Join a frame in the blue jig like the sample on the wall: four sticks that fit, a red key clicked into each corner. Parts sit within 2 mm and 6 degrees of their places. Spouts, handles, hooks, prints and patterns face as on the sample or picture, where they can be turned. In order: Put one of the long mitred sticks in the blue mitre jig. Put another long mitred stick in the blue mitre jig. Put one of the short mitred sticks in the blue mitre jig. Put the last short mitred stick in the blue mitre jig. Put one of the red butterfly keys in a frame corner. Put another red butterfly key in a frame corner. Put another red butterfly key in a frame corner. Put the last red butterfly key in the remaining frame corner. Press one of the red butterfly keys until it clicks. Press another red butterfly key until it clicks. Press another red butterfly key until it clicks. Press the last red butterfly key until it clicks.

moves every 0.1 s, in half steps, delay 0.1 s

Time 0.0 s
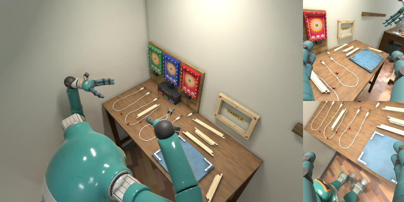C544 R502679397500573568592526472126t500425646i512574647m488574647e518658288 L424684472597506476476491403126t500575645i512426647m488426647e359753477

hold
B505498500
B516492500
B530485500
B541479500
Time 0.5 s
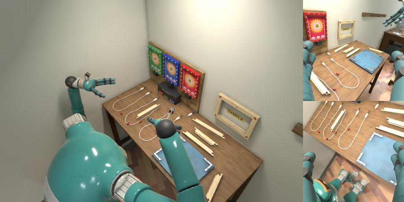C544 R505678398501573568593525472126t500425646i512574647m488574647e521658288 L427684473597506476477491403126t500575645i512426647m488426647e362753478

B545477500
B542478500
B532483500
B518491500
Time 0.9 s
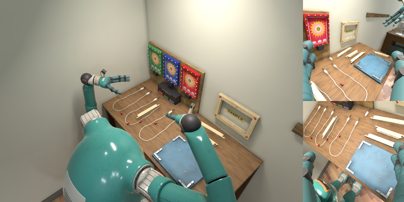C544 R527679404500573568592526472126t500425646i512574647m488574647e541658294 L450684479597506476477490403126t500575645i512426647m488426647e382753483

hold
hold
hold
hold
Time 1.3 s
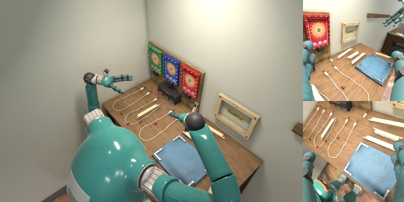C544 R529679405500573568593526472126t500425646i512574647m488574647e546658295 L451684479597506476476491403126t500575645i512426647m488426647e387753485

hold
hold
hold
hold
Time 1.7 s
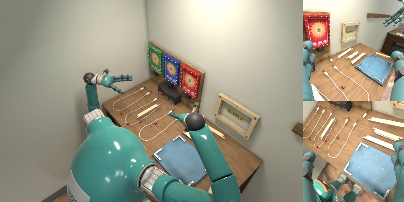C544 R529679405500573568592526472126t500425646i512574647m488574647e545658295 L451684479597506476476491403126t500575645i512426647m488426647e387753485

R504500501500502502500
R510498500501504504500
R519494498503508507500
R529490498506514511500
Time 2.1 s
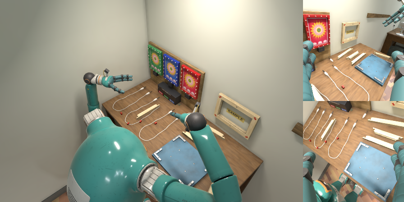C544 R531678405500573569591528470126t500425646i512574647m488574647e546658295 L452684479597506476476491403126t500575645i512426647m488426647e387753485

R537490497507518518500
R548490495508522522500
R556492495507524528500
R562494496508528532500
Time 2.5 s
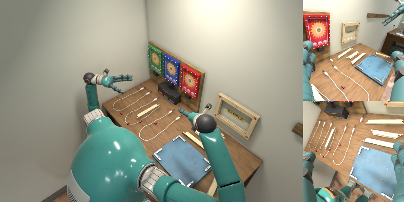C544 R540676404500569572581542459126t500425646i512574647m488574647e549664294 L452684479597506476476491403126t500575645i512426647m488426647e387753485

R568502497507530536500
R571510500504530540500e529550506
R575518504504532544500e536556515
R577528513502534551500e544564527
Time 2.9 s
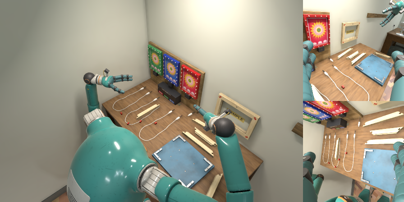C544 R554677403498565576557563447126t500425646i512574647m488574647e554673293 L452684479597506476476491403126t500575645i512426647m488426647e387753485

R571542520498532553500e542562535
R562552528492530549500e539556540
R551560539488528551500e539552552
R541568549484526550500e539550563
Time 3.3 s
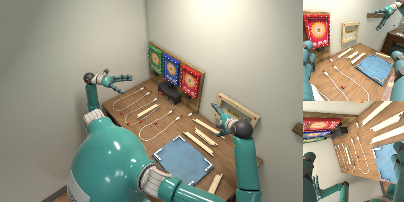C544 R569686408489565575514576437126t500425646i512574647m488574647e563687300 L452684479597506476477491403126t500575645i512426647m488426647e387753484

R529578559479524547500
R515578568475522544500
R500580573470520539500
R489582575465518534500e523518592
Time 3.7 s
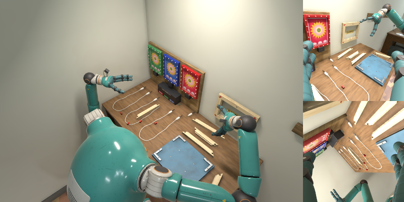C544 R574703421477571567477562425126t500425646i512574647m488574647e571697316 L452684479597506476477491403126t500575645i512426647m488426647e387753485

R479580575462518527500e516506595
R472576572461518521500e510504596
R466572567459518512500e503496596
R466566560458518506500e498486595
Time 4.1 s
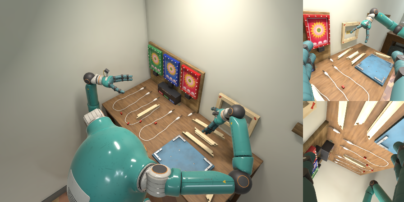C544 R569721437470582548457533416126t500425646i512574647m488574647e575700338 L452684479597506476477491403126t500575645i512426647m488426647e387753484

R467558553459518500500e492480590
R471552543463518493500e487478585
R474544538466518487500e483476578
R480534531470516486500e480472569
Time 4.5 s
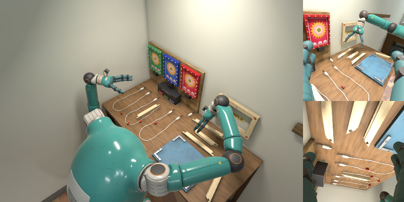C544 R562733448476594525446508416126t500425646i512574647m488574647e574696358 L452684479597506476477491403126t500575645i512426647m488426647e387753485

R485530524473516484500e479474563
R492520521477516481500e479474555
R495516517481514482500e479476545
R497510514485512483500e480480537
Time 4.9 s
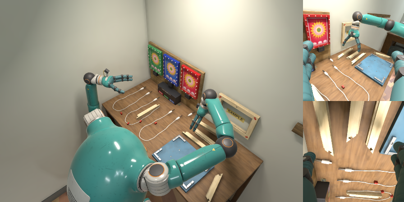C544 R559740452490599508436499423126t500425646i512574647m488574647e569690372 L452684479597506476477491403126t500575645i512426647m488426647e387753485

R498506510489508486500e484484529
R501506504492506490500e490492520
R501500504495504493500
hold
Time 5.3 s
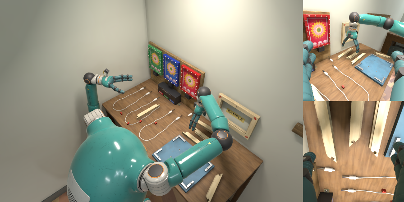C544 R560741454499600500431499427126t500425646i512574647m488574647e566687379 L452684479597506476476491403126t500575645i512426647m488426647e387753485

hold
hold
R512510511t500504500i500496500m500496500
R528520522500502500500t500512500i500488500m500488500
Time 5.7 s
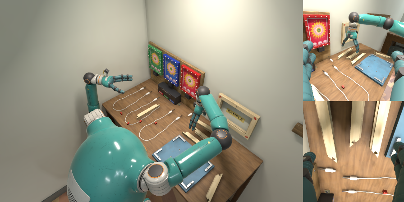C544 R560741454500600500431500427126t500425646i512574647m488574647e565686380 L452684479597506476476491403126t500575645i512426647m488426647e387753485

R540532532
R548536538t500510499i500489499m500489499
R544540535502500498500t500507499i500497499m500497499
R537540530i500496500m500496500
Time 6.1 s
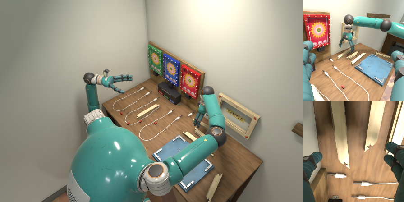C544 R569748462500600500431500428104t500438646i512560647m488560647e562690386 L452684479597506476477491403126t500575645i512426647m488426647e387753485

R525536519t500500502i500496501m500496501
R514530511t500497500i500498500m500498500
R507518505t500500501i500497500m500497500
Rt500509500i500492500m500492500
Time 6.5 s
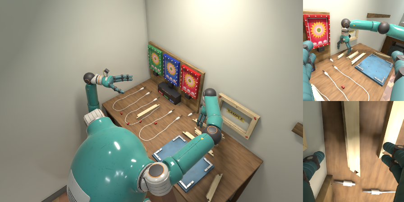C544 R573755465500600501431501428099t500441647i512557647m488557647e559695391 L451684479597506476476491403126t500575645i512426647m488426647e387753485

Rt500517500i500487501m500487501
Rt500499499i500503500m500503500
Rt500496499i500498500m500498500
R500502498t500501499i500492499m500492499
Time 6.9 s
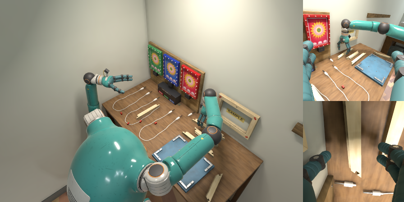C544 R574755465501600501431502428084t500450647i512551647m488551647e559695391 L451684479597506476476491403126t500575645i512426647m488426647e387753485

R502504500t500508499i500490499m500490499
R502508500t500511499i500489500m500489500
R502512498t500509499i500488500m500488500
R502512498i500488500m500488500
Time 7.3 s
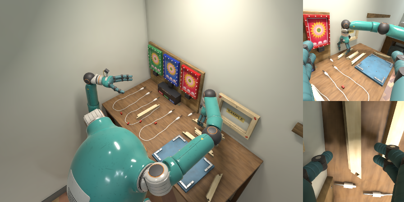C544 R574757465501600501431501428067t500457646i512541647m488541647e559696391 L451684479597506476476491403126t500575645i512426647m488426647e387753485

R500512500500500502500t500506500i500490500m500490500
R500512500t500510500i500495500m500495500
R500512500t500503500
R500510498t500509499i500493499m500493499
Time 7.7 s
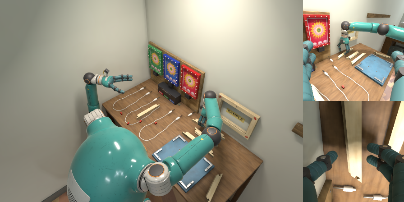C544 R574759465500600501431501428047t500466645i512530647m488530647e559697391 L452684479597506476476491403126t500575645i512426647m488426647e387753485

R500510498t500501500i500499500m500499500
R500510500t500508499i500494499m500494499
R500510500t500501500i500502500m500502500
R500510500
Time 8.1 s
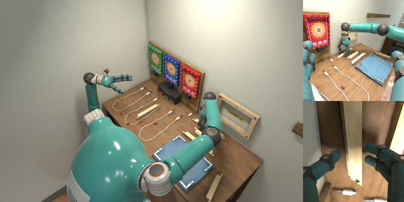C544 R574762465500600501431501428038t500471645i512526646m488526646e559698391 L452684479597506476476491403126t500575645i512426647m488426647e387753485

R500508500
R500508500
R500506500
R500506500
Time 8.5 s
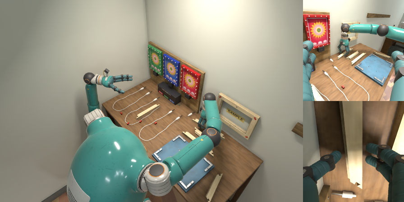C544 R574764465500600501431501428041t500471645i512528646m488528646e559699392 L452684479597506476476491403126t500575645i512426647m488426647e387753485

R500506500
R500506500
R500504500
R500504500
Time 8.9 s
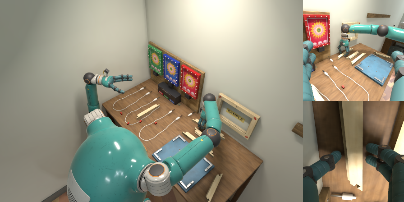C544 R574765465500600501431501428041t500471645i512528646m488528646e558700392 L452684479597506476476491403126t500575645i512426647m488426647e387753485

R500504500t500502500i500498500m500498500
R500504500t500504500i500497500m500497500
Rt500502500i500498500m500498500
Rt500509500i500490500m500490500
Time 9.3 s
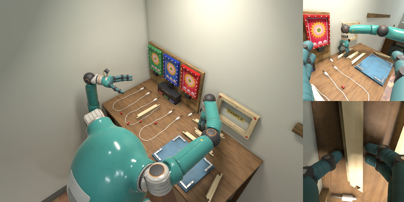C544 R574765465500600501431501428036t500473645i512527646m488527646e558700392 L452684479597506476476491403126t500575645i512426647m488426647e387753485

Rt500503500i500498500m500498500
Rt500509498i500493499m500493499
Rt500502500i500498500m500498500
Rt500509497i500492498m500492498
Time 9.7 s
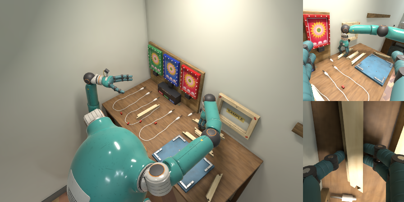C544 R574765465500600501431501428027t500478645i512522646m488522646e558700392 L452684479597506476476491403126t500575645i512426647m488426647e387753485

Rt500515495i500487496m500487496
Rt500518493i500486495m500486495
Rt500518493i500485495m500485495
Rt500518493
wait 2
R498482498
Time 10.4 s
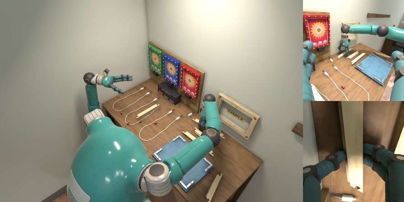C544 R574765465500600501431501428025t500479645i512520646m488520646e558700392 L452684479597506476476491403126t500575645i512426647m488426647e387753485

R491464492
R471448474
R448444451
R443446428
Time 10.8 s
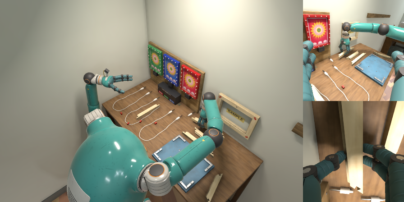C544 R571759463500600501431501428025t500479645i512520646m488520646e561697388 L452684479597506476476491403126t500575645i512426647m488426647e387753485

R446456414500496500500
R459476408498478502500
R472494415498458502500e527488426
R484500436498442502500e517490444
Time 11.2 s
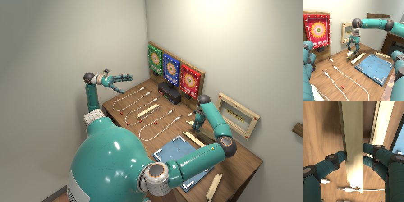C544 R560750445501600501436502423025t500479645i512520646m488520646e570691371 L451684479597506476476491403126t500575645i512426647m488426647e387753485

R490500457498434502500
R492500470498432500500
R493502472498432500500
R495500473500432502500
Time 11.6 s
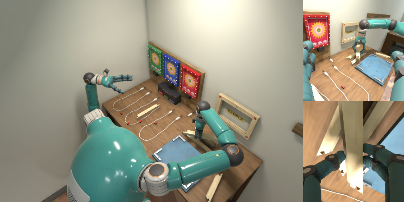C544 R557750435500600501477501403025t500479645i512520646m488520646e573690361 L452684479597506476476491403126t500575645i512426647m488426647e387753485

R495500473500434502500
R493500472500434500500
R493500472500432500500
R493500474500432500500
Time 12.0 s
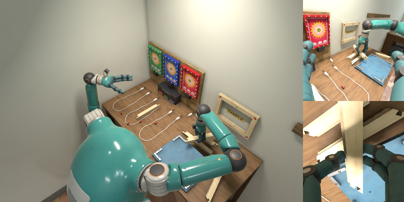C544 R556750428500600501527501404025t500479645i512520646m488520646e574690356 L452684479597506476476491403126t500575645i512426647m488426647e387753485

R493500474500432500500e503492476
R495500473500432500500
R495498473500432500500
R493498474500432500500
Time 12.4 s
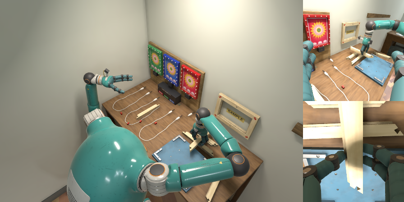C544 R554750423500600501571501429025t500479645i512520646m488520646e575689350 L452684479597506476476491403126t500575645i512426647m488426647e387753485

R493500474500432500500
R493500472500434500500
R493500472500434500500
R493500472500432500500
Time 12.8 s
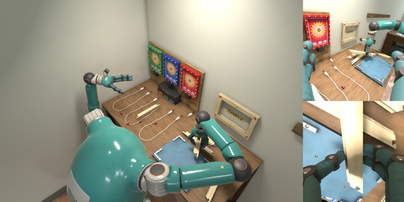C544 R553750417500600501596500473025t500479645i512520646m488520646e575690345 L452684479597506476476491403126t500575645i512426647m488426647e387753485

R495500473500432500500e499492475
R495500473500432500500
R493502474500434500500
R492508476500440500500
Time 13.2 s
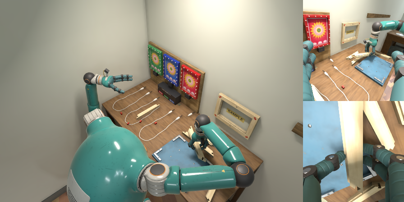C544 R552750411500600501597500523025t500479645i512520646m488520646e575689339 L452684479597506476476491403126t500575645i512426647m488426647e387753485

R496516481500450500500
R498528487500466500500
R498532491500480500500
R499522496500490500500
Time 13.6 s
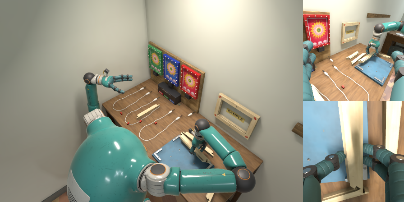C544 R551754407500600501582499557025t500479645i512520646m488520646e575691335 L452684479597506476476491403126t500575645i512426647m488426647e387753484

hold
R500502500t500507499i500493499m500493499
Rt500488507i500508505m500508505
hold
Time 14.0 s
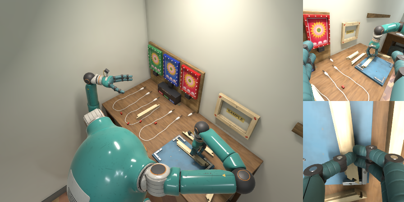C544 R550756406500600501579499561000t500496638i512507642m488507642e575692335 L452684479597506476476491403126t500575645i512426647m488426647e387753484

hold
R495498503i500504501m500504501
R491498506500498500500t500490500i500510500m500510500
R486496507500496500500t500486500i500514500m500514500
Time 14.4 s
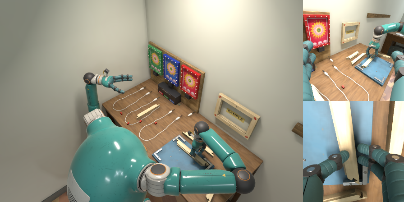C544 R550756406500600501580499561014t500484645i512515647m488515647e575692335 L452684479597506476476491403126t500575645i512426647m488426647e387753484

R484494511500496500500t500488500i500512500m500512500
R481492513500494500500
R479492512500494500500
R482494511500496500500
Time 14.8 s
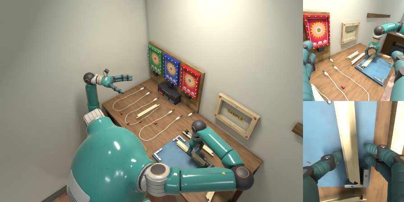C544 R547755408500600501577499563040t500471645i512528647m488528647e575692339 L452684479597506476476491403126t500575645i512426647m488426647e387753484

R484496511500496500500
R488496508
R491496506500498500500
hold
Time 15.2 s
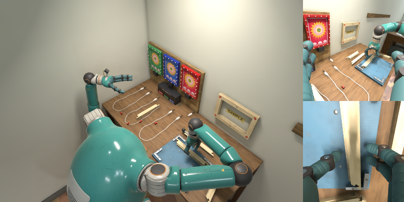C544 R543754411500600501576499565041t500470645i512528647m488528647e575692343 L452684479597506476476491403126t500575645i512426647m488426647e387753484

hold
R500500500
hold
R500502500
R500514500
R500526500
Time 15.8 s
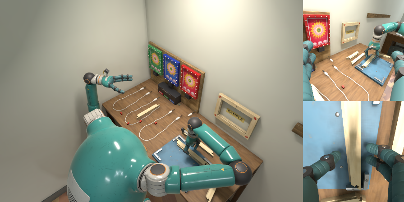C544 R542754411500600501575499566041t500470645i512528647m488528647e575692343 L452684479597506476476491403126t500575645i512426647m488426647e387753484

R500530500
R500526500t500503500i500497500m500497500
R500518500t500504499i500496499m500496499
R500512500t500502500i500498500m500498500
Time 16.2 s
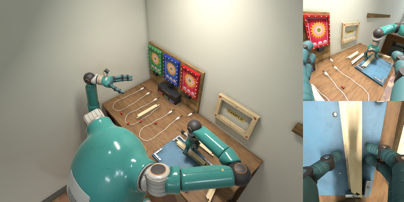C544 R542760411500600501575499566041t500471645i512528647m488528647e575696344 L452684479597506476476491403126t500575645i512426647m488426647e387753484

R500508500t500505499i500496499m500496499
Rt500499500i500501500m500501500
Rt500499500i500500501m500500501
Rt500502501i500497501m500497501
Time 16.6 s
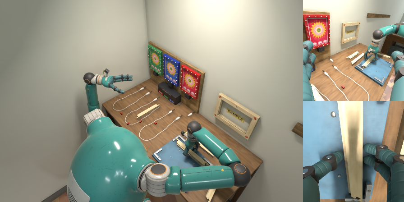C544 R542762411500600501575499566035t500474645i512525646m488525646e575697344 L452684479597506476476491403126t500575645i512426647m488426647e387753484

Rt500504500i500497500m500497500
Rt500505499i500496499m500496499
Rt500502500i500496500m500496500
Ri500495500m500495500
Ri500499500m500499500
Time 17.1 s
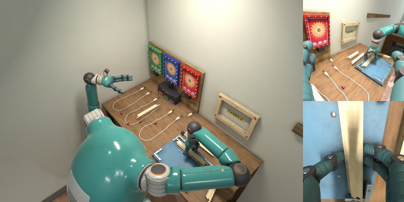C544 R542762411500600501575499566028t500477645i512522647m488522647e575697344 L452684479597506476476491403126t500575645i512426647m488426647e387753484

Rt500509497i500495498m500495498
Rt500517494i500490496m500490496
Rt500519492i500487495m500487495
hold
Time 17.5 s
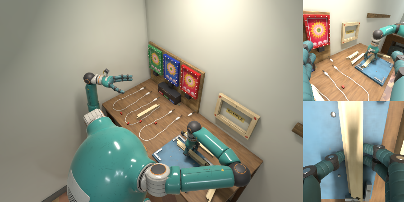C544 R543761411500600501575499566025t500479645i512521646m488521646e575697344 L452684479597506476476491403126t500575645i512426647m488426647e387753484

Rt500518493i500486495m500486495
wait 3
R504498503500502498500
R505498505500506498500
R507498507500506498500
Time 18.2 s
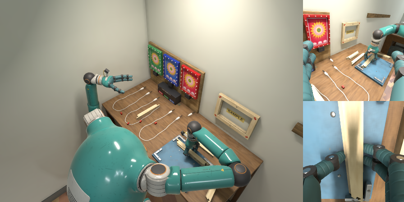C544 R543761411501600501576499565024t500479644i512521646m488521646e575697344 L452684479597506476476491403126t500575645i512426647m488426647e387753484

R507500507500506498500
R507500507502506500500
R507500505
R505500503500502500500
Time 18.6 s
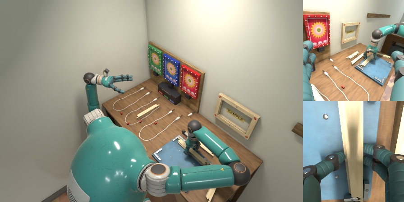C544 R544761413501600501579498562024t500479644i512520646m488521646e575697345 L452684479597506476476491403126t500575645i512426647m488426647e387753484

R504502503
hold
hold
R502500500
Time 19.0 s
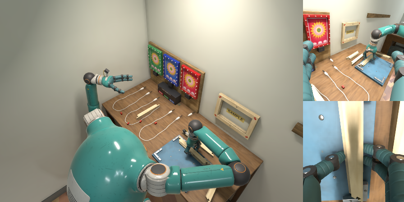C544 R545762413501600501579498561024t500479644i512521646m488521646e575697345 L452684479597506476476491403126t500575645i512426647m488426647e387753484

hold
R500500500
hold
Rt500509497i500493498m500493498
Rt500499500i500499500m500499500
Rt500499500i500502500m500502500
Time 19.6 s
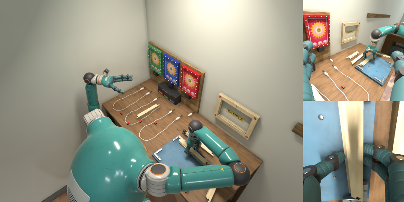C544 R545762413501600502579498561025t500479644i512521646m488521646e575697345 L452684479597506476476491403126t500575645i512426647m488426647e387753484

Rt500498500i500503500m500503500
Rt500498500i500503500m500503500
hold
Rt500499500i500502500m500502500
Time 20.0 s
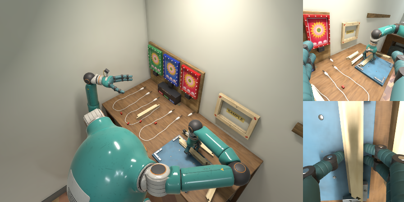C544 R545762413501600501579498561032t500475645i512524646m488524646e575697345 L452684479597506476476491403126t500575645i512426647m488426647e387753484

Rt500499500
R500492500t500496500i500504500m500504500
R500478500
R500462500
R500446500t500498501e498464500
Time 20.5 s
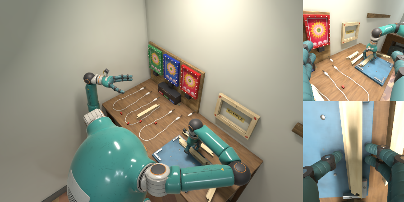C544 R545758414501600502579498561039t500472645i512527646m488527647e575696345 L452684479597506476476491403126t500575645i512426647m488426647e387753484

R500444500e498464500
R500452500
R500468500
hold
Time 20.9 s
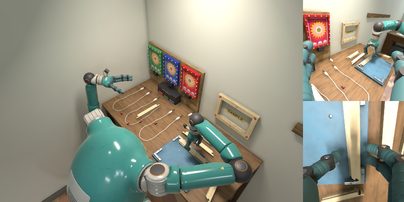C544 R545747413501600502579498561041t500470646i512528646m488528647e575690344 L452684479597506476476491403126t500575645i512426647m488426647e387753485

R500498500
hold
hold
R500494500e500506500 L498494500e498494498
R500476500500500498500e498508500 L498478498500500498500e497478495
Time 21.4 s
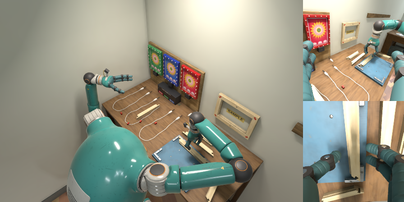C544 R545746414501600501579498561041t500470646i512528646m488528647e575689344 L451684479597506476476491403126t500575645i512426647m488426647e387753485

R500456502502500498500e494500499 L496458497502500498500e495462495
R500446500502500498500e490488498 L496448497502500498500e495450495
R500446500e486480497 L498448498e493448493
R500456500e484478497 L500456500e492452488
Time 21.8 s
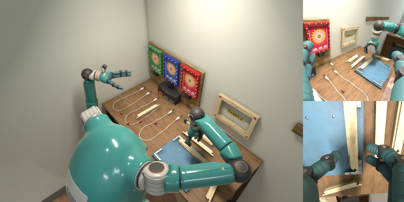C544 R545736414503600503579496561041t500470646i512528646m488528647e574688344 L451674479597505476476492403126t500575645i512426647m488426647e386745484

R500472500e483480495 L504472503500500502500e490464478
R500496500497500504500e484494497 L505494505497500504500e489482471
R500510500e492506500 L505506505e492496480
hold
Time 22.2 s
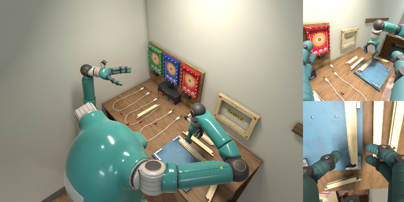C544 R545731414501600502579498561041t500470646i512528646m488528647e570684343 L451669479597506475476491403126t500575645i512426647m488426647e384737480

R500500500
hold
Lt500498500i500502500m500502500
R505502485500510500500 L513508494501502506500t500490500i500510500m500510500
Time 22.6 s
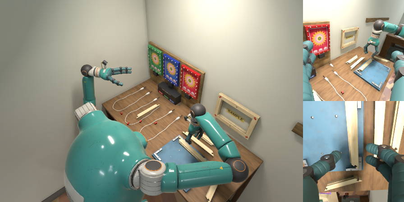C544 R545732414501600502579498561041t500470646i512528646m488528647e570685343 L452669479597506475476491403126t500575645i512426647m488426647e383738479

R515510464500524500500 L533524486504506513500t500488500i500512500m500512500
R524518441500540500500 L556540474506510522500t500489500i500511500m500511500
R531524425500552500500 L574552466509514528500t500492500i500511500m500511500
R535528415500558500500 L583558461510516533500t500494500i500511500m500511500
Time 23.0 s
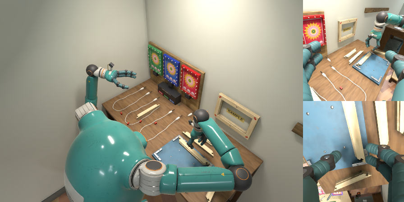C544 R549735404501600501591498542041t500470646i512528646m488528647e570685335 L461676475594519470472491405106t500562646i512439647m488439647e384736481

R536530411500562500500 L585562462512516533500t500495500i500511500m500511500
R536528411500562502500 L587564462514514533500t500494500i500511500m500511500
R536528411500562502500 L587564462514514531500t500493500i500511500m500511500e555460541
R536528411500562500500 L587564462516516532500t500492500i500511500m500511500e570462540
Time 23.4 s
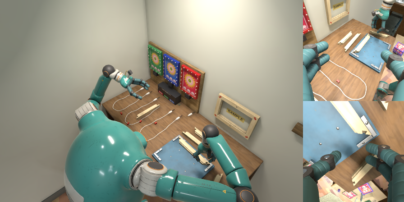C544 R557742385501600501600499497041t500470646i512528646m488528647e567682313 L479690466582543463463492408086t500555646i512452647m488452647e390729489

R534530411500560500500 L589564462516516532500t500492500i500511500m500511500e582460537
R532530419500556500500 L589564462516516532500t500491500i500511500m500511500e594460529
R528532428500550500500 L589566461519516530500t500491500i500505500m500505500e604466519
R520534449500536500500 L589564461520516531500t500491500i500505500m500505500e613470506
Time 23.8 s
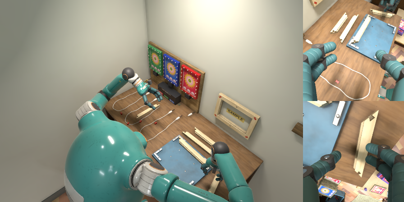C544 R564748367501600500589499455041t500470646i512528646m488528647e559673295 L498705458564565460453493412063t500545646i512465647m488465647e407721496

R512536470500520500500 L589564461520514531500t500490500e619472495
R507528485500510500500 L589564461521514529500t500498499i500504499m500504499
L589564461521516527500t500499500i500501500m500501500
L589562461522516525500t500497500i500502500m500502500
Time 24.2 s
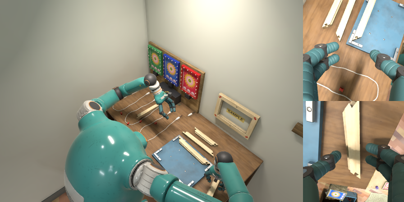C544 R566755360501600500582499442041t500470646i512528646m488528647e555671291 L517719449543583465444494417052t500537646i512468647m488468647e432715496

L588564458524516525500t500490498i500506499m500506499
L590564459526516525500t500496500i500499500m500499500
L590564459526516523500t500499500i500498500m500498500
L587562460524516521500
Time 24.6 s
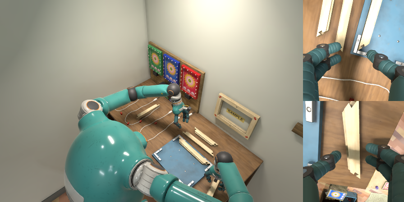C544 R566755360501600500582499442041t500470646i512528646m488528647e555671291 L536733440522595477435497424044t500532645i512471646m488471646e457708486

L585560462524516521500
L578558464523514519500
L568558466520512514500
L548552475515508509500
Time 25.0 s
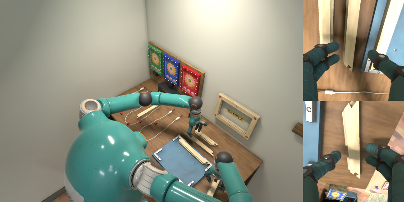C544 R566755360501600500582499442041t500470646i512528646m488528647e555671291 L553747432504600493427499432047t500533645i512468647m488468647e478699465

L527546485509506506500
L513532494506502501500
hold
hold
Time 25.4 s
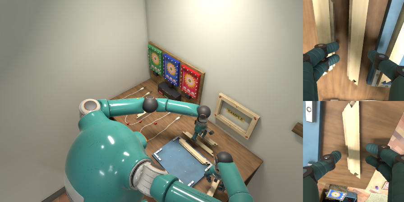C544 R566755361501600500582499442041t500470646i512528646m488528647e555671291 L558755429500600500424500435047t500533645i512468647m488468647e485697450

L500502498498500500500t500499500i500501500m500501500
L504512493498502500500t500497500i500502500m500502500
L504522489t500491498i500506499m500506499
L502528490t500497500i500502500m500502500
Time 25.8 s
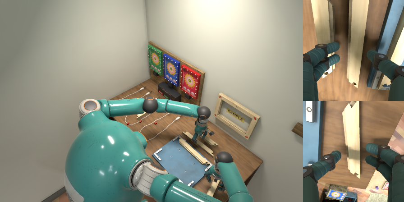C544 R566755361501600500582499442041t500470646i512528646m488528647e555671291 L558757428500600499424500435045t500531645i512469647m488469647e486698449

L501526496t500491498i500507499m500507499
L500524500t500503501i500500501m500500501
L500520500t500500501i500502501m500502501
L500514498
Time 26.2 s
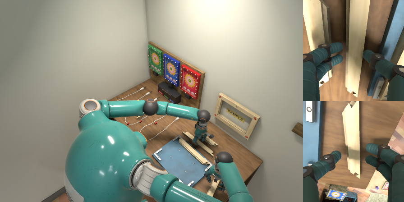C544 R566755361501600500582499442041t500470646i512528646m488528647e555671291 L559763427500600499424500435035t500526645i512473646m488473646e486700447

L500510500i500501500m500501500
hold
hold
Lt500495500i500505500m500505500
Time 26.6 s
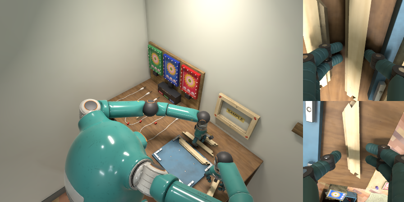C544 R566755361501600500582499442041t500470646i512528646m488528647e555671291 L559764427500600499424500435035t500527646i512474647m488474647e486701447

hold
Lt500495500i500505500m500505500
Lt500494500i500506500m500506500
Lt500496499i500503499m500503499
Lt500489496i500508497m500508497
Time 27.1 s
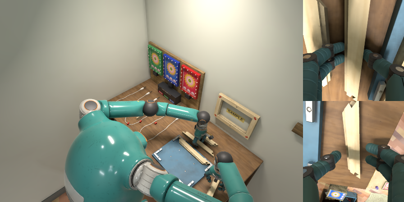C544 R566755360501600500582499442041t500470646i512528646m488528647e555671291 L559764427501600499424500435027t500522646i512479647m488479647e486701447

Lt500482492i500513495m500513495
Lt500480491i500515494m500515494
Lt500480492i500516495m500516495
hold
hold
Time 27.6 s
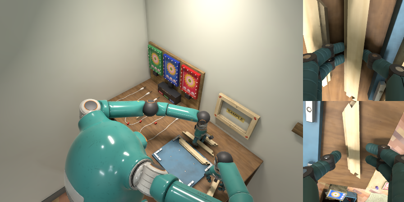C544 R566755361501600500582499442041t500470646i512528646m488528647e555671291 L559764427501600499424500435024t500521645i512479646m488479646e486701447

L498480498
L495460493e497494516
L478442477500502500500e490498533
L454438456e483504544
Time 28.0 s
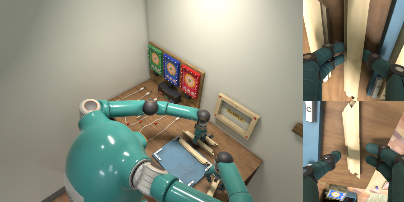C544 R566755360501600500582499442041t500470646i512528646m488528647e555671291 L558760427501600499424500435024t500520645i512479647m488479647e485700448

L433448436500502498500e480512541
L417468423500502500500e480520531
L413484416500504500500e487508524
L411494413e494490519
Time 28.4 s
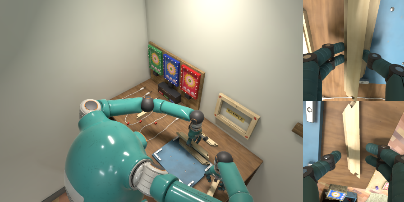C544 R566754361501600500582499442041t500470646i512528646m488528647e555671291 L545749415502600500423502436024t500520645i512479647m488479647e481703457

L409498413500502502500e500482508
L411502415500502502500e504482499
L419510423e507496487
L433518436498502502500
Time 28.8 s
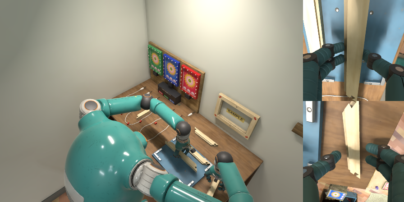C544 R566755361501600500582499442041t500470646i512528646m488528647e555671291 L525749397503600500421502438024t500520645i512479647m488479647e481700459

L456528457498502502500
L474532477500502500500
L488520489
hold
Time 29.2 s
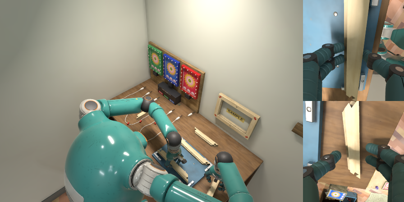C544 R566755360501600500582499442041t500470646i512528646m488528647e555671291 L514754387503600500421502439024t500520645i512479647m488479647e481704456

hold
L500500500500500502500
R500506500 L500502500
R500510500 L500504500502500500500
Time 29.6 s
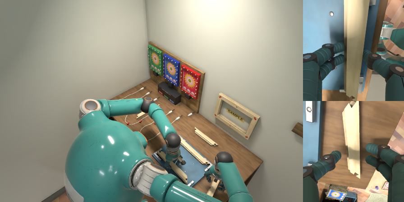C544 R566755361501600500582499442041t500470646i512528646m488528647e555671291 L513755387502600500421502439024t500520645i512479647m488479647e481704456

R500512502 L500504502
R500512502 L498504502504500501500
R498512500 L498504502
R498510500 L498504500502500502500
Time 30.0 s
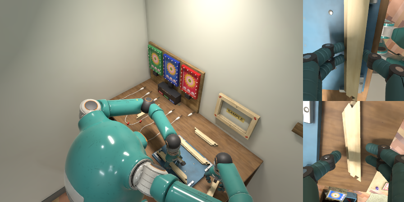C544 R566757361501600500582499442041t500470646i512528646m488528647e556672291 L513756387502600502421503439024t500520645i512479647m488479647e482704455

R500510500 L498504500502500502500
R500512500 L498504500
R500512500 L500502500502500500500
R500512500 L500504500
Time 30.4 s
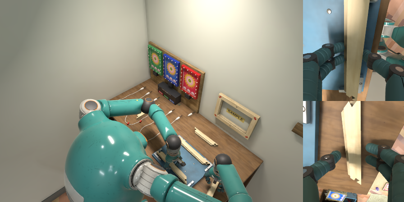C544 R566760361501600500582499442041t500470646i512528646m488528647e556674292 L513757387501600503421502439024t500520645i512479647m488479647e482704454

R500512500 L500504500502500500500
R500512500 L500504500
R500510500 L500504498
R500510500 L500504498
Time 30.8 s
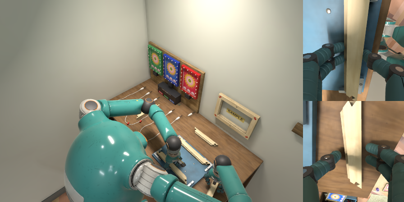C544 R566762361501600500582499442041t500470646i512528646m488528647e557675292 L513758387500600504421503439024t500520645i512479647m488479647e482704454

R500512500t500501500 L500504500
R500512500t500505499i500497500m500497500 L502502498
R500508500t500505500i500496500m500496500 L502502498
R500504500t500511500i500488500m500488500 L500506498496500497500
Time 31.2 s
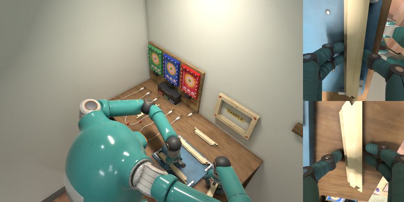C544 R566765361501600500582499442037t500473645i512527646m488527646e557677292 L513759387500600504421503439024t500520645i512479647m488479647e482705454

Rt500505499i500497499m500497499 L498508500495500497500
Rt500511496i500492498m500492498 L498508500495500497500
Rt500517493i500488496m500488496 L498506498t500482493i500516494m500516494
Rt500517493i500486496m500486496
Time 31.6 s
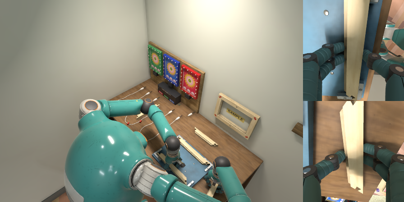C544 R566765361501600500582499442026t500479645i512522646m488522646e557677292 L513760387502600501421502439024t500520645i512479647m488479647e481706455

Rt500517493i500485495m500485495 L498500498
L498500500
hold
hold
R500484500 Lt500487495i500512496m500512496
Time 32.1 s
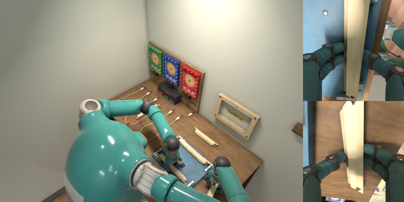C544 R566765361501600500582499442025t500480644i512521646m488521646e557677292 L513760386502600501421502439024t500521645i512479647m488479647e481706455

R498464502 Lt500496499i500503499m500503499
R487442512500504500500 Lt500501500i500499500m500499500
R473432525500512500500 Lt500502500i500498500m500498500
R452444546500522500500 Lt500503500i500497500m500497500
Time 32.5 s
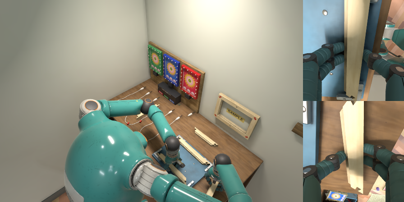C544 R565758362501600500581499441025t500480644i512521646m488521646e556674292 L513760386502600501421502439026t500522645i512478647m488478647e481706455

R435468561498530500500 L500498500t500500499i500500499m500500499
R433490562498530500500e537550562 L500482500t500505500i500495500m500495500
R442504556498526500500e533550561 L499464504500498500500t500505500
R460518539498518500500e523542549 L490452520500482500500t500505500
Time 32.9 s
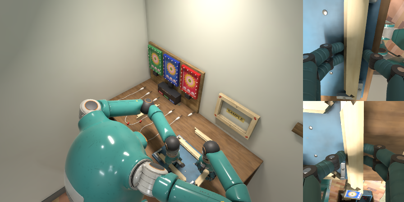C544 R553750373501600499568499427025t500480644i512521646m488521646e562679300 L512759386502600501421502439031t500524645i512476646m488476646e481706455

R475524522500512500500 L479450543500464498500t500496500i500505500m500505500e489462547
R488518510 L468468561500448500500t500494500e477472565
L461486572500438500500t500499500i500502500m500502500e462490570
L459500575500434500500t500493498i500506498m500506498e455488573
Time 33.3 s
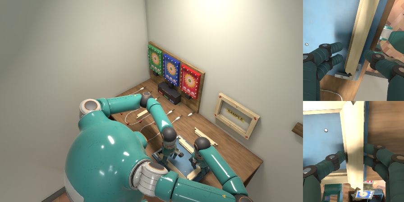C544 R547754379502600499561498421025t500480644i512521646m488521646e565686308 L508750395503600501437503422031t500524645i512476647m488476647e479700464

L460498578500434500500t500496500i500505500m500505500e451482572
L458502577500434502500
L458502577500434502500t500498501i500503501m500503501
L458500577500434500500t500494499i500504499m500505499
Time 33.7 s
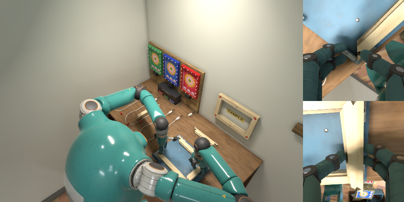C544 R547754379501600499561498421025t500480644i512521646m488521646e565687308 L500750412502600502482502402022t500520645i512481646m488481646e468698480

L458500577502434500500t500499500i500501500m500501500
L459500575502436500500t500495499i500505499m500505499
L459500575502436500500t500502501i500499501m500499501
L458502577500434500500
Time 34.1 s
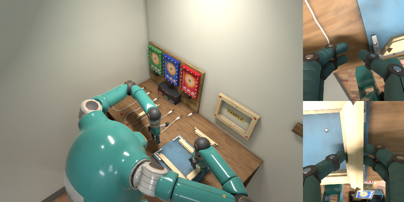C544 R547754379501600499561498421025t500480644i512521646m488521646e565686308 L491750429501600502531502405015t500517645i512484646m488484646e452700492

L460502578500434500500
L460500578502434502500i500499500m500499500
L458500577502436502500
L458500577502436500500
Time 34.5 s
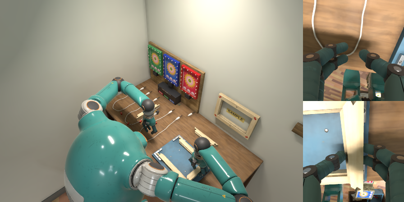C544 R547754379501600499561498421025t500480644i512521646m488521646e565686308 L482750446500600502573502432018t500518645i512483647m488483647e433699501

L458500577502434500500
L460500578500434500500
L461502576500436500500
L462508568502444500500
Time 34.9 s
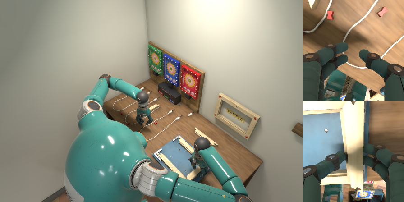C544 R547754379501600499561498421025t500480644i512521646m488521646e565686308 L474750463499600502597502474018t500518645i512483647m488483647e413695505

L468516559502452500500
L480528541502466500500
L487534524500480502500
L494524509
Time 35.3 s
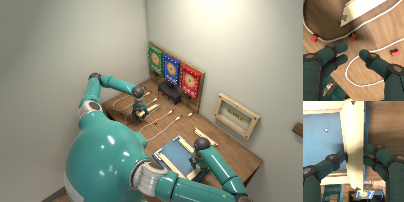C544 R547754379501600499561498421025t500480644i512521646m488521646e565686308 L467754475498600501599502511018t500518645i512483647m488483647e399692505

hold
hold
hold
Rt500516494m500485495
hold
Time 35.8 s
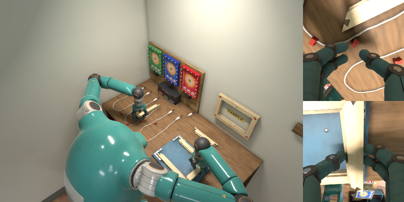C544 R547754379501600499561498421025t500480644i512521646m488521646e565686308 L466757476497600501599503514018t500518645i512483647m488483647e398693504

R500504500498500498500
R502508500
R502510500
R500510500
R498510500
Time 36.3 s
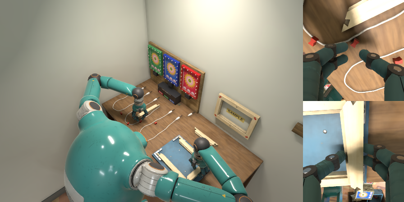C544 R547755379502600498561497421025t500479644i512521646m488521646e565688309 L466757476497600501599503514018t500518645i512483647m488483647e398693504

R500510500
R500508502
R500506502
R498504502
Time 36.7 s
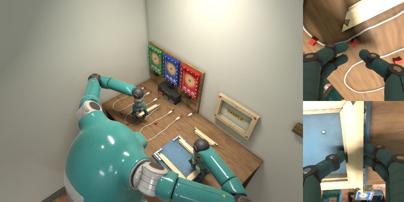C544 R547757379502600498561497421025t500479644i512521646m488521646e565689309 L466756476497600501599503514018t500518645i512483647m488483647e398693504

R498502502
R498504502
R500508502
R500510500
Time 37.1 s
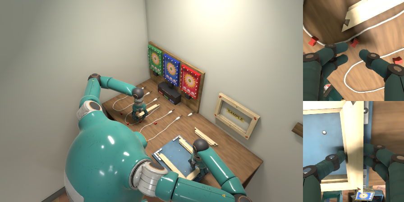C544 R546758380502600498561497421025t500479644i512521646m488521646e565690309 L466756476497600501599503514018t500518645i512483647m488483647e398693504

R500510498
R500510498
R500508500
hold
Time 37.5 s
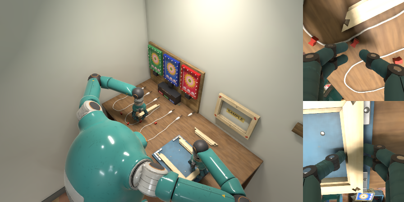C544 R546761379502600498561497421025t500479645i512521646m488521646e565691309 L466756476497600501599503514018t500518645i512483647m488483647e398693504

hold
hold
R500500500t500508498i500493498m500493498
Rt500501500i500499500m500499500
Rt500499500i500502500m500502500
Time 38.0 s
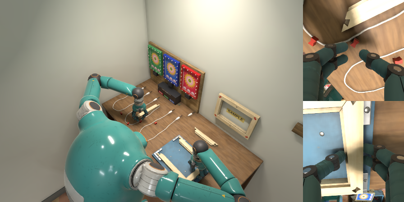C544 R546761379502600498561497421025t500479645i512521646m488521646e565691309 L466756476497600501599503514018t500518645i512483647m488483647e398693504

Rt500498499i500503500m500503500
hold
Rt500498500
Rt500499500m500501500
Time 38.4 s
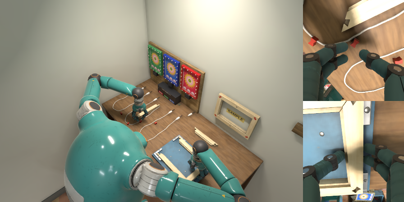C544 R546761379502600498561497421031t500476645i512524646m488524646e565691309 L466756476497600501599503514018t500518645i512483647m488483647e398693504

Rt500498500i500501500m500501500
Rt500498500m500501500
Ri500501500m500501500
Rt500499501
Rt500499501i500501500
hold
R500490500t500497500i500503500m500503500
R500474500
R506460511500508500500
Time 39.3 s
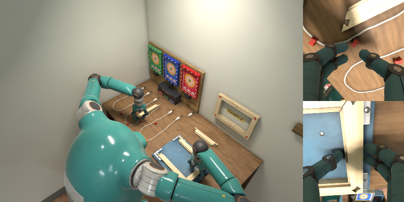C544 R546760379502600498561497421036t500473645i512526646m488526646e565691309 L466757476497600501599503514018t500518645i512483647m488483647e398693504

R514452531500524500500
R522458555500540500500
R526478574502552502500
R532494584502560502500
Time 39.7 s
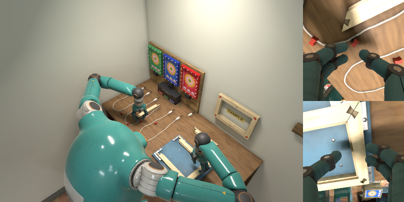C544 R549751386502600498547497412040t500471645i512528646m488528646e567689315 L466756476497600501599503514018t500518645i512483647m488483647e398693504

R534500584502562500500
R532500584500562498500
R532500584500562498500
R532500586502562498500
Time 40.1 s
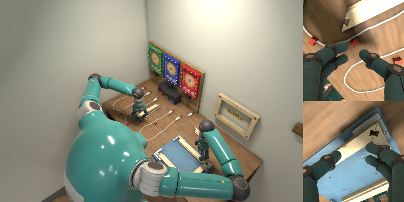C544 R556750404500600498503498400040t500471645i512528646m488528646e569695332 L467756476497600501599503514018t500518645i512483647m488483647e399693504

R532500584502562498500
R532500584502560498500
R532500584502560498500
R529502579502558498500
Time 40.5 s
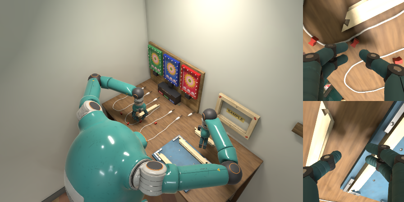C544 R563750422499600499458499409040t500471645i512528646m488528646e568698349 L466756476497600501599503514018t500518645i512483647m488483647e399693504

R527506571502552498500
R520514553502540498500
R514526533502524498500
R507526518500512498500 L500500500
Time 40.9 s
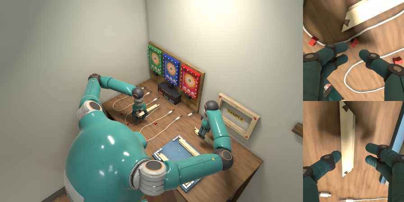C544 R569752438499600500427500432040t500471645i512528646m488528646e564699363 L466757476497600501599503514018t500518645i512483647m488483647e399693504

hold
hold
hold
R500514500502500500500
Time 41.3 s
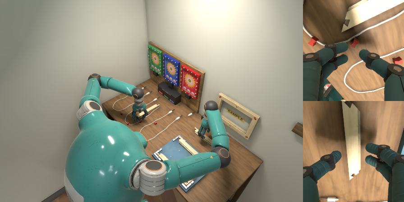C544 R570755440500600500423500436040t500471645i512528646m488528646e563700365 L467756476497600501599503514018t500518645i512483647m488483647e398693504

R500530500
R500534500
R500530500
R500526500
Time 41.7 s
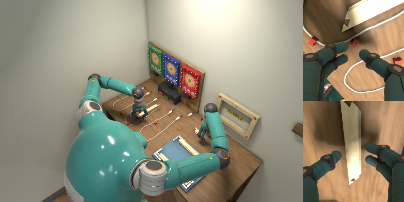C544 R570760440500600501423500436040t500471645i512528646m488528646e562702365 L466757476497600501599503514018t500518645i512483647m488483647e398693504

R500522500t500502500i500498500m500498500
R500514500t500504500i500497500m500497500
R500510500t500502500i500498500m500498500
R500506500t500505499i500497500m500496500
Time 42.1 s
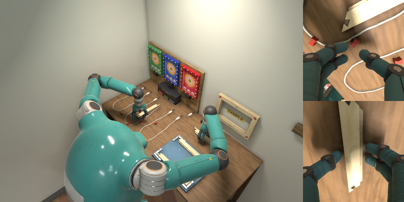C544 R570765440500600501423501436037t500472645i512527646m488527646e562705365 L466757476497600501599503514018t500518645i512483647m488483647e398693504

Rt500499500i500500501m500500501
Rt500499500
Rt500504501i500495500m500495500
Rt500508501
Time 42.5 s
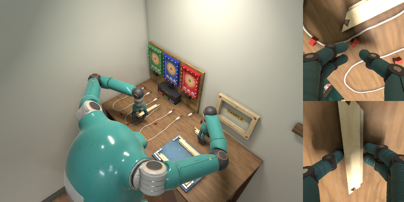C544 R570766440500600501423501436035t500474645i512526647m488525647e561705365 L466756476497600501599503514018t500518645i512483647m488483647e398693504

Rt500504500i500494499m500494499
Ri500498500m500499500
Rt500507497i500494498m500494498
Rt500516494i500489496m500489496
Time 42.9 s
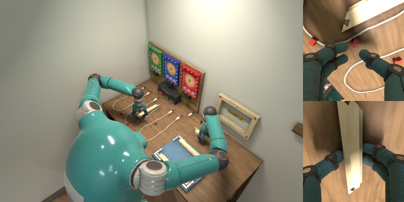C544 R570766440500600501423501436028t500477646i512522647m488522647e561705365 L466757476497600501599503514018t500518645i512483647m488483647e398693504

Rt500521492i500485495m500484495
hold
Rm500485495
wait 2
R500482500
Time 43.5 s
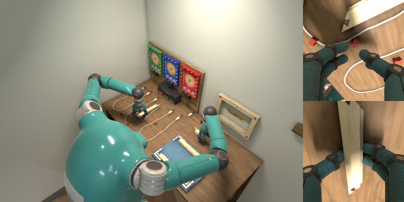C544 R570766440500600501423501436024t500479645i512521646m488521646e561705365 L466757476497600501599503514018t500518645i512483647m488483647e398693504

R496464499500498500500
R481444494500486498500
R462434488500472500500
R440444484500454500500
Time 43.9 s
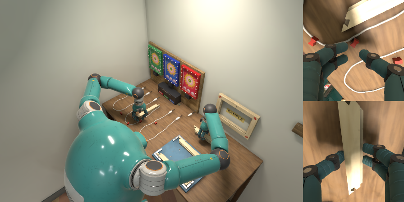C544 R568759439501600501426501433024t500479645i512521646m488521646e563702364 L467757476497600501599503514018t500518645i512483647m488483647e398693504

R427466479500442500500
R419484476498438502500
R419494476498438502500
R419500478498436502500
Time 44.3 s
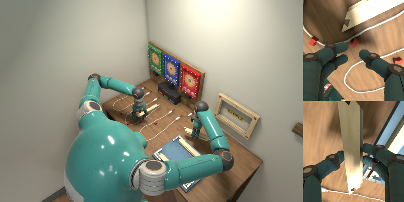C544 R553750435500600501458501409024t500479645i512521646m488521646e565699361 L466757476497600501599503514018t500518645i512483647m488483647e398693504

R417502476500436502500
R417500476500438502500
R419500478500438500500
R421500478498438500500
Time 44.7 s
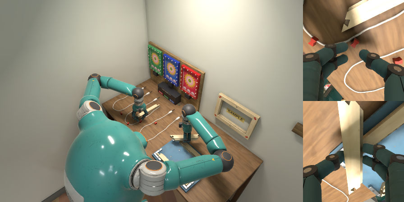C544 R535750430500600501504501400024t500479645i512521646m488521646e564700361 L466757476497600501599503514018t500518645i512483647m488483647e398693504

R423500479498440500500
R429502480500446502500
R440508482500454502500
R460518488500468502500
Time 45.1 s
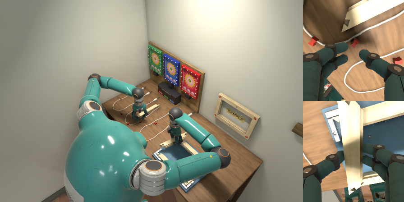C544 R518750425500600500547500412024t500479645i512521646m488521646e562700366 L466757476497600501599503514018t500518645i512483647m488483647e398693504

R476526495500482500500
R488518498
R498506500
R502500500500500502500
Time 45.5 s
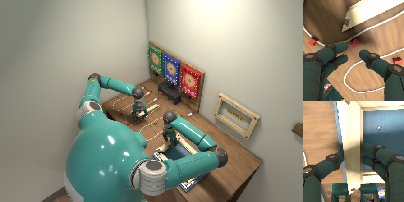C544 R512754424500600500561500421024t500479645i512521646m488521646e561703368 L466757476497600501599503514018t500518645i512483647m488483647e398693504

hold
hold
R500500500
R500504500498500500500
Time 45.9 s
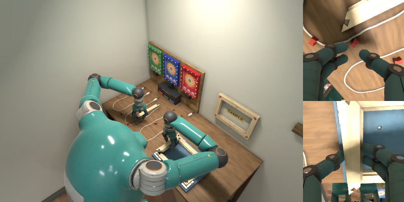C544 R512755424499600500561500421024t500479645i512521646m488521646e561703367 L466757476497600501599503514018t500518645i512483647m488483647e398693504

R500508500
R500510500
R500510500
R500510500
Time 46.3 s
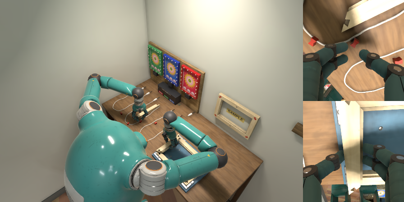C544 R512756424499600499561500421024t500479645i512521646m488521646e561704368 L466757476497600501599503514018t500518645i512483647m488483647e398693504

R500510498
R502508498
R502506498
R502504498
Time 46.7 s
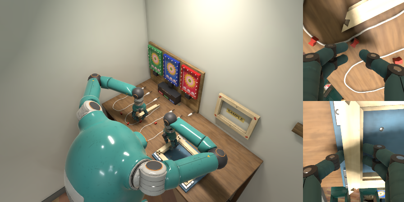C544 R512758423499600499561500421024t500479645i512521646m488521646e561705367 L466757476497600501599503514018t500518645i512483647m488483647e398693504

R503502496
R500504498
R500506500
R500508500
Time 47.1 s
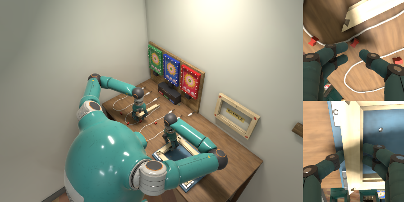C544 R513759423499600499561500421024t500479645i512521646m488521646e561705366 L466756476497600501599503514018t500518645i512483647m488483647e398693504

R500510500
R500510502
R500508502
R500504500
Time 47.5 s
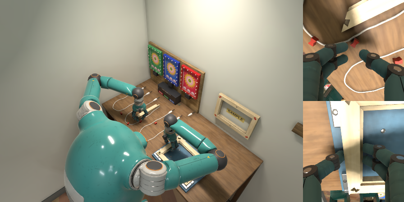C544 R513761423499600499561500421024t500479645i512521646m488521646e560706366 L466757476497600501599503514018t500518645i512483647m488483647e398693504

hold
hold
R500500500t500509497i500492498m500492498 L502514500502498498500
Rt500500501i500499500m500499500 L502528500502496498500
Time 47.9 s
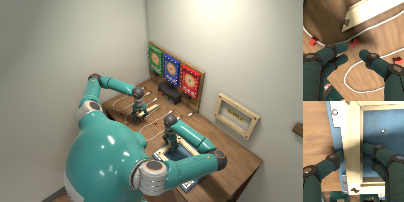C544 R513762423499600499561500421024t500479645i512521646m488521646e560707366 L467757476497600501599503514018t500518645i512483647m488483647e398693504

Rt500499500i500501500m500502500 L502532500
Rt500498500i500503500m500503500 L500528500t500499500i500501500m500501500
Rt500497499i500504500m500504500 L500520500t500497499i500502499m500503499
R500498500t500501500i500499500m500499500 L500512500t500497500i500503500m500504500
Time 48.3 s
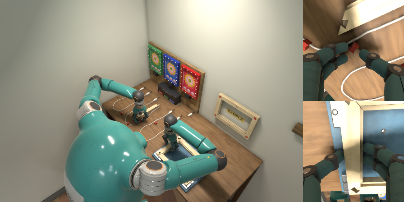C544 R513762423499600499561500421030t500477646i512523647m488523647e560707366 L467763476498600501599502516017t500518645i512483647m488483647e399697504

R500484500t500495500i500504500m500504500 L500506500t500495500i500505500m500505500
R502466498500498498500t500495500 L500504500m500504500
R513448494506486491500m500504500 Lt500496500i500505500m500505500
R526442491513472484500t500497500 Lt500495500i500505500m500505500
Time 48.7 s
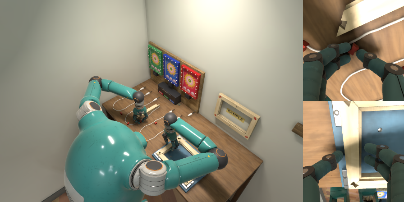C544 R513757423501600500563499422037t500472645i512527647m488527647e561705367 L467764476498600502599502516008t500513645i512488647m488488647e399698504

R539456489522460480500i500501500 Li500505500m500505500
R548474485529454477500 Lt500495500i500505500m500505500
R552484484531450478500 Lt500498499i500502499m500501499
R552486484532448480500 Lm500500499
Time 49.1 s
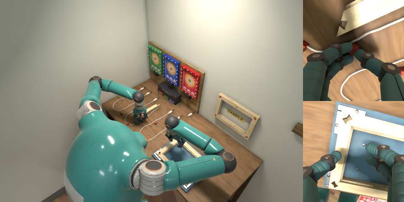C544 R522748421514597520583500445040t500471645i512528647m488528647e566697358 L467764476498600502599502516000t500510646i512491647m488494647e399698504

R552486484536448485500 L500500500i500502498
R554486484537448489500 Lt500497499i500504499m500501500
R554488484536448493500
R554488484538450495500e477448357
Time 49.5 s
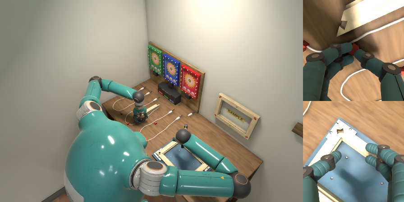C544 R534745418510586550598500481040t500471645i512528647m488528647e569692331 L467764476498600501599502516000t500509645i512490647m488494646e399698504

R547488487535456499500
R541490490530460502500
R534492490526464503500e479454451
R532494494522472504500
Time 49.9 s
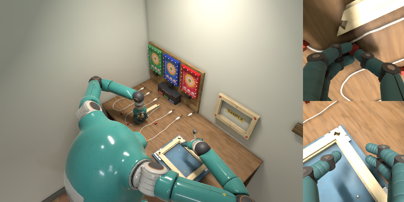C544 R543742415491572569599500513040t500471645i512528647m488528647e564681306 L467764476498600502599502516000t500509645i512490647m488495646e399698504

R527496497518478503500
R523500496516480503500
R521504496514480503500e495526485
R517514497514482503500e494548487
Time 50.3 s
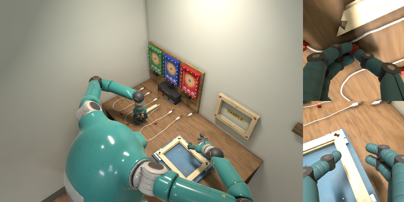C544 R549742414478562575596499528040t500471645i512528647m488528647e562677301 L467764476498600502599502516000t500509645i512490647m488495646e399698504

R513522498511484504500
R506514499
hold
hold
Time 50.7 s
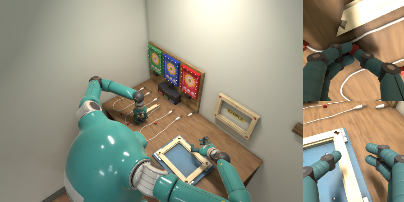C544 R551745414470557576593499537040t500471645i512528647m488528647e561685300 L467764476498600502599502516000t500509645i512491647m488495646e399697504

hold
L500482500
L505464497500502500500
L521446488498510500500
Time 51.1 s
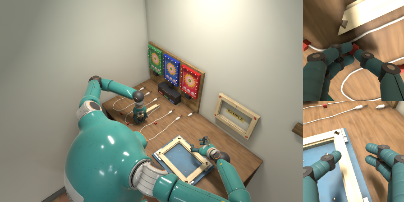C544 R551745414470557576593499537040t500471645i512528647m488528647e561685300 L467762476498600502599502515000t500509645i512491647m488495646e399697504

L538436473496522499500i500505498
L561446457494536501500
L580464444492546500500
L589482440490552500500e612514491
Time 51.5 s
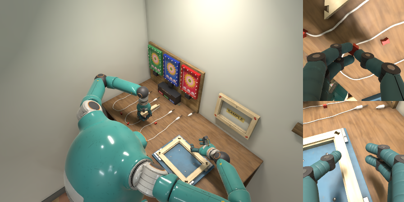C544 R551745414470558576593499537040t500471645i512528647m488528647e561685300 L477750469498600499600502495000t500509645i512491647m488495646e408694505

L590494438489554502500e614512482
L590500438491552502500
L590498438493552503500
L590502438493552503500
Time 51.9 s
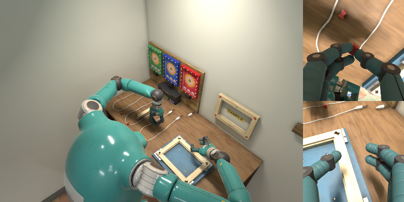C544 R551744414471557576593499537040t500471645i512528647m488528647e561685300 L496748455494600494590502456000t500509645i512491647m488495646e433697501

L590500438491554502500
L590500438493552505500
L587500440495550505500
L576500448495546505500
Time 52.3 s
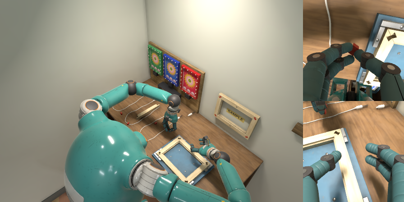C544 R551745414470558576593499537040t500471645i512528647m488528647e561685300 L515748441487599493566503425000t500509645i512491647m488495646e457698489

L564504455495538503500
R500500500 L545512470498526502500
L526518481498516500500
L512514492500508500500
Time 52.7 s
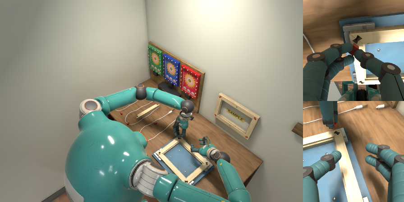C544 R551745414470557576593499537040t500471645i512528647m488528647e561685300 L527750433482598494545503411000t500509645i512491647m488495646e472696476

L504506499
hold
hold
L498506502493496495500
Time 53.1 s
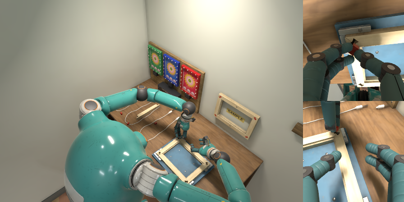C544 R551745414470557576593499537040t500471645i512528647m488528647e561685299 L528751432482598494543503410000t500509645i512491647m488495646e473697473

L497510504487494491500
L499512504489496494500
L500512500
L500510498
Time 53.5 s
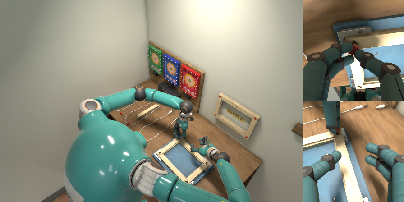C544 R551745414470557576593499537040t500471645i512528647m488528647e561685299 L528753432486598487545495411000t500509645i512491647m488495646e470699477

L500506500
L502504502
L504502503502500498500
L500502500506500489500
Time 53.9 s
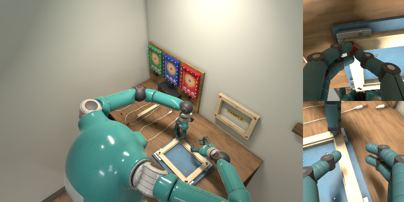C544 R551745414470557576593499537040t500471645i512528647m488528647e561685299 L528755433486598487545495411000t500509645i512491647m488495646e470700476

L496504497510502480500
L493506496513502476500
L493504496513500476500
L495502497507500485500
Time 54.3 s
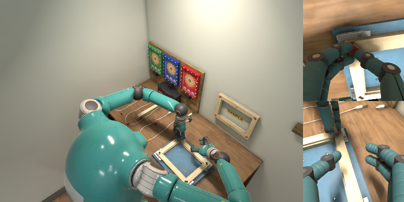C544 R551745414470557576593499537040t500471645i512528647m488528647e561685299 L528755432501600495544495410000t500509645i512491647m488495646e467700480

hold
hold
hold
Lt500499500i500502499
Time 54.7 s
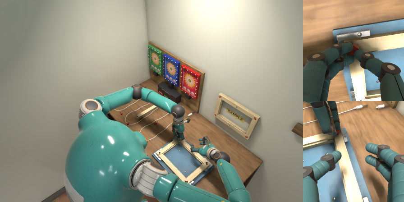C544 R551745414470557576593499537040t500471645i512528647m488528647e561685299 L527756432506600497543495410000t500509645i512491647m488495646e465700481

Lt500499500i500500501
Lt500501500i500498500m500498500
Lt500503500i500497500m500497500
Lt500504500i500496500m500495500
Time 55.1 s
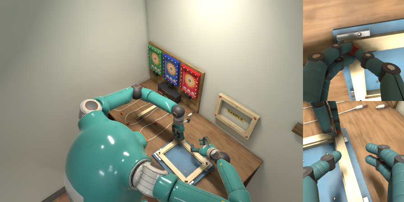C544 R551745414470557576593499537040t500471645i512528647m488528647e561685299 L527756432506600497543495410001t500510646i512490647m488494646e465700481

Lt500509500i500492500m500490501
Lt500506500i500491500
Li500492499
Li500494499m500496500
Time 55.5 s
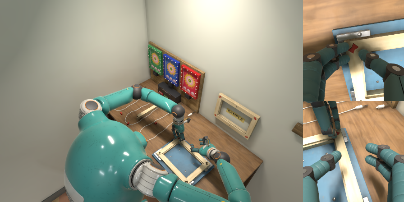C544 R551745414470557576593499537040t500471645i512528647m488528647e561685299 L527756432505600497543495410016t500518646i512483647m488485647e465700481

Li500499500
L500492500i500502501m500499500
L500478500
L500462500
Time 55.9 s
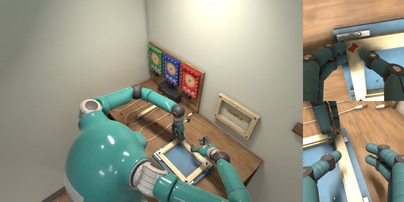C544 R551745414470557576593499537040t500471645i512528647m488528647e561685299 L527754432505600497543495410019t500518646i512481647m488483647e465700481

L500446500
L502442500
L500452500
L500468500
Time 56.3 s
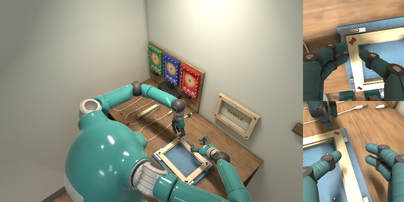C544 R551745414470557576593499537040t500471645i512528647m488528647e561685299 L527744432506600497543495410018t500518646i512482647m488483647e466694482

L500486500
hold
hold
B496500500
B483500500
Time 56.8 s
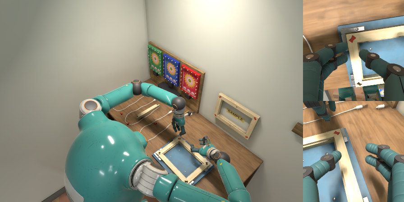C544 R551745414470557576593499537040t500471645i512528647m488528647e561685299 L527741432505600497543495410018t500518646i512482647m488483647e466692482

B468500500
B458500500
B459500500
B470500500
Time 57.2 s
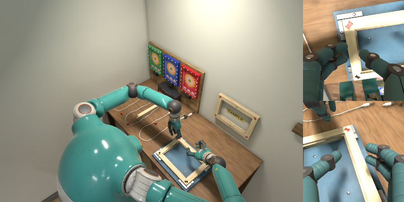C544 R543745406470557576593499537040t500471645i512528647m488528647e553685292 L519741425505600497543495410018t500518646i512482647m488483647e458692475

R505504505500500500500 B487500500
hold
hold
hold
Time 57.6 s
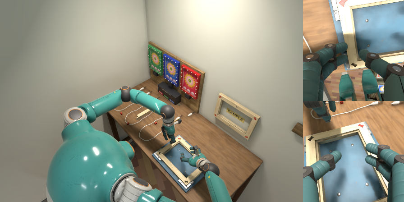C544 R536745401471557577593499537040t500471645i512528647m488528647e546685286 L512741419506600497543495410018t500518646i512482647m488483647e452692469

hold
hold
hold
hold
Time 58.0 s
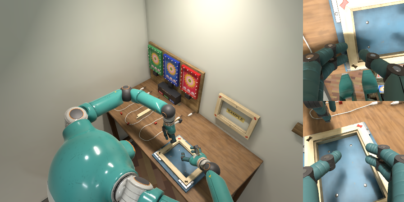C544 R537745401471557577593499537040t500471645i512528647m488528647e547685287 L513741419505600497543495410018t500518646i512482647m488483647e452692469

R488500522493490496500t500508500i500491500m500491500 L482502517500494500500
R475502544485480493500t500502500i500498500m500498500 L460504537500486502500
R464504568480472488500t500503499i500497499m500497499 L441506560500480502500
R455506583475466483500t500505500i500495500m500494500 L429508572502476502500
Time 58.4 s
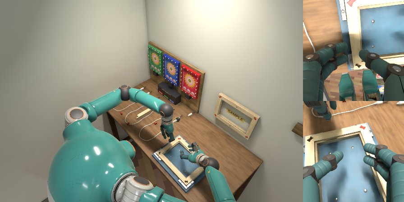C544 R534745405467562571590499544032t500475646i512524647m488524647e550686293 L509741423505600497548495412018t500518646i512482647m488483647e448693473

R449504592473462480500t500505500i500495500m500495500 L420510576502474502500
R447504593474460479500m500495500e515498660 L417510578501472504500
R445504595474460475500t500501500i500499500m500499500 L417510578499472504500
R445504595477460473500t500502499i500498499m500497499 L419508578499472504500
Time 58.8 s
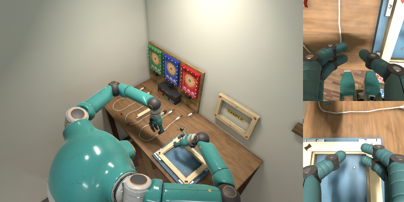C544 R523747424459578547574498567024t500479645i512520647m488520647e555689323 L493743439504600499564497423018t500518646i512482647m488483647e429694485

R445506595481460472500t500503500i500498500m500498500 L417510579501474504500
R445506595483460470500m500498499 L419508580501474504500
R443506595486460469500t500501500i500499500 L419508578499472504500
R441506594486460469500t500499500m500501500 L419508580500472502500
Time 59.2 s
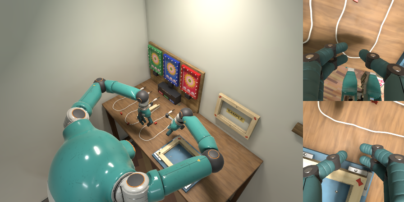C544 R512748444467592522550497586019t500481645i512518646m488517646e548686359 L475745457502600500578498438018t500518646i512482647m488483647e407692492

R441506592490460467500t500500501i500499500m500500501 L417510579502472502500
R444508589492462468500 L417508579499472504500
R452516580496466471500t500501500 L417508578499474504500
R459524565499472475500 L419508580500474502500
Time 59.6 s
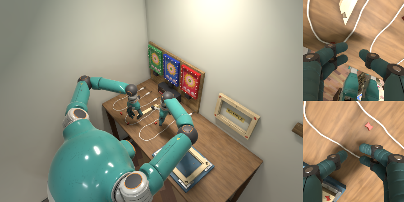C544 R500750464485599506521497598019t500481646i512517646m488518647e525683388 L458747474500600499590500456018t500518646i512482647m488483647e384686492

R473532544501482484500 L419508578500472502500
R485532524502490492500 L422510576502474502500
R496522509501496496500 L432516568501476504500
L442524556499480504500
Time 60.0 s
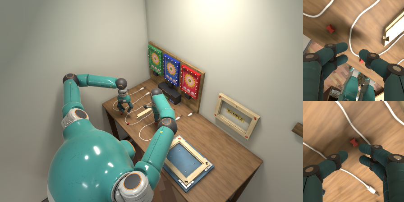C544 R494756474497600504505496600018t500482645i512517646m488517647e506686398 L440750491499600498597501475018t500518646i512482647m488483647e367678488

L460532539500488502500
L477534522500494500500
L492522509
L498508502502498500500
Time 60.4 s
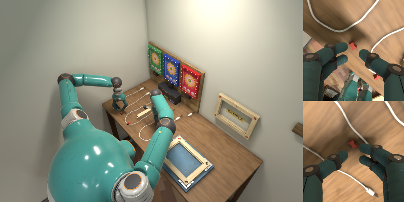C544 R494757474498600504505496600018t500482645i512517646m488517647e506686399 L431756500497600497599502485018t500518646i512482647m488483647e362677486

hold
hold
R500516500500504500500
R498530498500508500500
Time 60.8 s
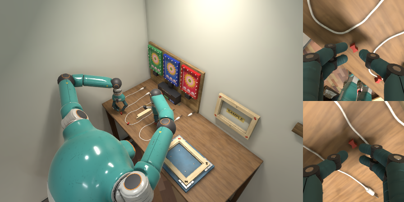C544 R494757474498600504505496600018t500482645i512517646m488517647e506686399 L431757501497600498599502486018t500518646i512482647m488483647e362677486

R498534498
R500526500m500499500
R500520500t500502499i500498499m500497499
R500514500t500502500i500498500m500498500
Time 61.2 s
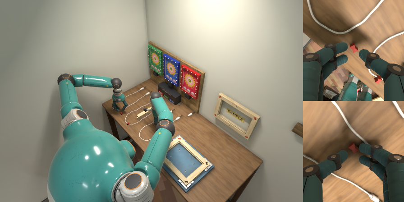C544 R493763474498600504509496600018t500482645i512517646m488517647e504690399 L431757501497600498599502486018t500518646i512482647m488483647e362677486

R500508500t500502499m500498499
Ri500499500
Rt500499500i500501500m500499500
Rt500502501i500497500m500497500
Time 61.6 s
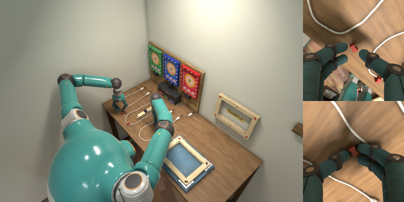C544 R493765474498600504509496600014t500484645i512516646m488514646e504691399 L431757501497600498599502486018t500518646i512482647m488483647e362677486

Ri500496500
Rt500503500m500496500
Rt500504500i500496500m500496500
Rt500504500i500496500m500496500
Rt500504500i500496500m500496500
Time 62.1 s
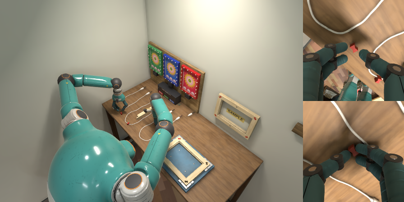C544 R493765474498600504509496600006t500487645i512511646m488510646e504691399 L431757501497600498599502486018t500518646i512482647m488483647e362677486

Rt500504500i500496500m500496500
Rt500499500i500501500m500496500
Rt500502499i500498499m500500499
hold
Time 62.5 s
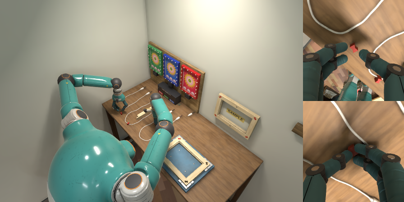C544 R493765474498600504509496600002t500489646i512510647m488506646e504691399 L431757501497600498599502486018t500518646i512482647m488483647e362677486

Rt500503499i500497499m500500499
hold
Ri500497499
hold
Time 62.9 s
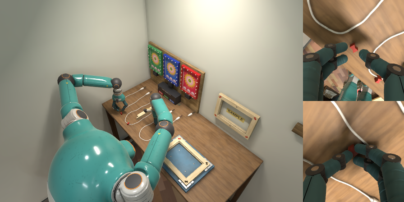C544 R493765474498600504509496600000t500490645i512510647m488506645e504691399 L431757501497600498599502486018t500518646i512482647m488483647e362677486

hold
R500482500500502500500
R503462496500504500500
R516442481500514498500
R530436463500528498500
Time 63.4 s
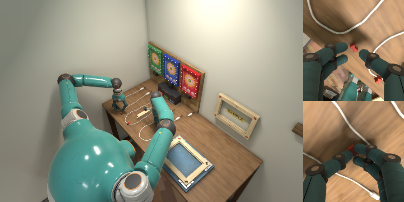C544 R494760473498600504511496599000t500490645i512510647m488506645e506689399 L431757501497600498599502486018t500518646i512482647m488483647e362677486

R548446442499544496500
R559468426497554495500
R564486421497560495500e579466442
R565496419496562497500
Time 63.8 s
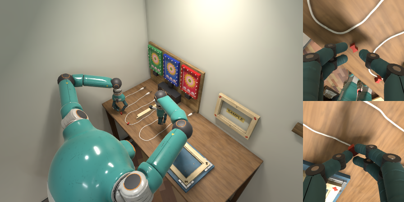C544 R505750460503600504544495590000t500490645i512510647m488506645e523679389 L431757501497600498599502486018t500518646i512482647m488483647e362677486

R564500421495562497500
R566500421495562497500
R566500421495562497500
R567500419495562497500
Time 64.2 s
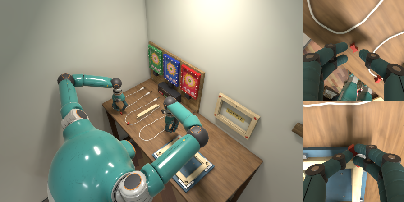C544 R519749442506600499580496561000t500490645i512510647m488506645e537674376 L431757501497600498599502486018t500518646i512482647m488483647e362677486

R566500421494562499500
R566500421494562499500
R566502421492562498500
R566502421492560500500e527488434
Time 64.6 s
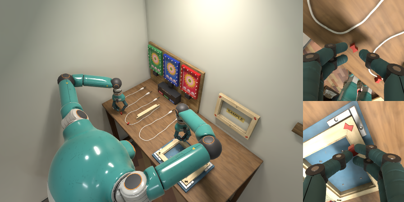C544 R534749425505600492598496518000t500490645i512510647m488506645e547672361 L431757501497600498599502486018t500518646i512482647m488483647e362677486

R566500421494560501500
R566498421494562501500
R566502421493560503500
R564500423493558503500
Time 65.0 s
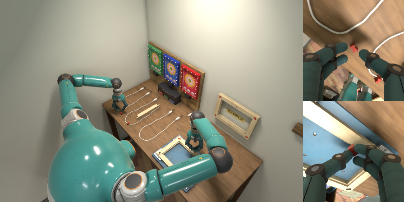C544 R548750407499599486596497472000t500490645i512510647m488506645e552670346 L431757501497600498599502486018t500518646i512482647m488483647e362677486

R559500430493552503500
R548504442496546501500
R534512460498532502500
R521520476498518502500
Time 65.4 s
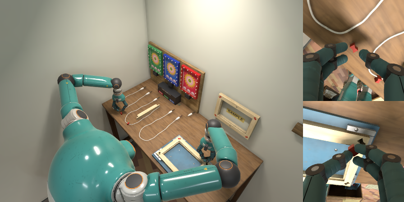C544 R560750393491598485579498439000t500490645i512510647m488506645e555670332 L431757501497600498599502486018t500518646i512482647m488483647e362677486

R511516488498508500500
hold
hold
hold
R500504502500496498500 L502514500500498500500
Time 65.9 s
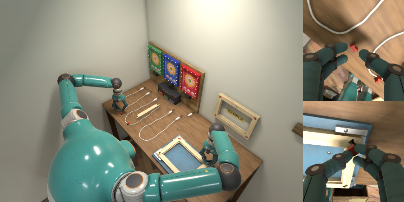C544 R562753391490598484576497435000t500490645i512510647m488506645e555672330 L431757501497600498599502486018t500518646i512482647m488483647e362677486

R500510502501494494500 L502528500500496500500
R498512500501494496500 L500532500
R500510500 L500528500t500498500i500502500m500501500
R500508500 L500522498t500496499i500503499m500502500
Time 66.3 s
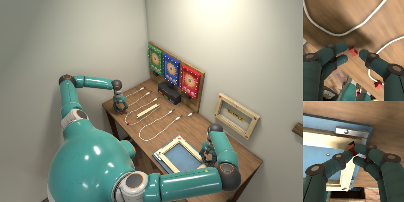C544 R562754391493599484578496437000t500490645i512510647m488506645e555672330 L431761501497600498599502488018t500518646i512482647m488483647e363679486

R500508500 L500514500t500496500i500504500m500503500
R502504502e499496504 Lt500494500i500506500m500505500
R504502503502500498500e500494502 L500502500t500495500i500505500m500505500
R502502500510500492500 Lt500495500i500506500m500505500
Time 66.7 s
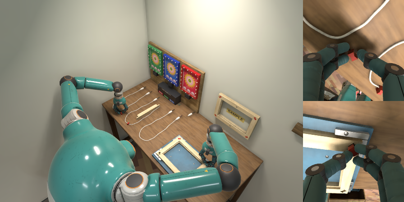C544 R562756391493599484578496438000t500490645i512510647m488506645e555673331 L432765501497600498599502488011t500514646i512486647m488485647e363681487

R499504496517500485500 Lt500495500i500506500m500505500
R495504493520498482500 Lt500495500i500506500m500505500
R493504493520498482500 Lt500498499i500501499m500502499
R495502495512500490500 Lt500498498i500501499m500503498
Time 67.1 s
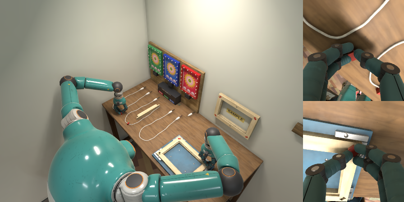C544 R562756391503600495578495438000t500490645i512510647m488506645e555671325 L432765500497600498599502488001t500509646i512493647m488489647e363681487

R498500500505500497500
Lt500496499i500502500m500505499
R500500500
Rt500501500 L500496500
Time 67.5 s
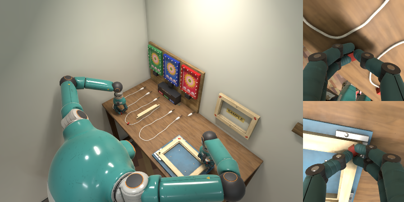C544 R561757391508600501578494438000t500490645i512510647m488506645e555670321 L432765501497600498599502488000t500508645i512494646m488490647e363681487

Ri500499500 L500480498
Rt500499500i500501500m500501500 L505462495
Rt500498500i500502500m500503500 L519444475500504498500
Rt500496500i500504500m500504500 L536438450502510498500
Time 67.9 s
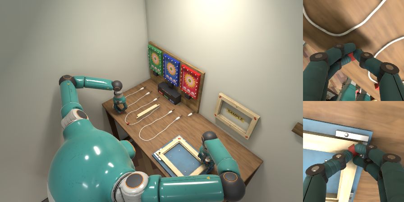C544 R561757390508600501578494438001t500490645i512510647m488506645e555670321 L432761500498600498599502488000t500508646i512495646m488490648e363679486

Rt500495500i500505500m500505500 L555448427504514501500e532496512
Rt500494500i500506500m500508501 L566468411504516501500
Rt500495500m500507501 L572486402504518499500
R500500500m500506501 L573496400505518497500
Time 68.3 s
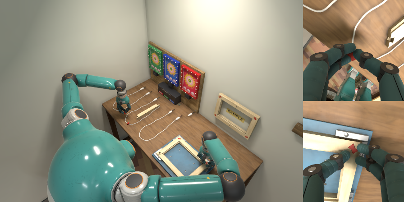C544 R561756390508600501578494438011t500485645i512515647m488511645e555670321 L442750486498600501598502478000t500508646i512495646m488490648e369679488

R502484500 L574498403507518497500
R506470501505500497500t500498501 L572500402506520499500
R522466500516496489500t500499500 L573500400505520497500
R541468500531490480500 L573500400505518497500e623536496
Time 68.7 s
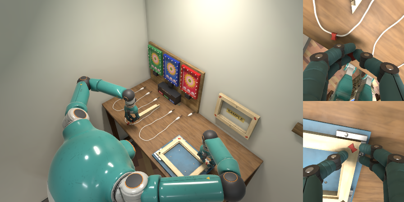C544 R562753391508600502578495437018t500482645i512517647m488517646e555668320 L457749464500600506594502465000t500508646i512495646m488490648e389690492

R555470499542488474500 L572500402505518497500e630528483
R563472500549486471500 L572500402505518497500
R567470503551486471500 L572498402505518495500e626512460
R563476500550486473500 L572500402505518495500e625490453
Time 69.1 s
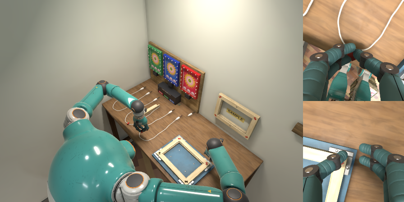C544 R574746391525592531582497443019t500481645i512517647m488517646e552666304 L473748443504599510588502452000t500508646i512495646m488490648e416697489

R557482501545486476500 L572498404507518497500e619488444
R549492501540488481500 L570500406505518497500e608498436
R536506501529492485500 L562502414503518495500
R520522500518496491500 L553506427503514496500
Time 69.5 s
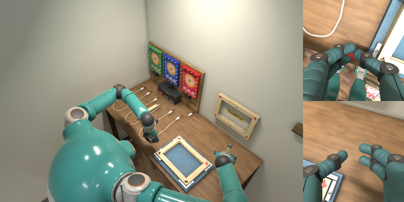C544 R586742392535571561587500451019t500481645i512517647m488517646e548668292 L488748422508599514580502441000t500508646i512495646m488490648e442695477

R508514502509498496500 L539510449503510496500
L523518468
L509514485500504498500
L503506496
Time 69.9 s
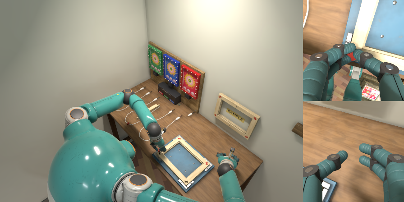C544 R589745392536564568588500453019t500481645i512517647m488517646e548672290 L497751409511598516576502435000t500508646i512495646m488490648e454697467

hold
hold
L500506500500496502500
L500512500499494504500
L500514500499496504500
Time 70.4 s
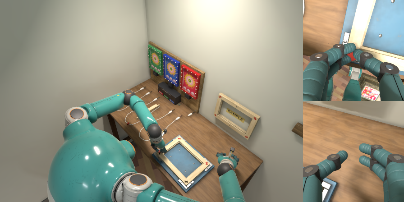C544 R589745392536564568588500453019t500481645i512517647m488517646e548672290 L497752409511598516576502435000t500508646i512495646m488490648e454697466

L500512500
L500508500
L500506498
L498504498
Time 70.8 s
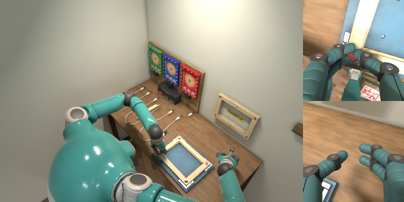C544 R589745392536564568588500453019t500481645i512517647m488517646e548672290 L497754409509598515577503436000t500508646i512495646m488490648e454699465

L497502495498500502500
L498502500490498508500
L504502503483498515500
L505504507480498518500
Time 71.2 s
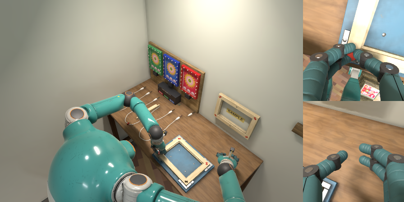C544 R589745392536564568588500453019t500481645i512517647m488517646e548672290 L497755408506599513577503436000t500508646i512495646m488489648e454700466

L505504507480500517500
L503502505488500510500
hold
hold
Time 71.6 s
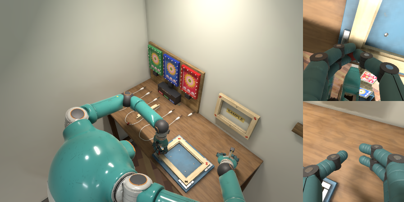C544 R589745393536564568588500453019t500481645i512517647m488517646e548672290 L497756409495600500577504436000t500508646i512495646m488489648e452701467

Lt500498499m500504498
Lt500499500m500501500
Lt500501500i500499500m500499500
Lt500502500i500497500m500498500
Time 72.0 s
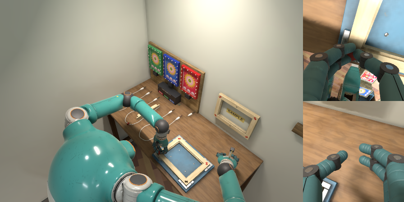C544 R589745392536564568588500453019t500481645i512517647m488517646e548672290 L497756409495600500577504436000t500508646i512495646m488489648e452701467

Lt500504500i500496500m500497500
Lt500505500i500495500m500496500
Lt500511500i500490500m500492499
Lt500511500m500496499
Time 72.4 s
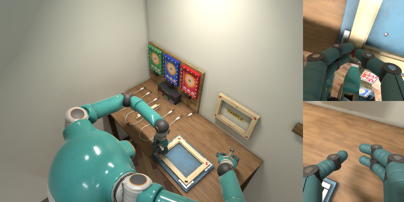C544 R589745392536564568588500453019t500481645i512517647m488517646e548672290 L497756409495600500577504436006t500512646i512491646m488485648e452701467

Lt500509499
Lt500506499
Lt500501500
Lt500498500
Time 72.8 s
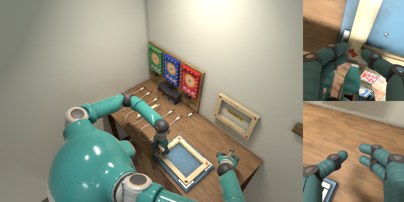C544 R589745392536564568588500453019t500481645i512517647m488517646e548672290 L497756409495600500577504436022t500522645i512484646m488482647e452701467

Lt500496501
hold
Lt500498500
L500498500m500501500
L500486502
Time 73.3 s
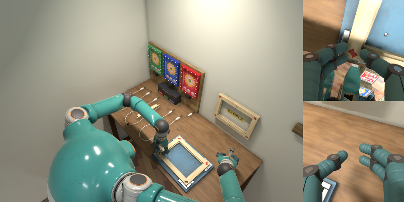C544 R589745392536564568588500453019t500481645i512517647m488517646e548672290 L497755409495600500577504436019t500519646i512483646m488482647e452701467

L494472509500502500500
L473474533500506500500
L452486558500510500500
L438496577500514500500
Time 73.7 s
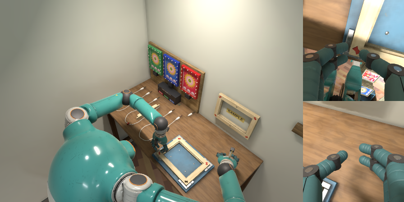C544 R589745392536564568588500453019t500481645i512517647m488517646e548672290 L495751412495600500576504435018t500518645i512483646m488483647e449699470

L432500585500516500500
L430500588500516500500
L428500588500516500500
L428500588500516500500
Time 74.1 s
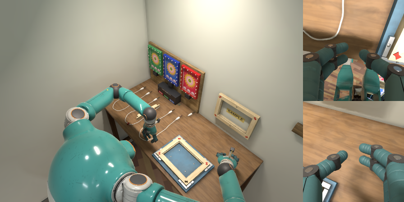C544 R589745393536564568588500453019t500481645i512517647m488517646e548672290 L481751430496600501568503427018t500518645i512483646m488483647e430697484

L428500588500518500500
L430500586500518500500
L430500586500516500500
L430500588500516500500
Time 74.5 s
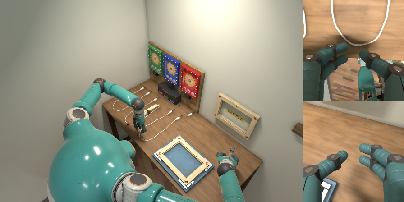C544 R589745393536564568588500453019t500481645i512517647m488517646e548672290 L466751449497600501558503418018t500518645i512483646m488483647e406692492

L430502586500516500500
L438506575500514500500
L449512563500512500500
L464522546500508500500
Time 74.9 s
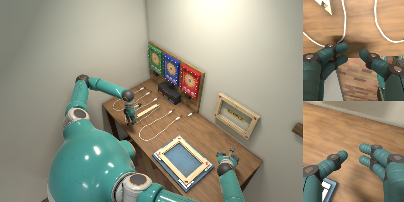C544 R589745392536564568588500453019t500481645i512517647m488517646e548672290 L452752468497600501548502413018t500518645i512483646m488483647e382684492

L478528528502504500500
L489520512
R502500500 L498508502500502500500
hold
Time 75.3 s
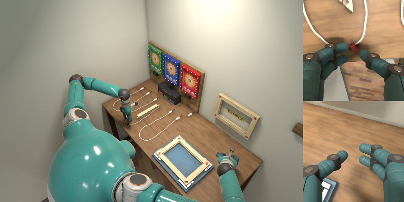C544 R589745392536564568588500453019t500481645i512517647m488517646e548672290 L446756474498600502545503411018t500518645i512483646m488483647e376683491

L500500500
L500502500
L500514500
L500528498500498500500
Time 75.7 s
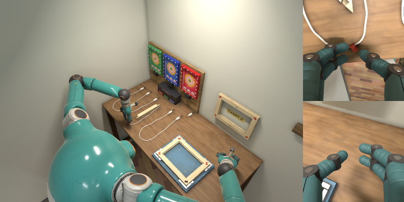C544 R589745392536564568588500453019t500481645i512517647m488517646e548672290 L446757474498600502544502410018t500518645i512483646m488483647e376683491

L500532498
L500526500m500501499
L500520500t500498499i500501500m500503499
L500514500t500498500m500502500
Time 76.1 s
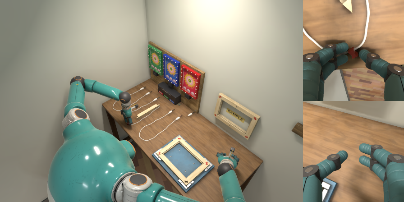C544 R589745393536564568588500453019t500481645i512517647m488517646e548672290 L446763474498600501545502411017t500518645i512483646m488484647e376686491

Lt500498500m500502500
Li500501500
Lt500498500i500502500m500503500
Lt500496500i500504500m500505500
hold
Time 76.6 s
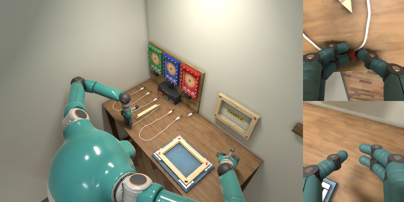C544 R589745392536564568588500453019t500481645i512517647m488517646e548672290 L446764474498600501545502411012t500515645i512485646m488487646e376687491

Lt500496500i500504500m500505500
Lt500496500i500504500m500505500
Lt500496500i500504500m500505500
Lt500501500i500504500m500501500
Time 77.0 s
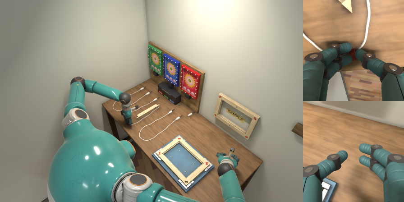C544 R589745392536564568588500453019t500481645i512517647m488517646e548672290 L446764474498600501545502411003t500511645i512490646m488491647e376687491

L500502500i500504500m500500499
Li500504500
Lt500497499i500500499m500503499
Lt500496499i500500499m500504499
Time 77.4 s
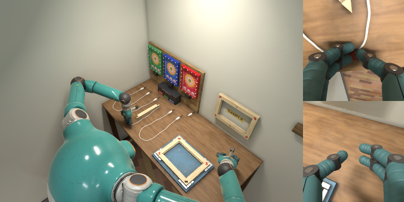C544 R589745392536564568588500453019t500481645i512517647m488517646e548672290 L447764474498600501545502411003t500512645i512494646m488491646e377687491

hold
hold
L500480498m500504499
L505460493500502500500
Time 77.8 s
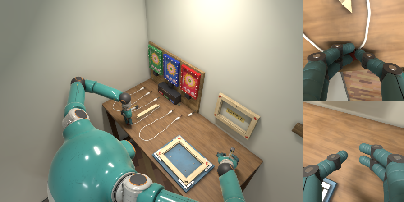C544 R589745392536564568588500453019t500481645i512517647m488517646e548672290 L446764474498600501545502411001t500511645i512494645m488492647e377687491

L521442476502508500500
L538438452502514500500e547488509
L557450428504520501500e579504512
L568470412504526501500e608524509
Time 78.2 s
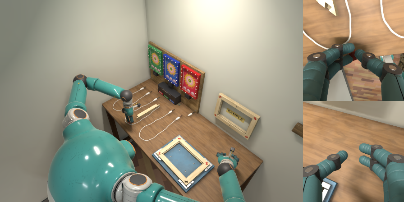C544 R589745392536564568588500453019t500481645i512517647m488517646e548672290 L452752467498600503538504408001t500511645i512494645m488492647e381684492

L574486404504530501500e624534500
L574496403504530501500e631536489
L574496403504528499500e633528475
L574502403504528499500
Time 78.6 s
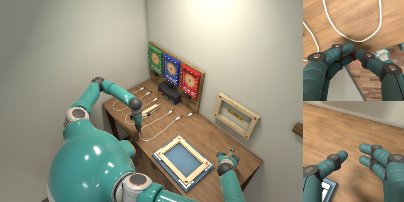C544 R589744393536564568588500453019t500481645i512517647m488517646e548672290 L467749446499600508517508402001t500511645i512494645m488492647e407690492

L574502403505530497500
L574502403505530497500
L572500404505530497500
L574500404505530497500
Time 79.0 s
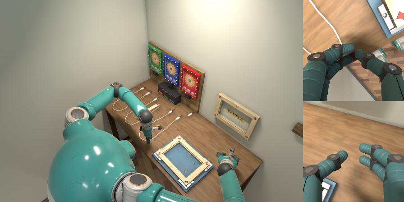C544 R589745393536564568588500453019t500481645i512517647m488517646e548672290 L483749425502599511495512401001t500511645i512494645m488492647e435695482

L574500404505528497500
L574500403503528496500
L572500404503530496500
L572500404503530495500
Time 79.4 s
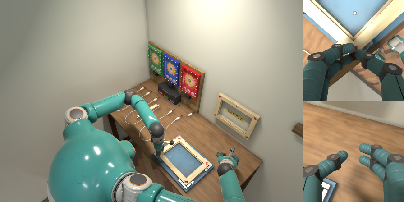C544 R589745392536564568588500453019t500481645i512517647m488517646e548672290 L499749404507599514474515405001t500511645i512494645m488492647e456694464

L574500404503530495500
L574500404503530495500
L573498406503528495500
L571498408503528495500
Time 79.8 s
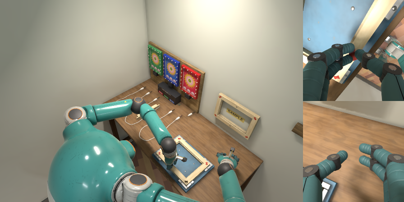C544 R589745392536564568588500453019t500481645i512517647m488517646e548672290 L515749383513598515454519413001t500511645i512494645m488492647e470692443

L563500417501526494500
L555504429501522494500
L540512451501516496500
L524518470499510496500
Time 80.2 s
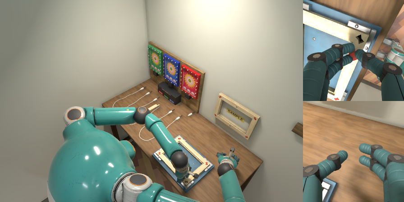C544 R589745392536564568588500453019t500481645i512517647m488517646e548672290 L527750365518597514440522423001t500511645i512494645m488492647e476689423

L513514486498506498500
hold
hold
hold
L498504502499498494500
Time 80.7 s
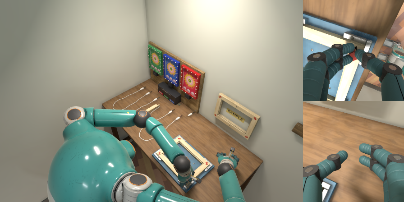C544 R589745393536564568588500453019t500481645i512517647m488517646e548672290 L530752362519597513437522426001t500511645i512494645m488492647e476690418

L497510504498498491500
L499512504499500494500
L500512500
L500508498
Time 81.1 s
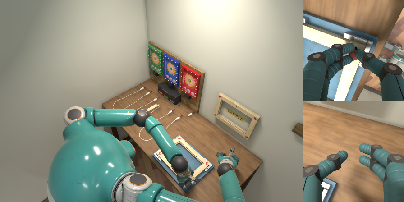C544 R589745393536564568588500453019t500481645i512517647m488517646e548672290 L529754363523596512439524425001t500511645i512494645m488492647e476691420

L498506500
L496504499
L496502497498500502500
L500502498494500511500
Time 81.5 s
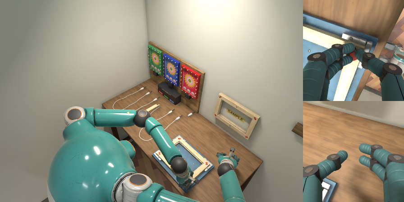C544 R589745392536564568588500453019t500481645i512517647m488517646e548672290 L529755363523596512439525425001t500511645i512494645m488492647e476692420

L506504501490502520500
L505504503487502524500
L505504503487500524500
L504502503491500515500
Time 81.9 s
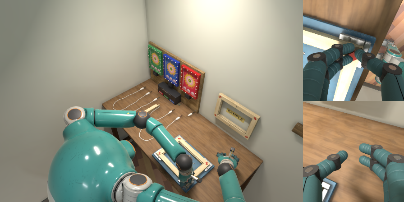C544 R589745392536564568588500453019t500481645i512517647m488517646e548672290 L529756363511599506436512424001t500511645i512494645m488492647e476693418

hold
hold
hold
Lt500499500m500502499
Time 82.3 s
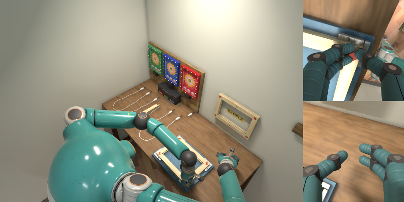C544 R589745393536564568588500453019t500481645i512517647m488517646e548672290 L530756363505600502435505424001t500511645i512494645m488492647e476693417

Lt500499500m500501500
Lt500502500i500498500m500498500
Lt500503500i500497500m500497500
Lt500505500i500495500m500496500
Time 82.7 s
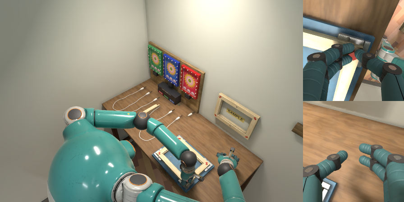C544 R589745392536564568588500453019t500481645i512517647m488517646e548672290 L530756363505600502435505424002t500511645i512493645m488491647e476693417

Lt500508500i500492500m500491499
Lt500509501i500493501m500493500
Lt500508500i500494501
Lt500501500m500498500
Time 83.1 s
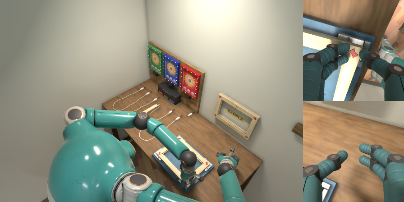C544 R589745392536564568588500453019t500481645i512517647m488517646e548672290 L530756363505600502435505424018t500519646i512486646m488483647e476693417

Lt500498500
hold
hold
hold
L502484500
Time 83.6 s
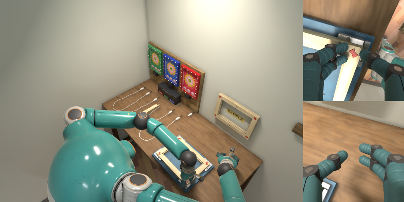C544 R589745392536564568588500453019t500481645i512517647m488517646e548672290 L530756363505600502435505424019t500519646i512483646m488482647e476693417

L502470500496500497500
L498472500485500485500e492506553
L494484499473500470500t500499500m500501500e480528590
L490492500465500460500e469542608
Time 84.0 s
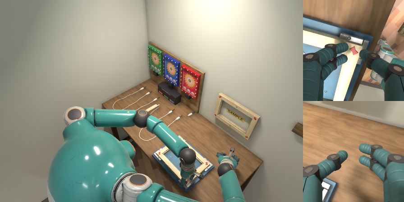C544 R589745392536564568588500453019t500481645i512517647m488517646e548672290 L530751363510599497435504424018t500519646i512483646m488482647e475693422

L488496500461498458500e457554606
L486498497459500457500e447566593
L487498495460500455500
L489500496465500460500
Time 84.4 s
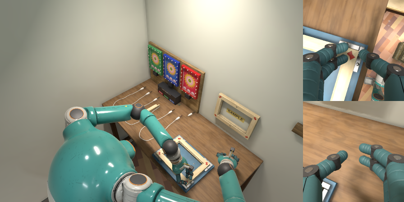C544 R589745393536564568588500453019t500481645i512517647m488517646e548672290 L528749362539587471437502422017t500518645i512483646m488483647e467704444

L491500496470500468500
L493502496476500475500
L495506497483500480500
L498504498492500488500
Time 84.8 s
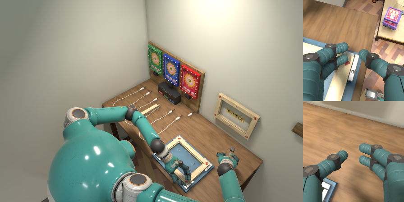C544 R589745393536564568588500453019t500481645i512517647m488517646e548672290 L527748361559566452438499422017t500518645i512483646m488483647e455718454

hold
hold
L500502500
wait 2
L500514500
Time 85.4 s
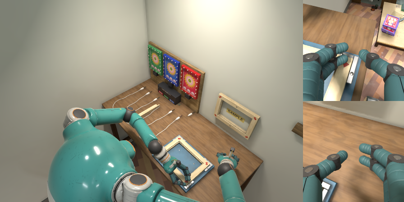C544 R589745392536564568588500453019t500481645i512517647m488517646e548672290 L527749360562561450438500422017t500518645i512483646m488483647e452721454

L500528500
L500526500
L500514500
L500510500
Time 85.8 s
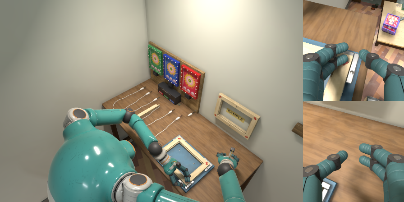C544 R589745392536564568588500453019t500481645i512517647m488517646e548672290 L527753360562561450438500422017t500518645i512483646m488483647e451724454

L500512500
L500514500500500502500
L500518502
hold
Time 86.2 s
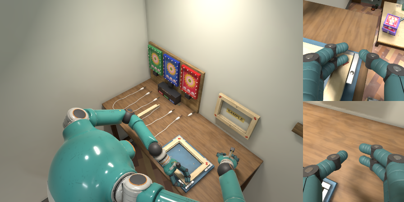C544 R589745393536564568588500453019t500481645i512517647m488517646e548672290 L527753360563560450437500422017t500518645i512483646m488484646e450724454

hold
hold
R500500500 L507492505
L521472516
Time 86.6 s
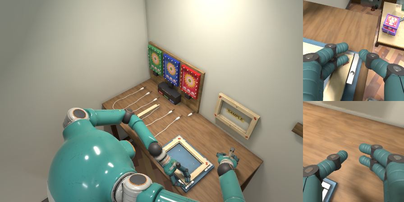C544 R589745392536564568588500453019t500481645i512517647m488517646e548672290 L527753360562560450437500422017t500518645i512483646m488484646e450724454

L551462539m500499501
L574470557
L588478568
L592482571
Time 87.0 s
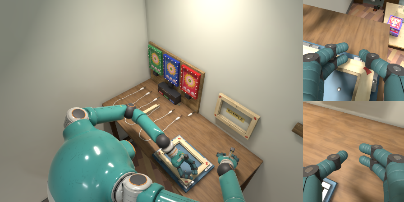C544 R589745392536564568588500453019t500481645i512517647m488517646e548672290 L539747369561561450437499422017t500518645i512483646m488483647e454716456

L585490568
L570498557
L549512540
L530522524
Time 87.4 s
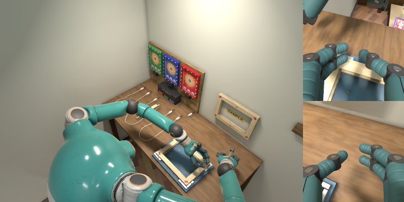C544 R589745392536564568588500453019t500481645i512517647m488517646e548672290 L557746382561561450437499422017t500518645i512483646m488483647e459706456

L512520511
hold
hold
hold
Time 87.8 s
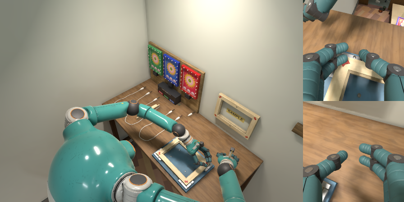C544 R589745392536564568588500453019t500481645i512517647m488517646e548672290 L559749384561561450437499422017t500518645i512483646m488483647e460707454

L500514500
L500526498
L498524498
L500516500
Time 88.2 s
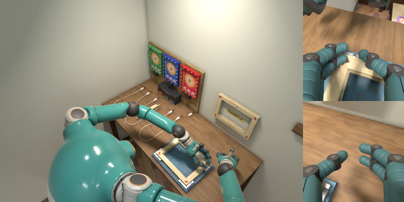C544 R589745392536564568588500453019t500481645i512517647m488517646e548672290 L559752384561561450437499422017t500518645i512483646m488483647e460708454

L500512500
L500512500
L498516500
L498518500
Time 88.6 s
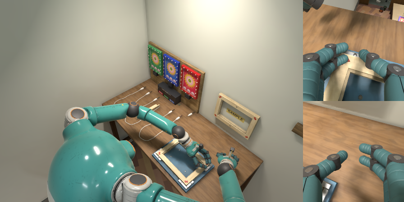C544 R589745392536564568588500453019t500481645i512517647m488517646e548672290 L560753384562560450437500422017t500518645i512483646m488484646e459709453

Lm500499500
L498518498
Lm500499501
L496516499
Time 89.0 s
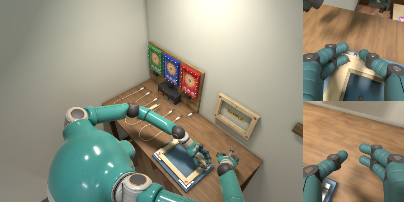C544 R589745392536564568588500453019t500481645i512517647m488517646e548672290 L560754384562560450437500422017t500518645i512483646m488484645e459710453

L496512501
L490494508m500498502
L481474523
L461468553
L440478578m500501500
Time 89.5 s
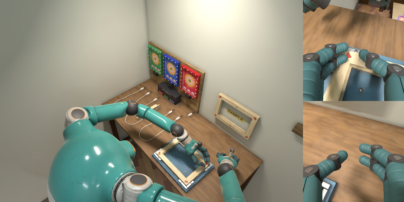C544 R589745392536564568588500453019t500481645i512517647m488517646e548672290 L557750388562561450437500422018t500518645i512483646m488482647e458708456

L427492592
L426494596
L426496596
L427498592
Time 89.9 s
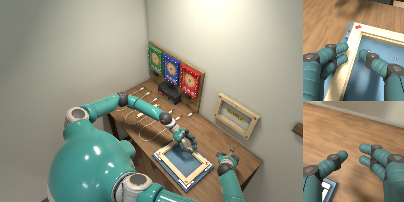C544 R589745393536564568588500453019t500481645i512517647m488517646e548672290 L542748408562561450438500422017t500518645i512483646m488483647e442706473

L432502585
L443508574
L459520551
L476528530
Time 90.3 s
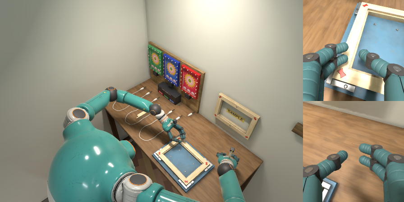C544 R589745393536564568588500453019t500481645i512517647m488517646e548672290 L528749426562561450437500422017t500518645i512483646m488483647e424705484

L489524514
L499516506
L502512500
L500512498
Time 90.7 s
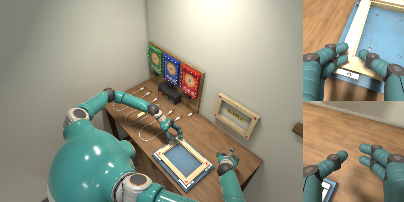C544 R589745392536564568588500453019t500481645i512517647m488517646e548672290 L526753429562561450437500422017t500518645i512483646m488484647e420707485

L498516498
L498518498m500499500
L498518498
Lm500498501
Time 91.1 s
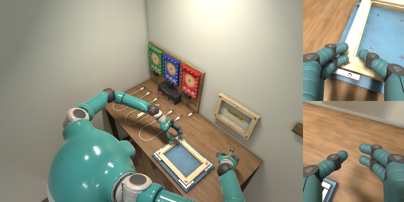C544 R589745392536564568588500453019t500481645i512517647m488517646e548672290 L527754429563560450437501422016t500518645i512483646m488485646e420708485

hold
L496516497
L495512497m500497502
L489494492
L479474482m500498502
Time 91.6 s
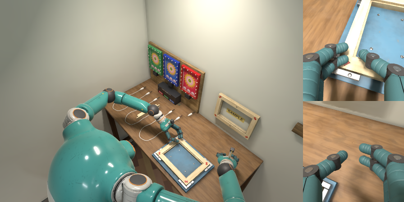C544 R589745392536564568588500453019t500481645i512517647m488517646e548672290 L527754429563560450437501422017t500518645i512483646m488484646e420708485

L453466460
L426476443m500501500
L410490431m500502499
L408496429
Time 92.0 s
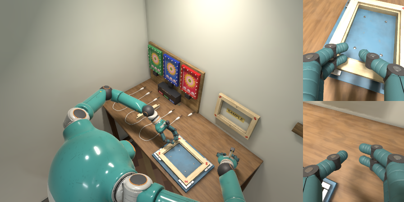C544 R589745392536564568588500453019t500481645i512517647m488517646e548672290 L516749421562561450437500422018t500518645i512483646m488482647e415705487

L417500433
L430508443
L450520462
L470528476
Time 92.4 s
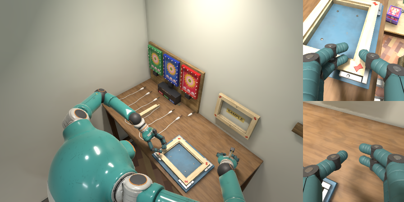C544 R589745392536564568588500453019t500481645i512517647m488517646e548672290 L498749408562561450438500422017t500518645i512483646m488483647e405711487

L486524489
L495516497
L500512500
L500512500
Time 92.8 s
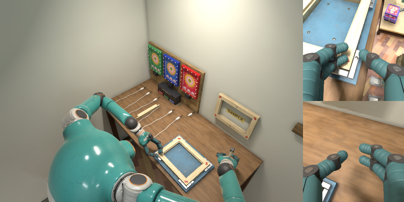C544 R589745392536564568588500453019t500481645i512517647m488517646e548672290 L494753405562560450438500422017t500518645i512483646m488483647e402716485

L498514500
L498518500
hold
hold
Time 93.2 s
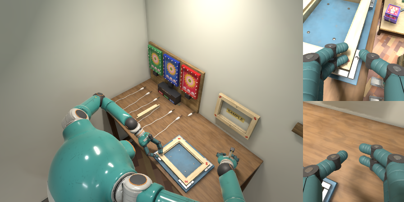C544 R589745392536564568588500453019t500481645i512517647m488517646e548672290 L494754405563560450438501422017t500518645i512483646m488484646e402717485

R513478486t500495500i500505500m500505500 L501490506t500505500i500495500m500494502
R524454470t500487500i500513500m500513500 L507462516497498504500t500513500i500487500m500484502
R530438459t500484500i500516500m500517500 L521434537498494500500t500517500i500483500m500479501
R531438457 L528430556498490498500m500486500
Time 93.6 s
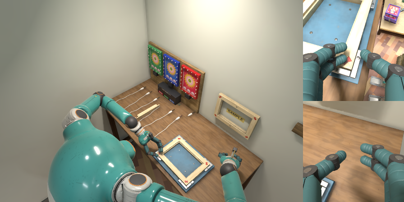C544 R592740389536564568588500453028t500477645i512522647m488521646e546668288 L495750406563560450438500422026t500522646i512479646m488479647e402714486

R530452463 L534428574496488497500m500494499e489428522
R524474470m500503500 L537428581496486497500i500497500e488426520
R514490482500500500500 L537432579499486496500
R505498493 L533444570499488496500
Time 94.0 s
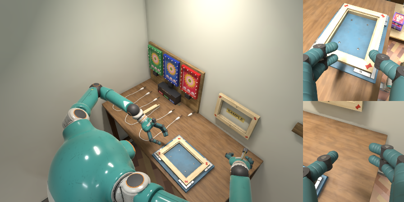C544 R598730381537564568588500453052t500465645i512534647m488534646e542662283 L502735421567559455445499417052t500535646i512466646m488466647e400699491

L524470554498492498500
L517498540498494498500
L510508522
hold
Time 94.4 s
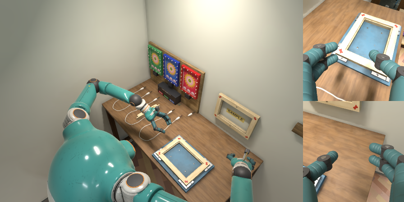C544 R599729380537564568588500453052t500465645i512534647m488534646e542662282 L508728433571557459450499413052t500535646i512466646m488466647e399694492

hold
hold
hold
hold
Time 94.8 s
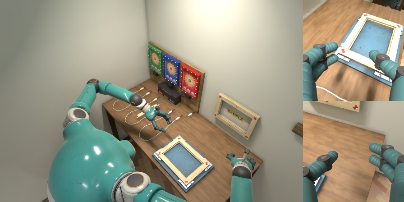C544 R598729380537564568588500453052t500465645i512534647m488534646e542662282 L508728434572556459451499413052t500535646i512466646m488466647e398694492

hold
hold
hold
hold
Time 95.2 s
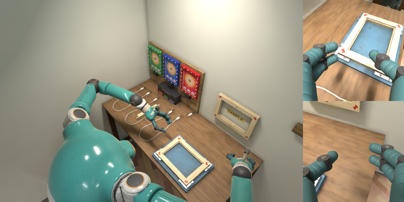C544 R598729380537564568588500453052t500465645i512534647m488534646e542662282 L508729434572556459451499413052t500535646i512466646m488466647e398694492

done
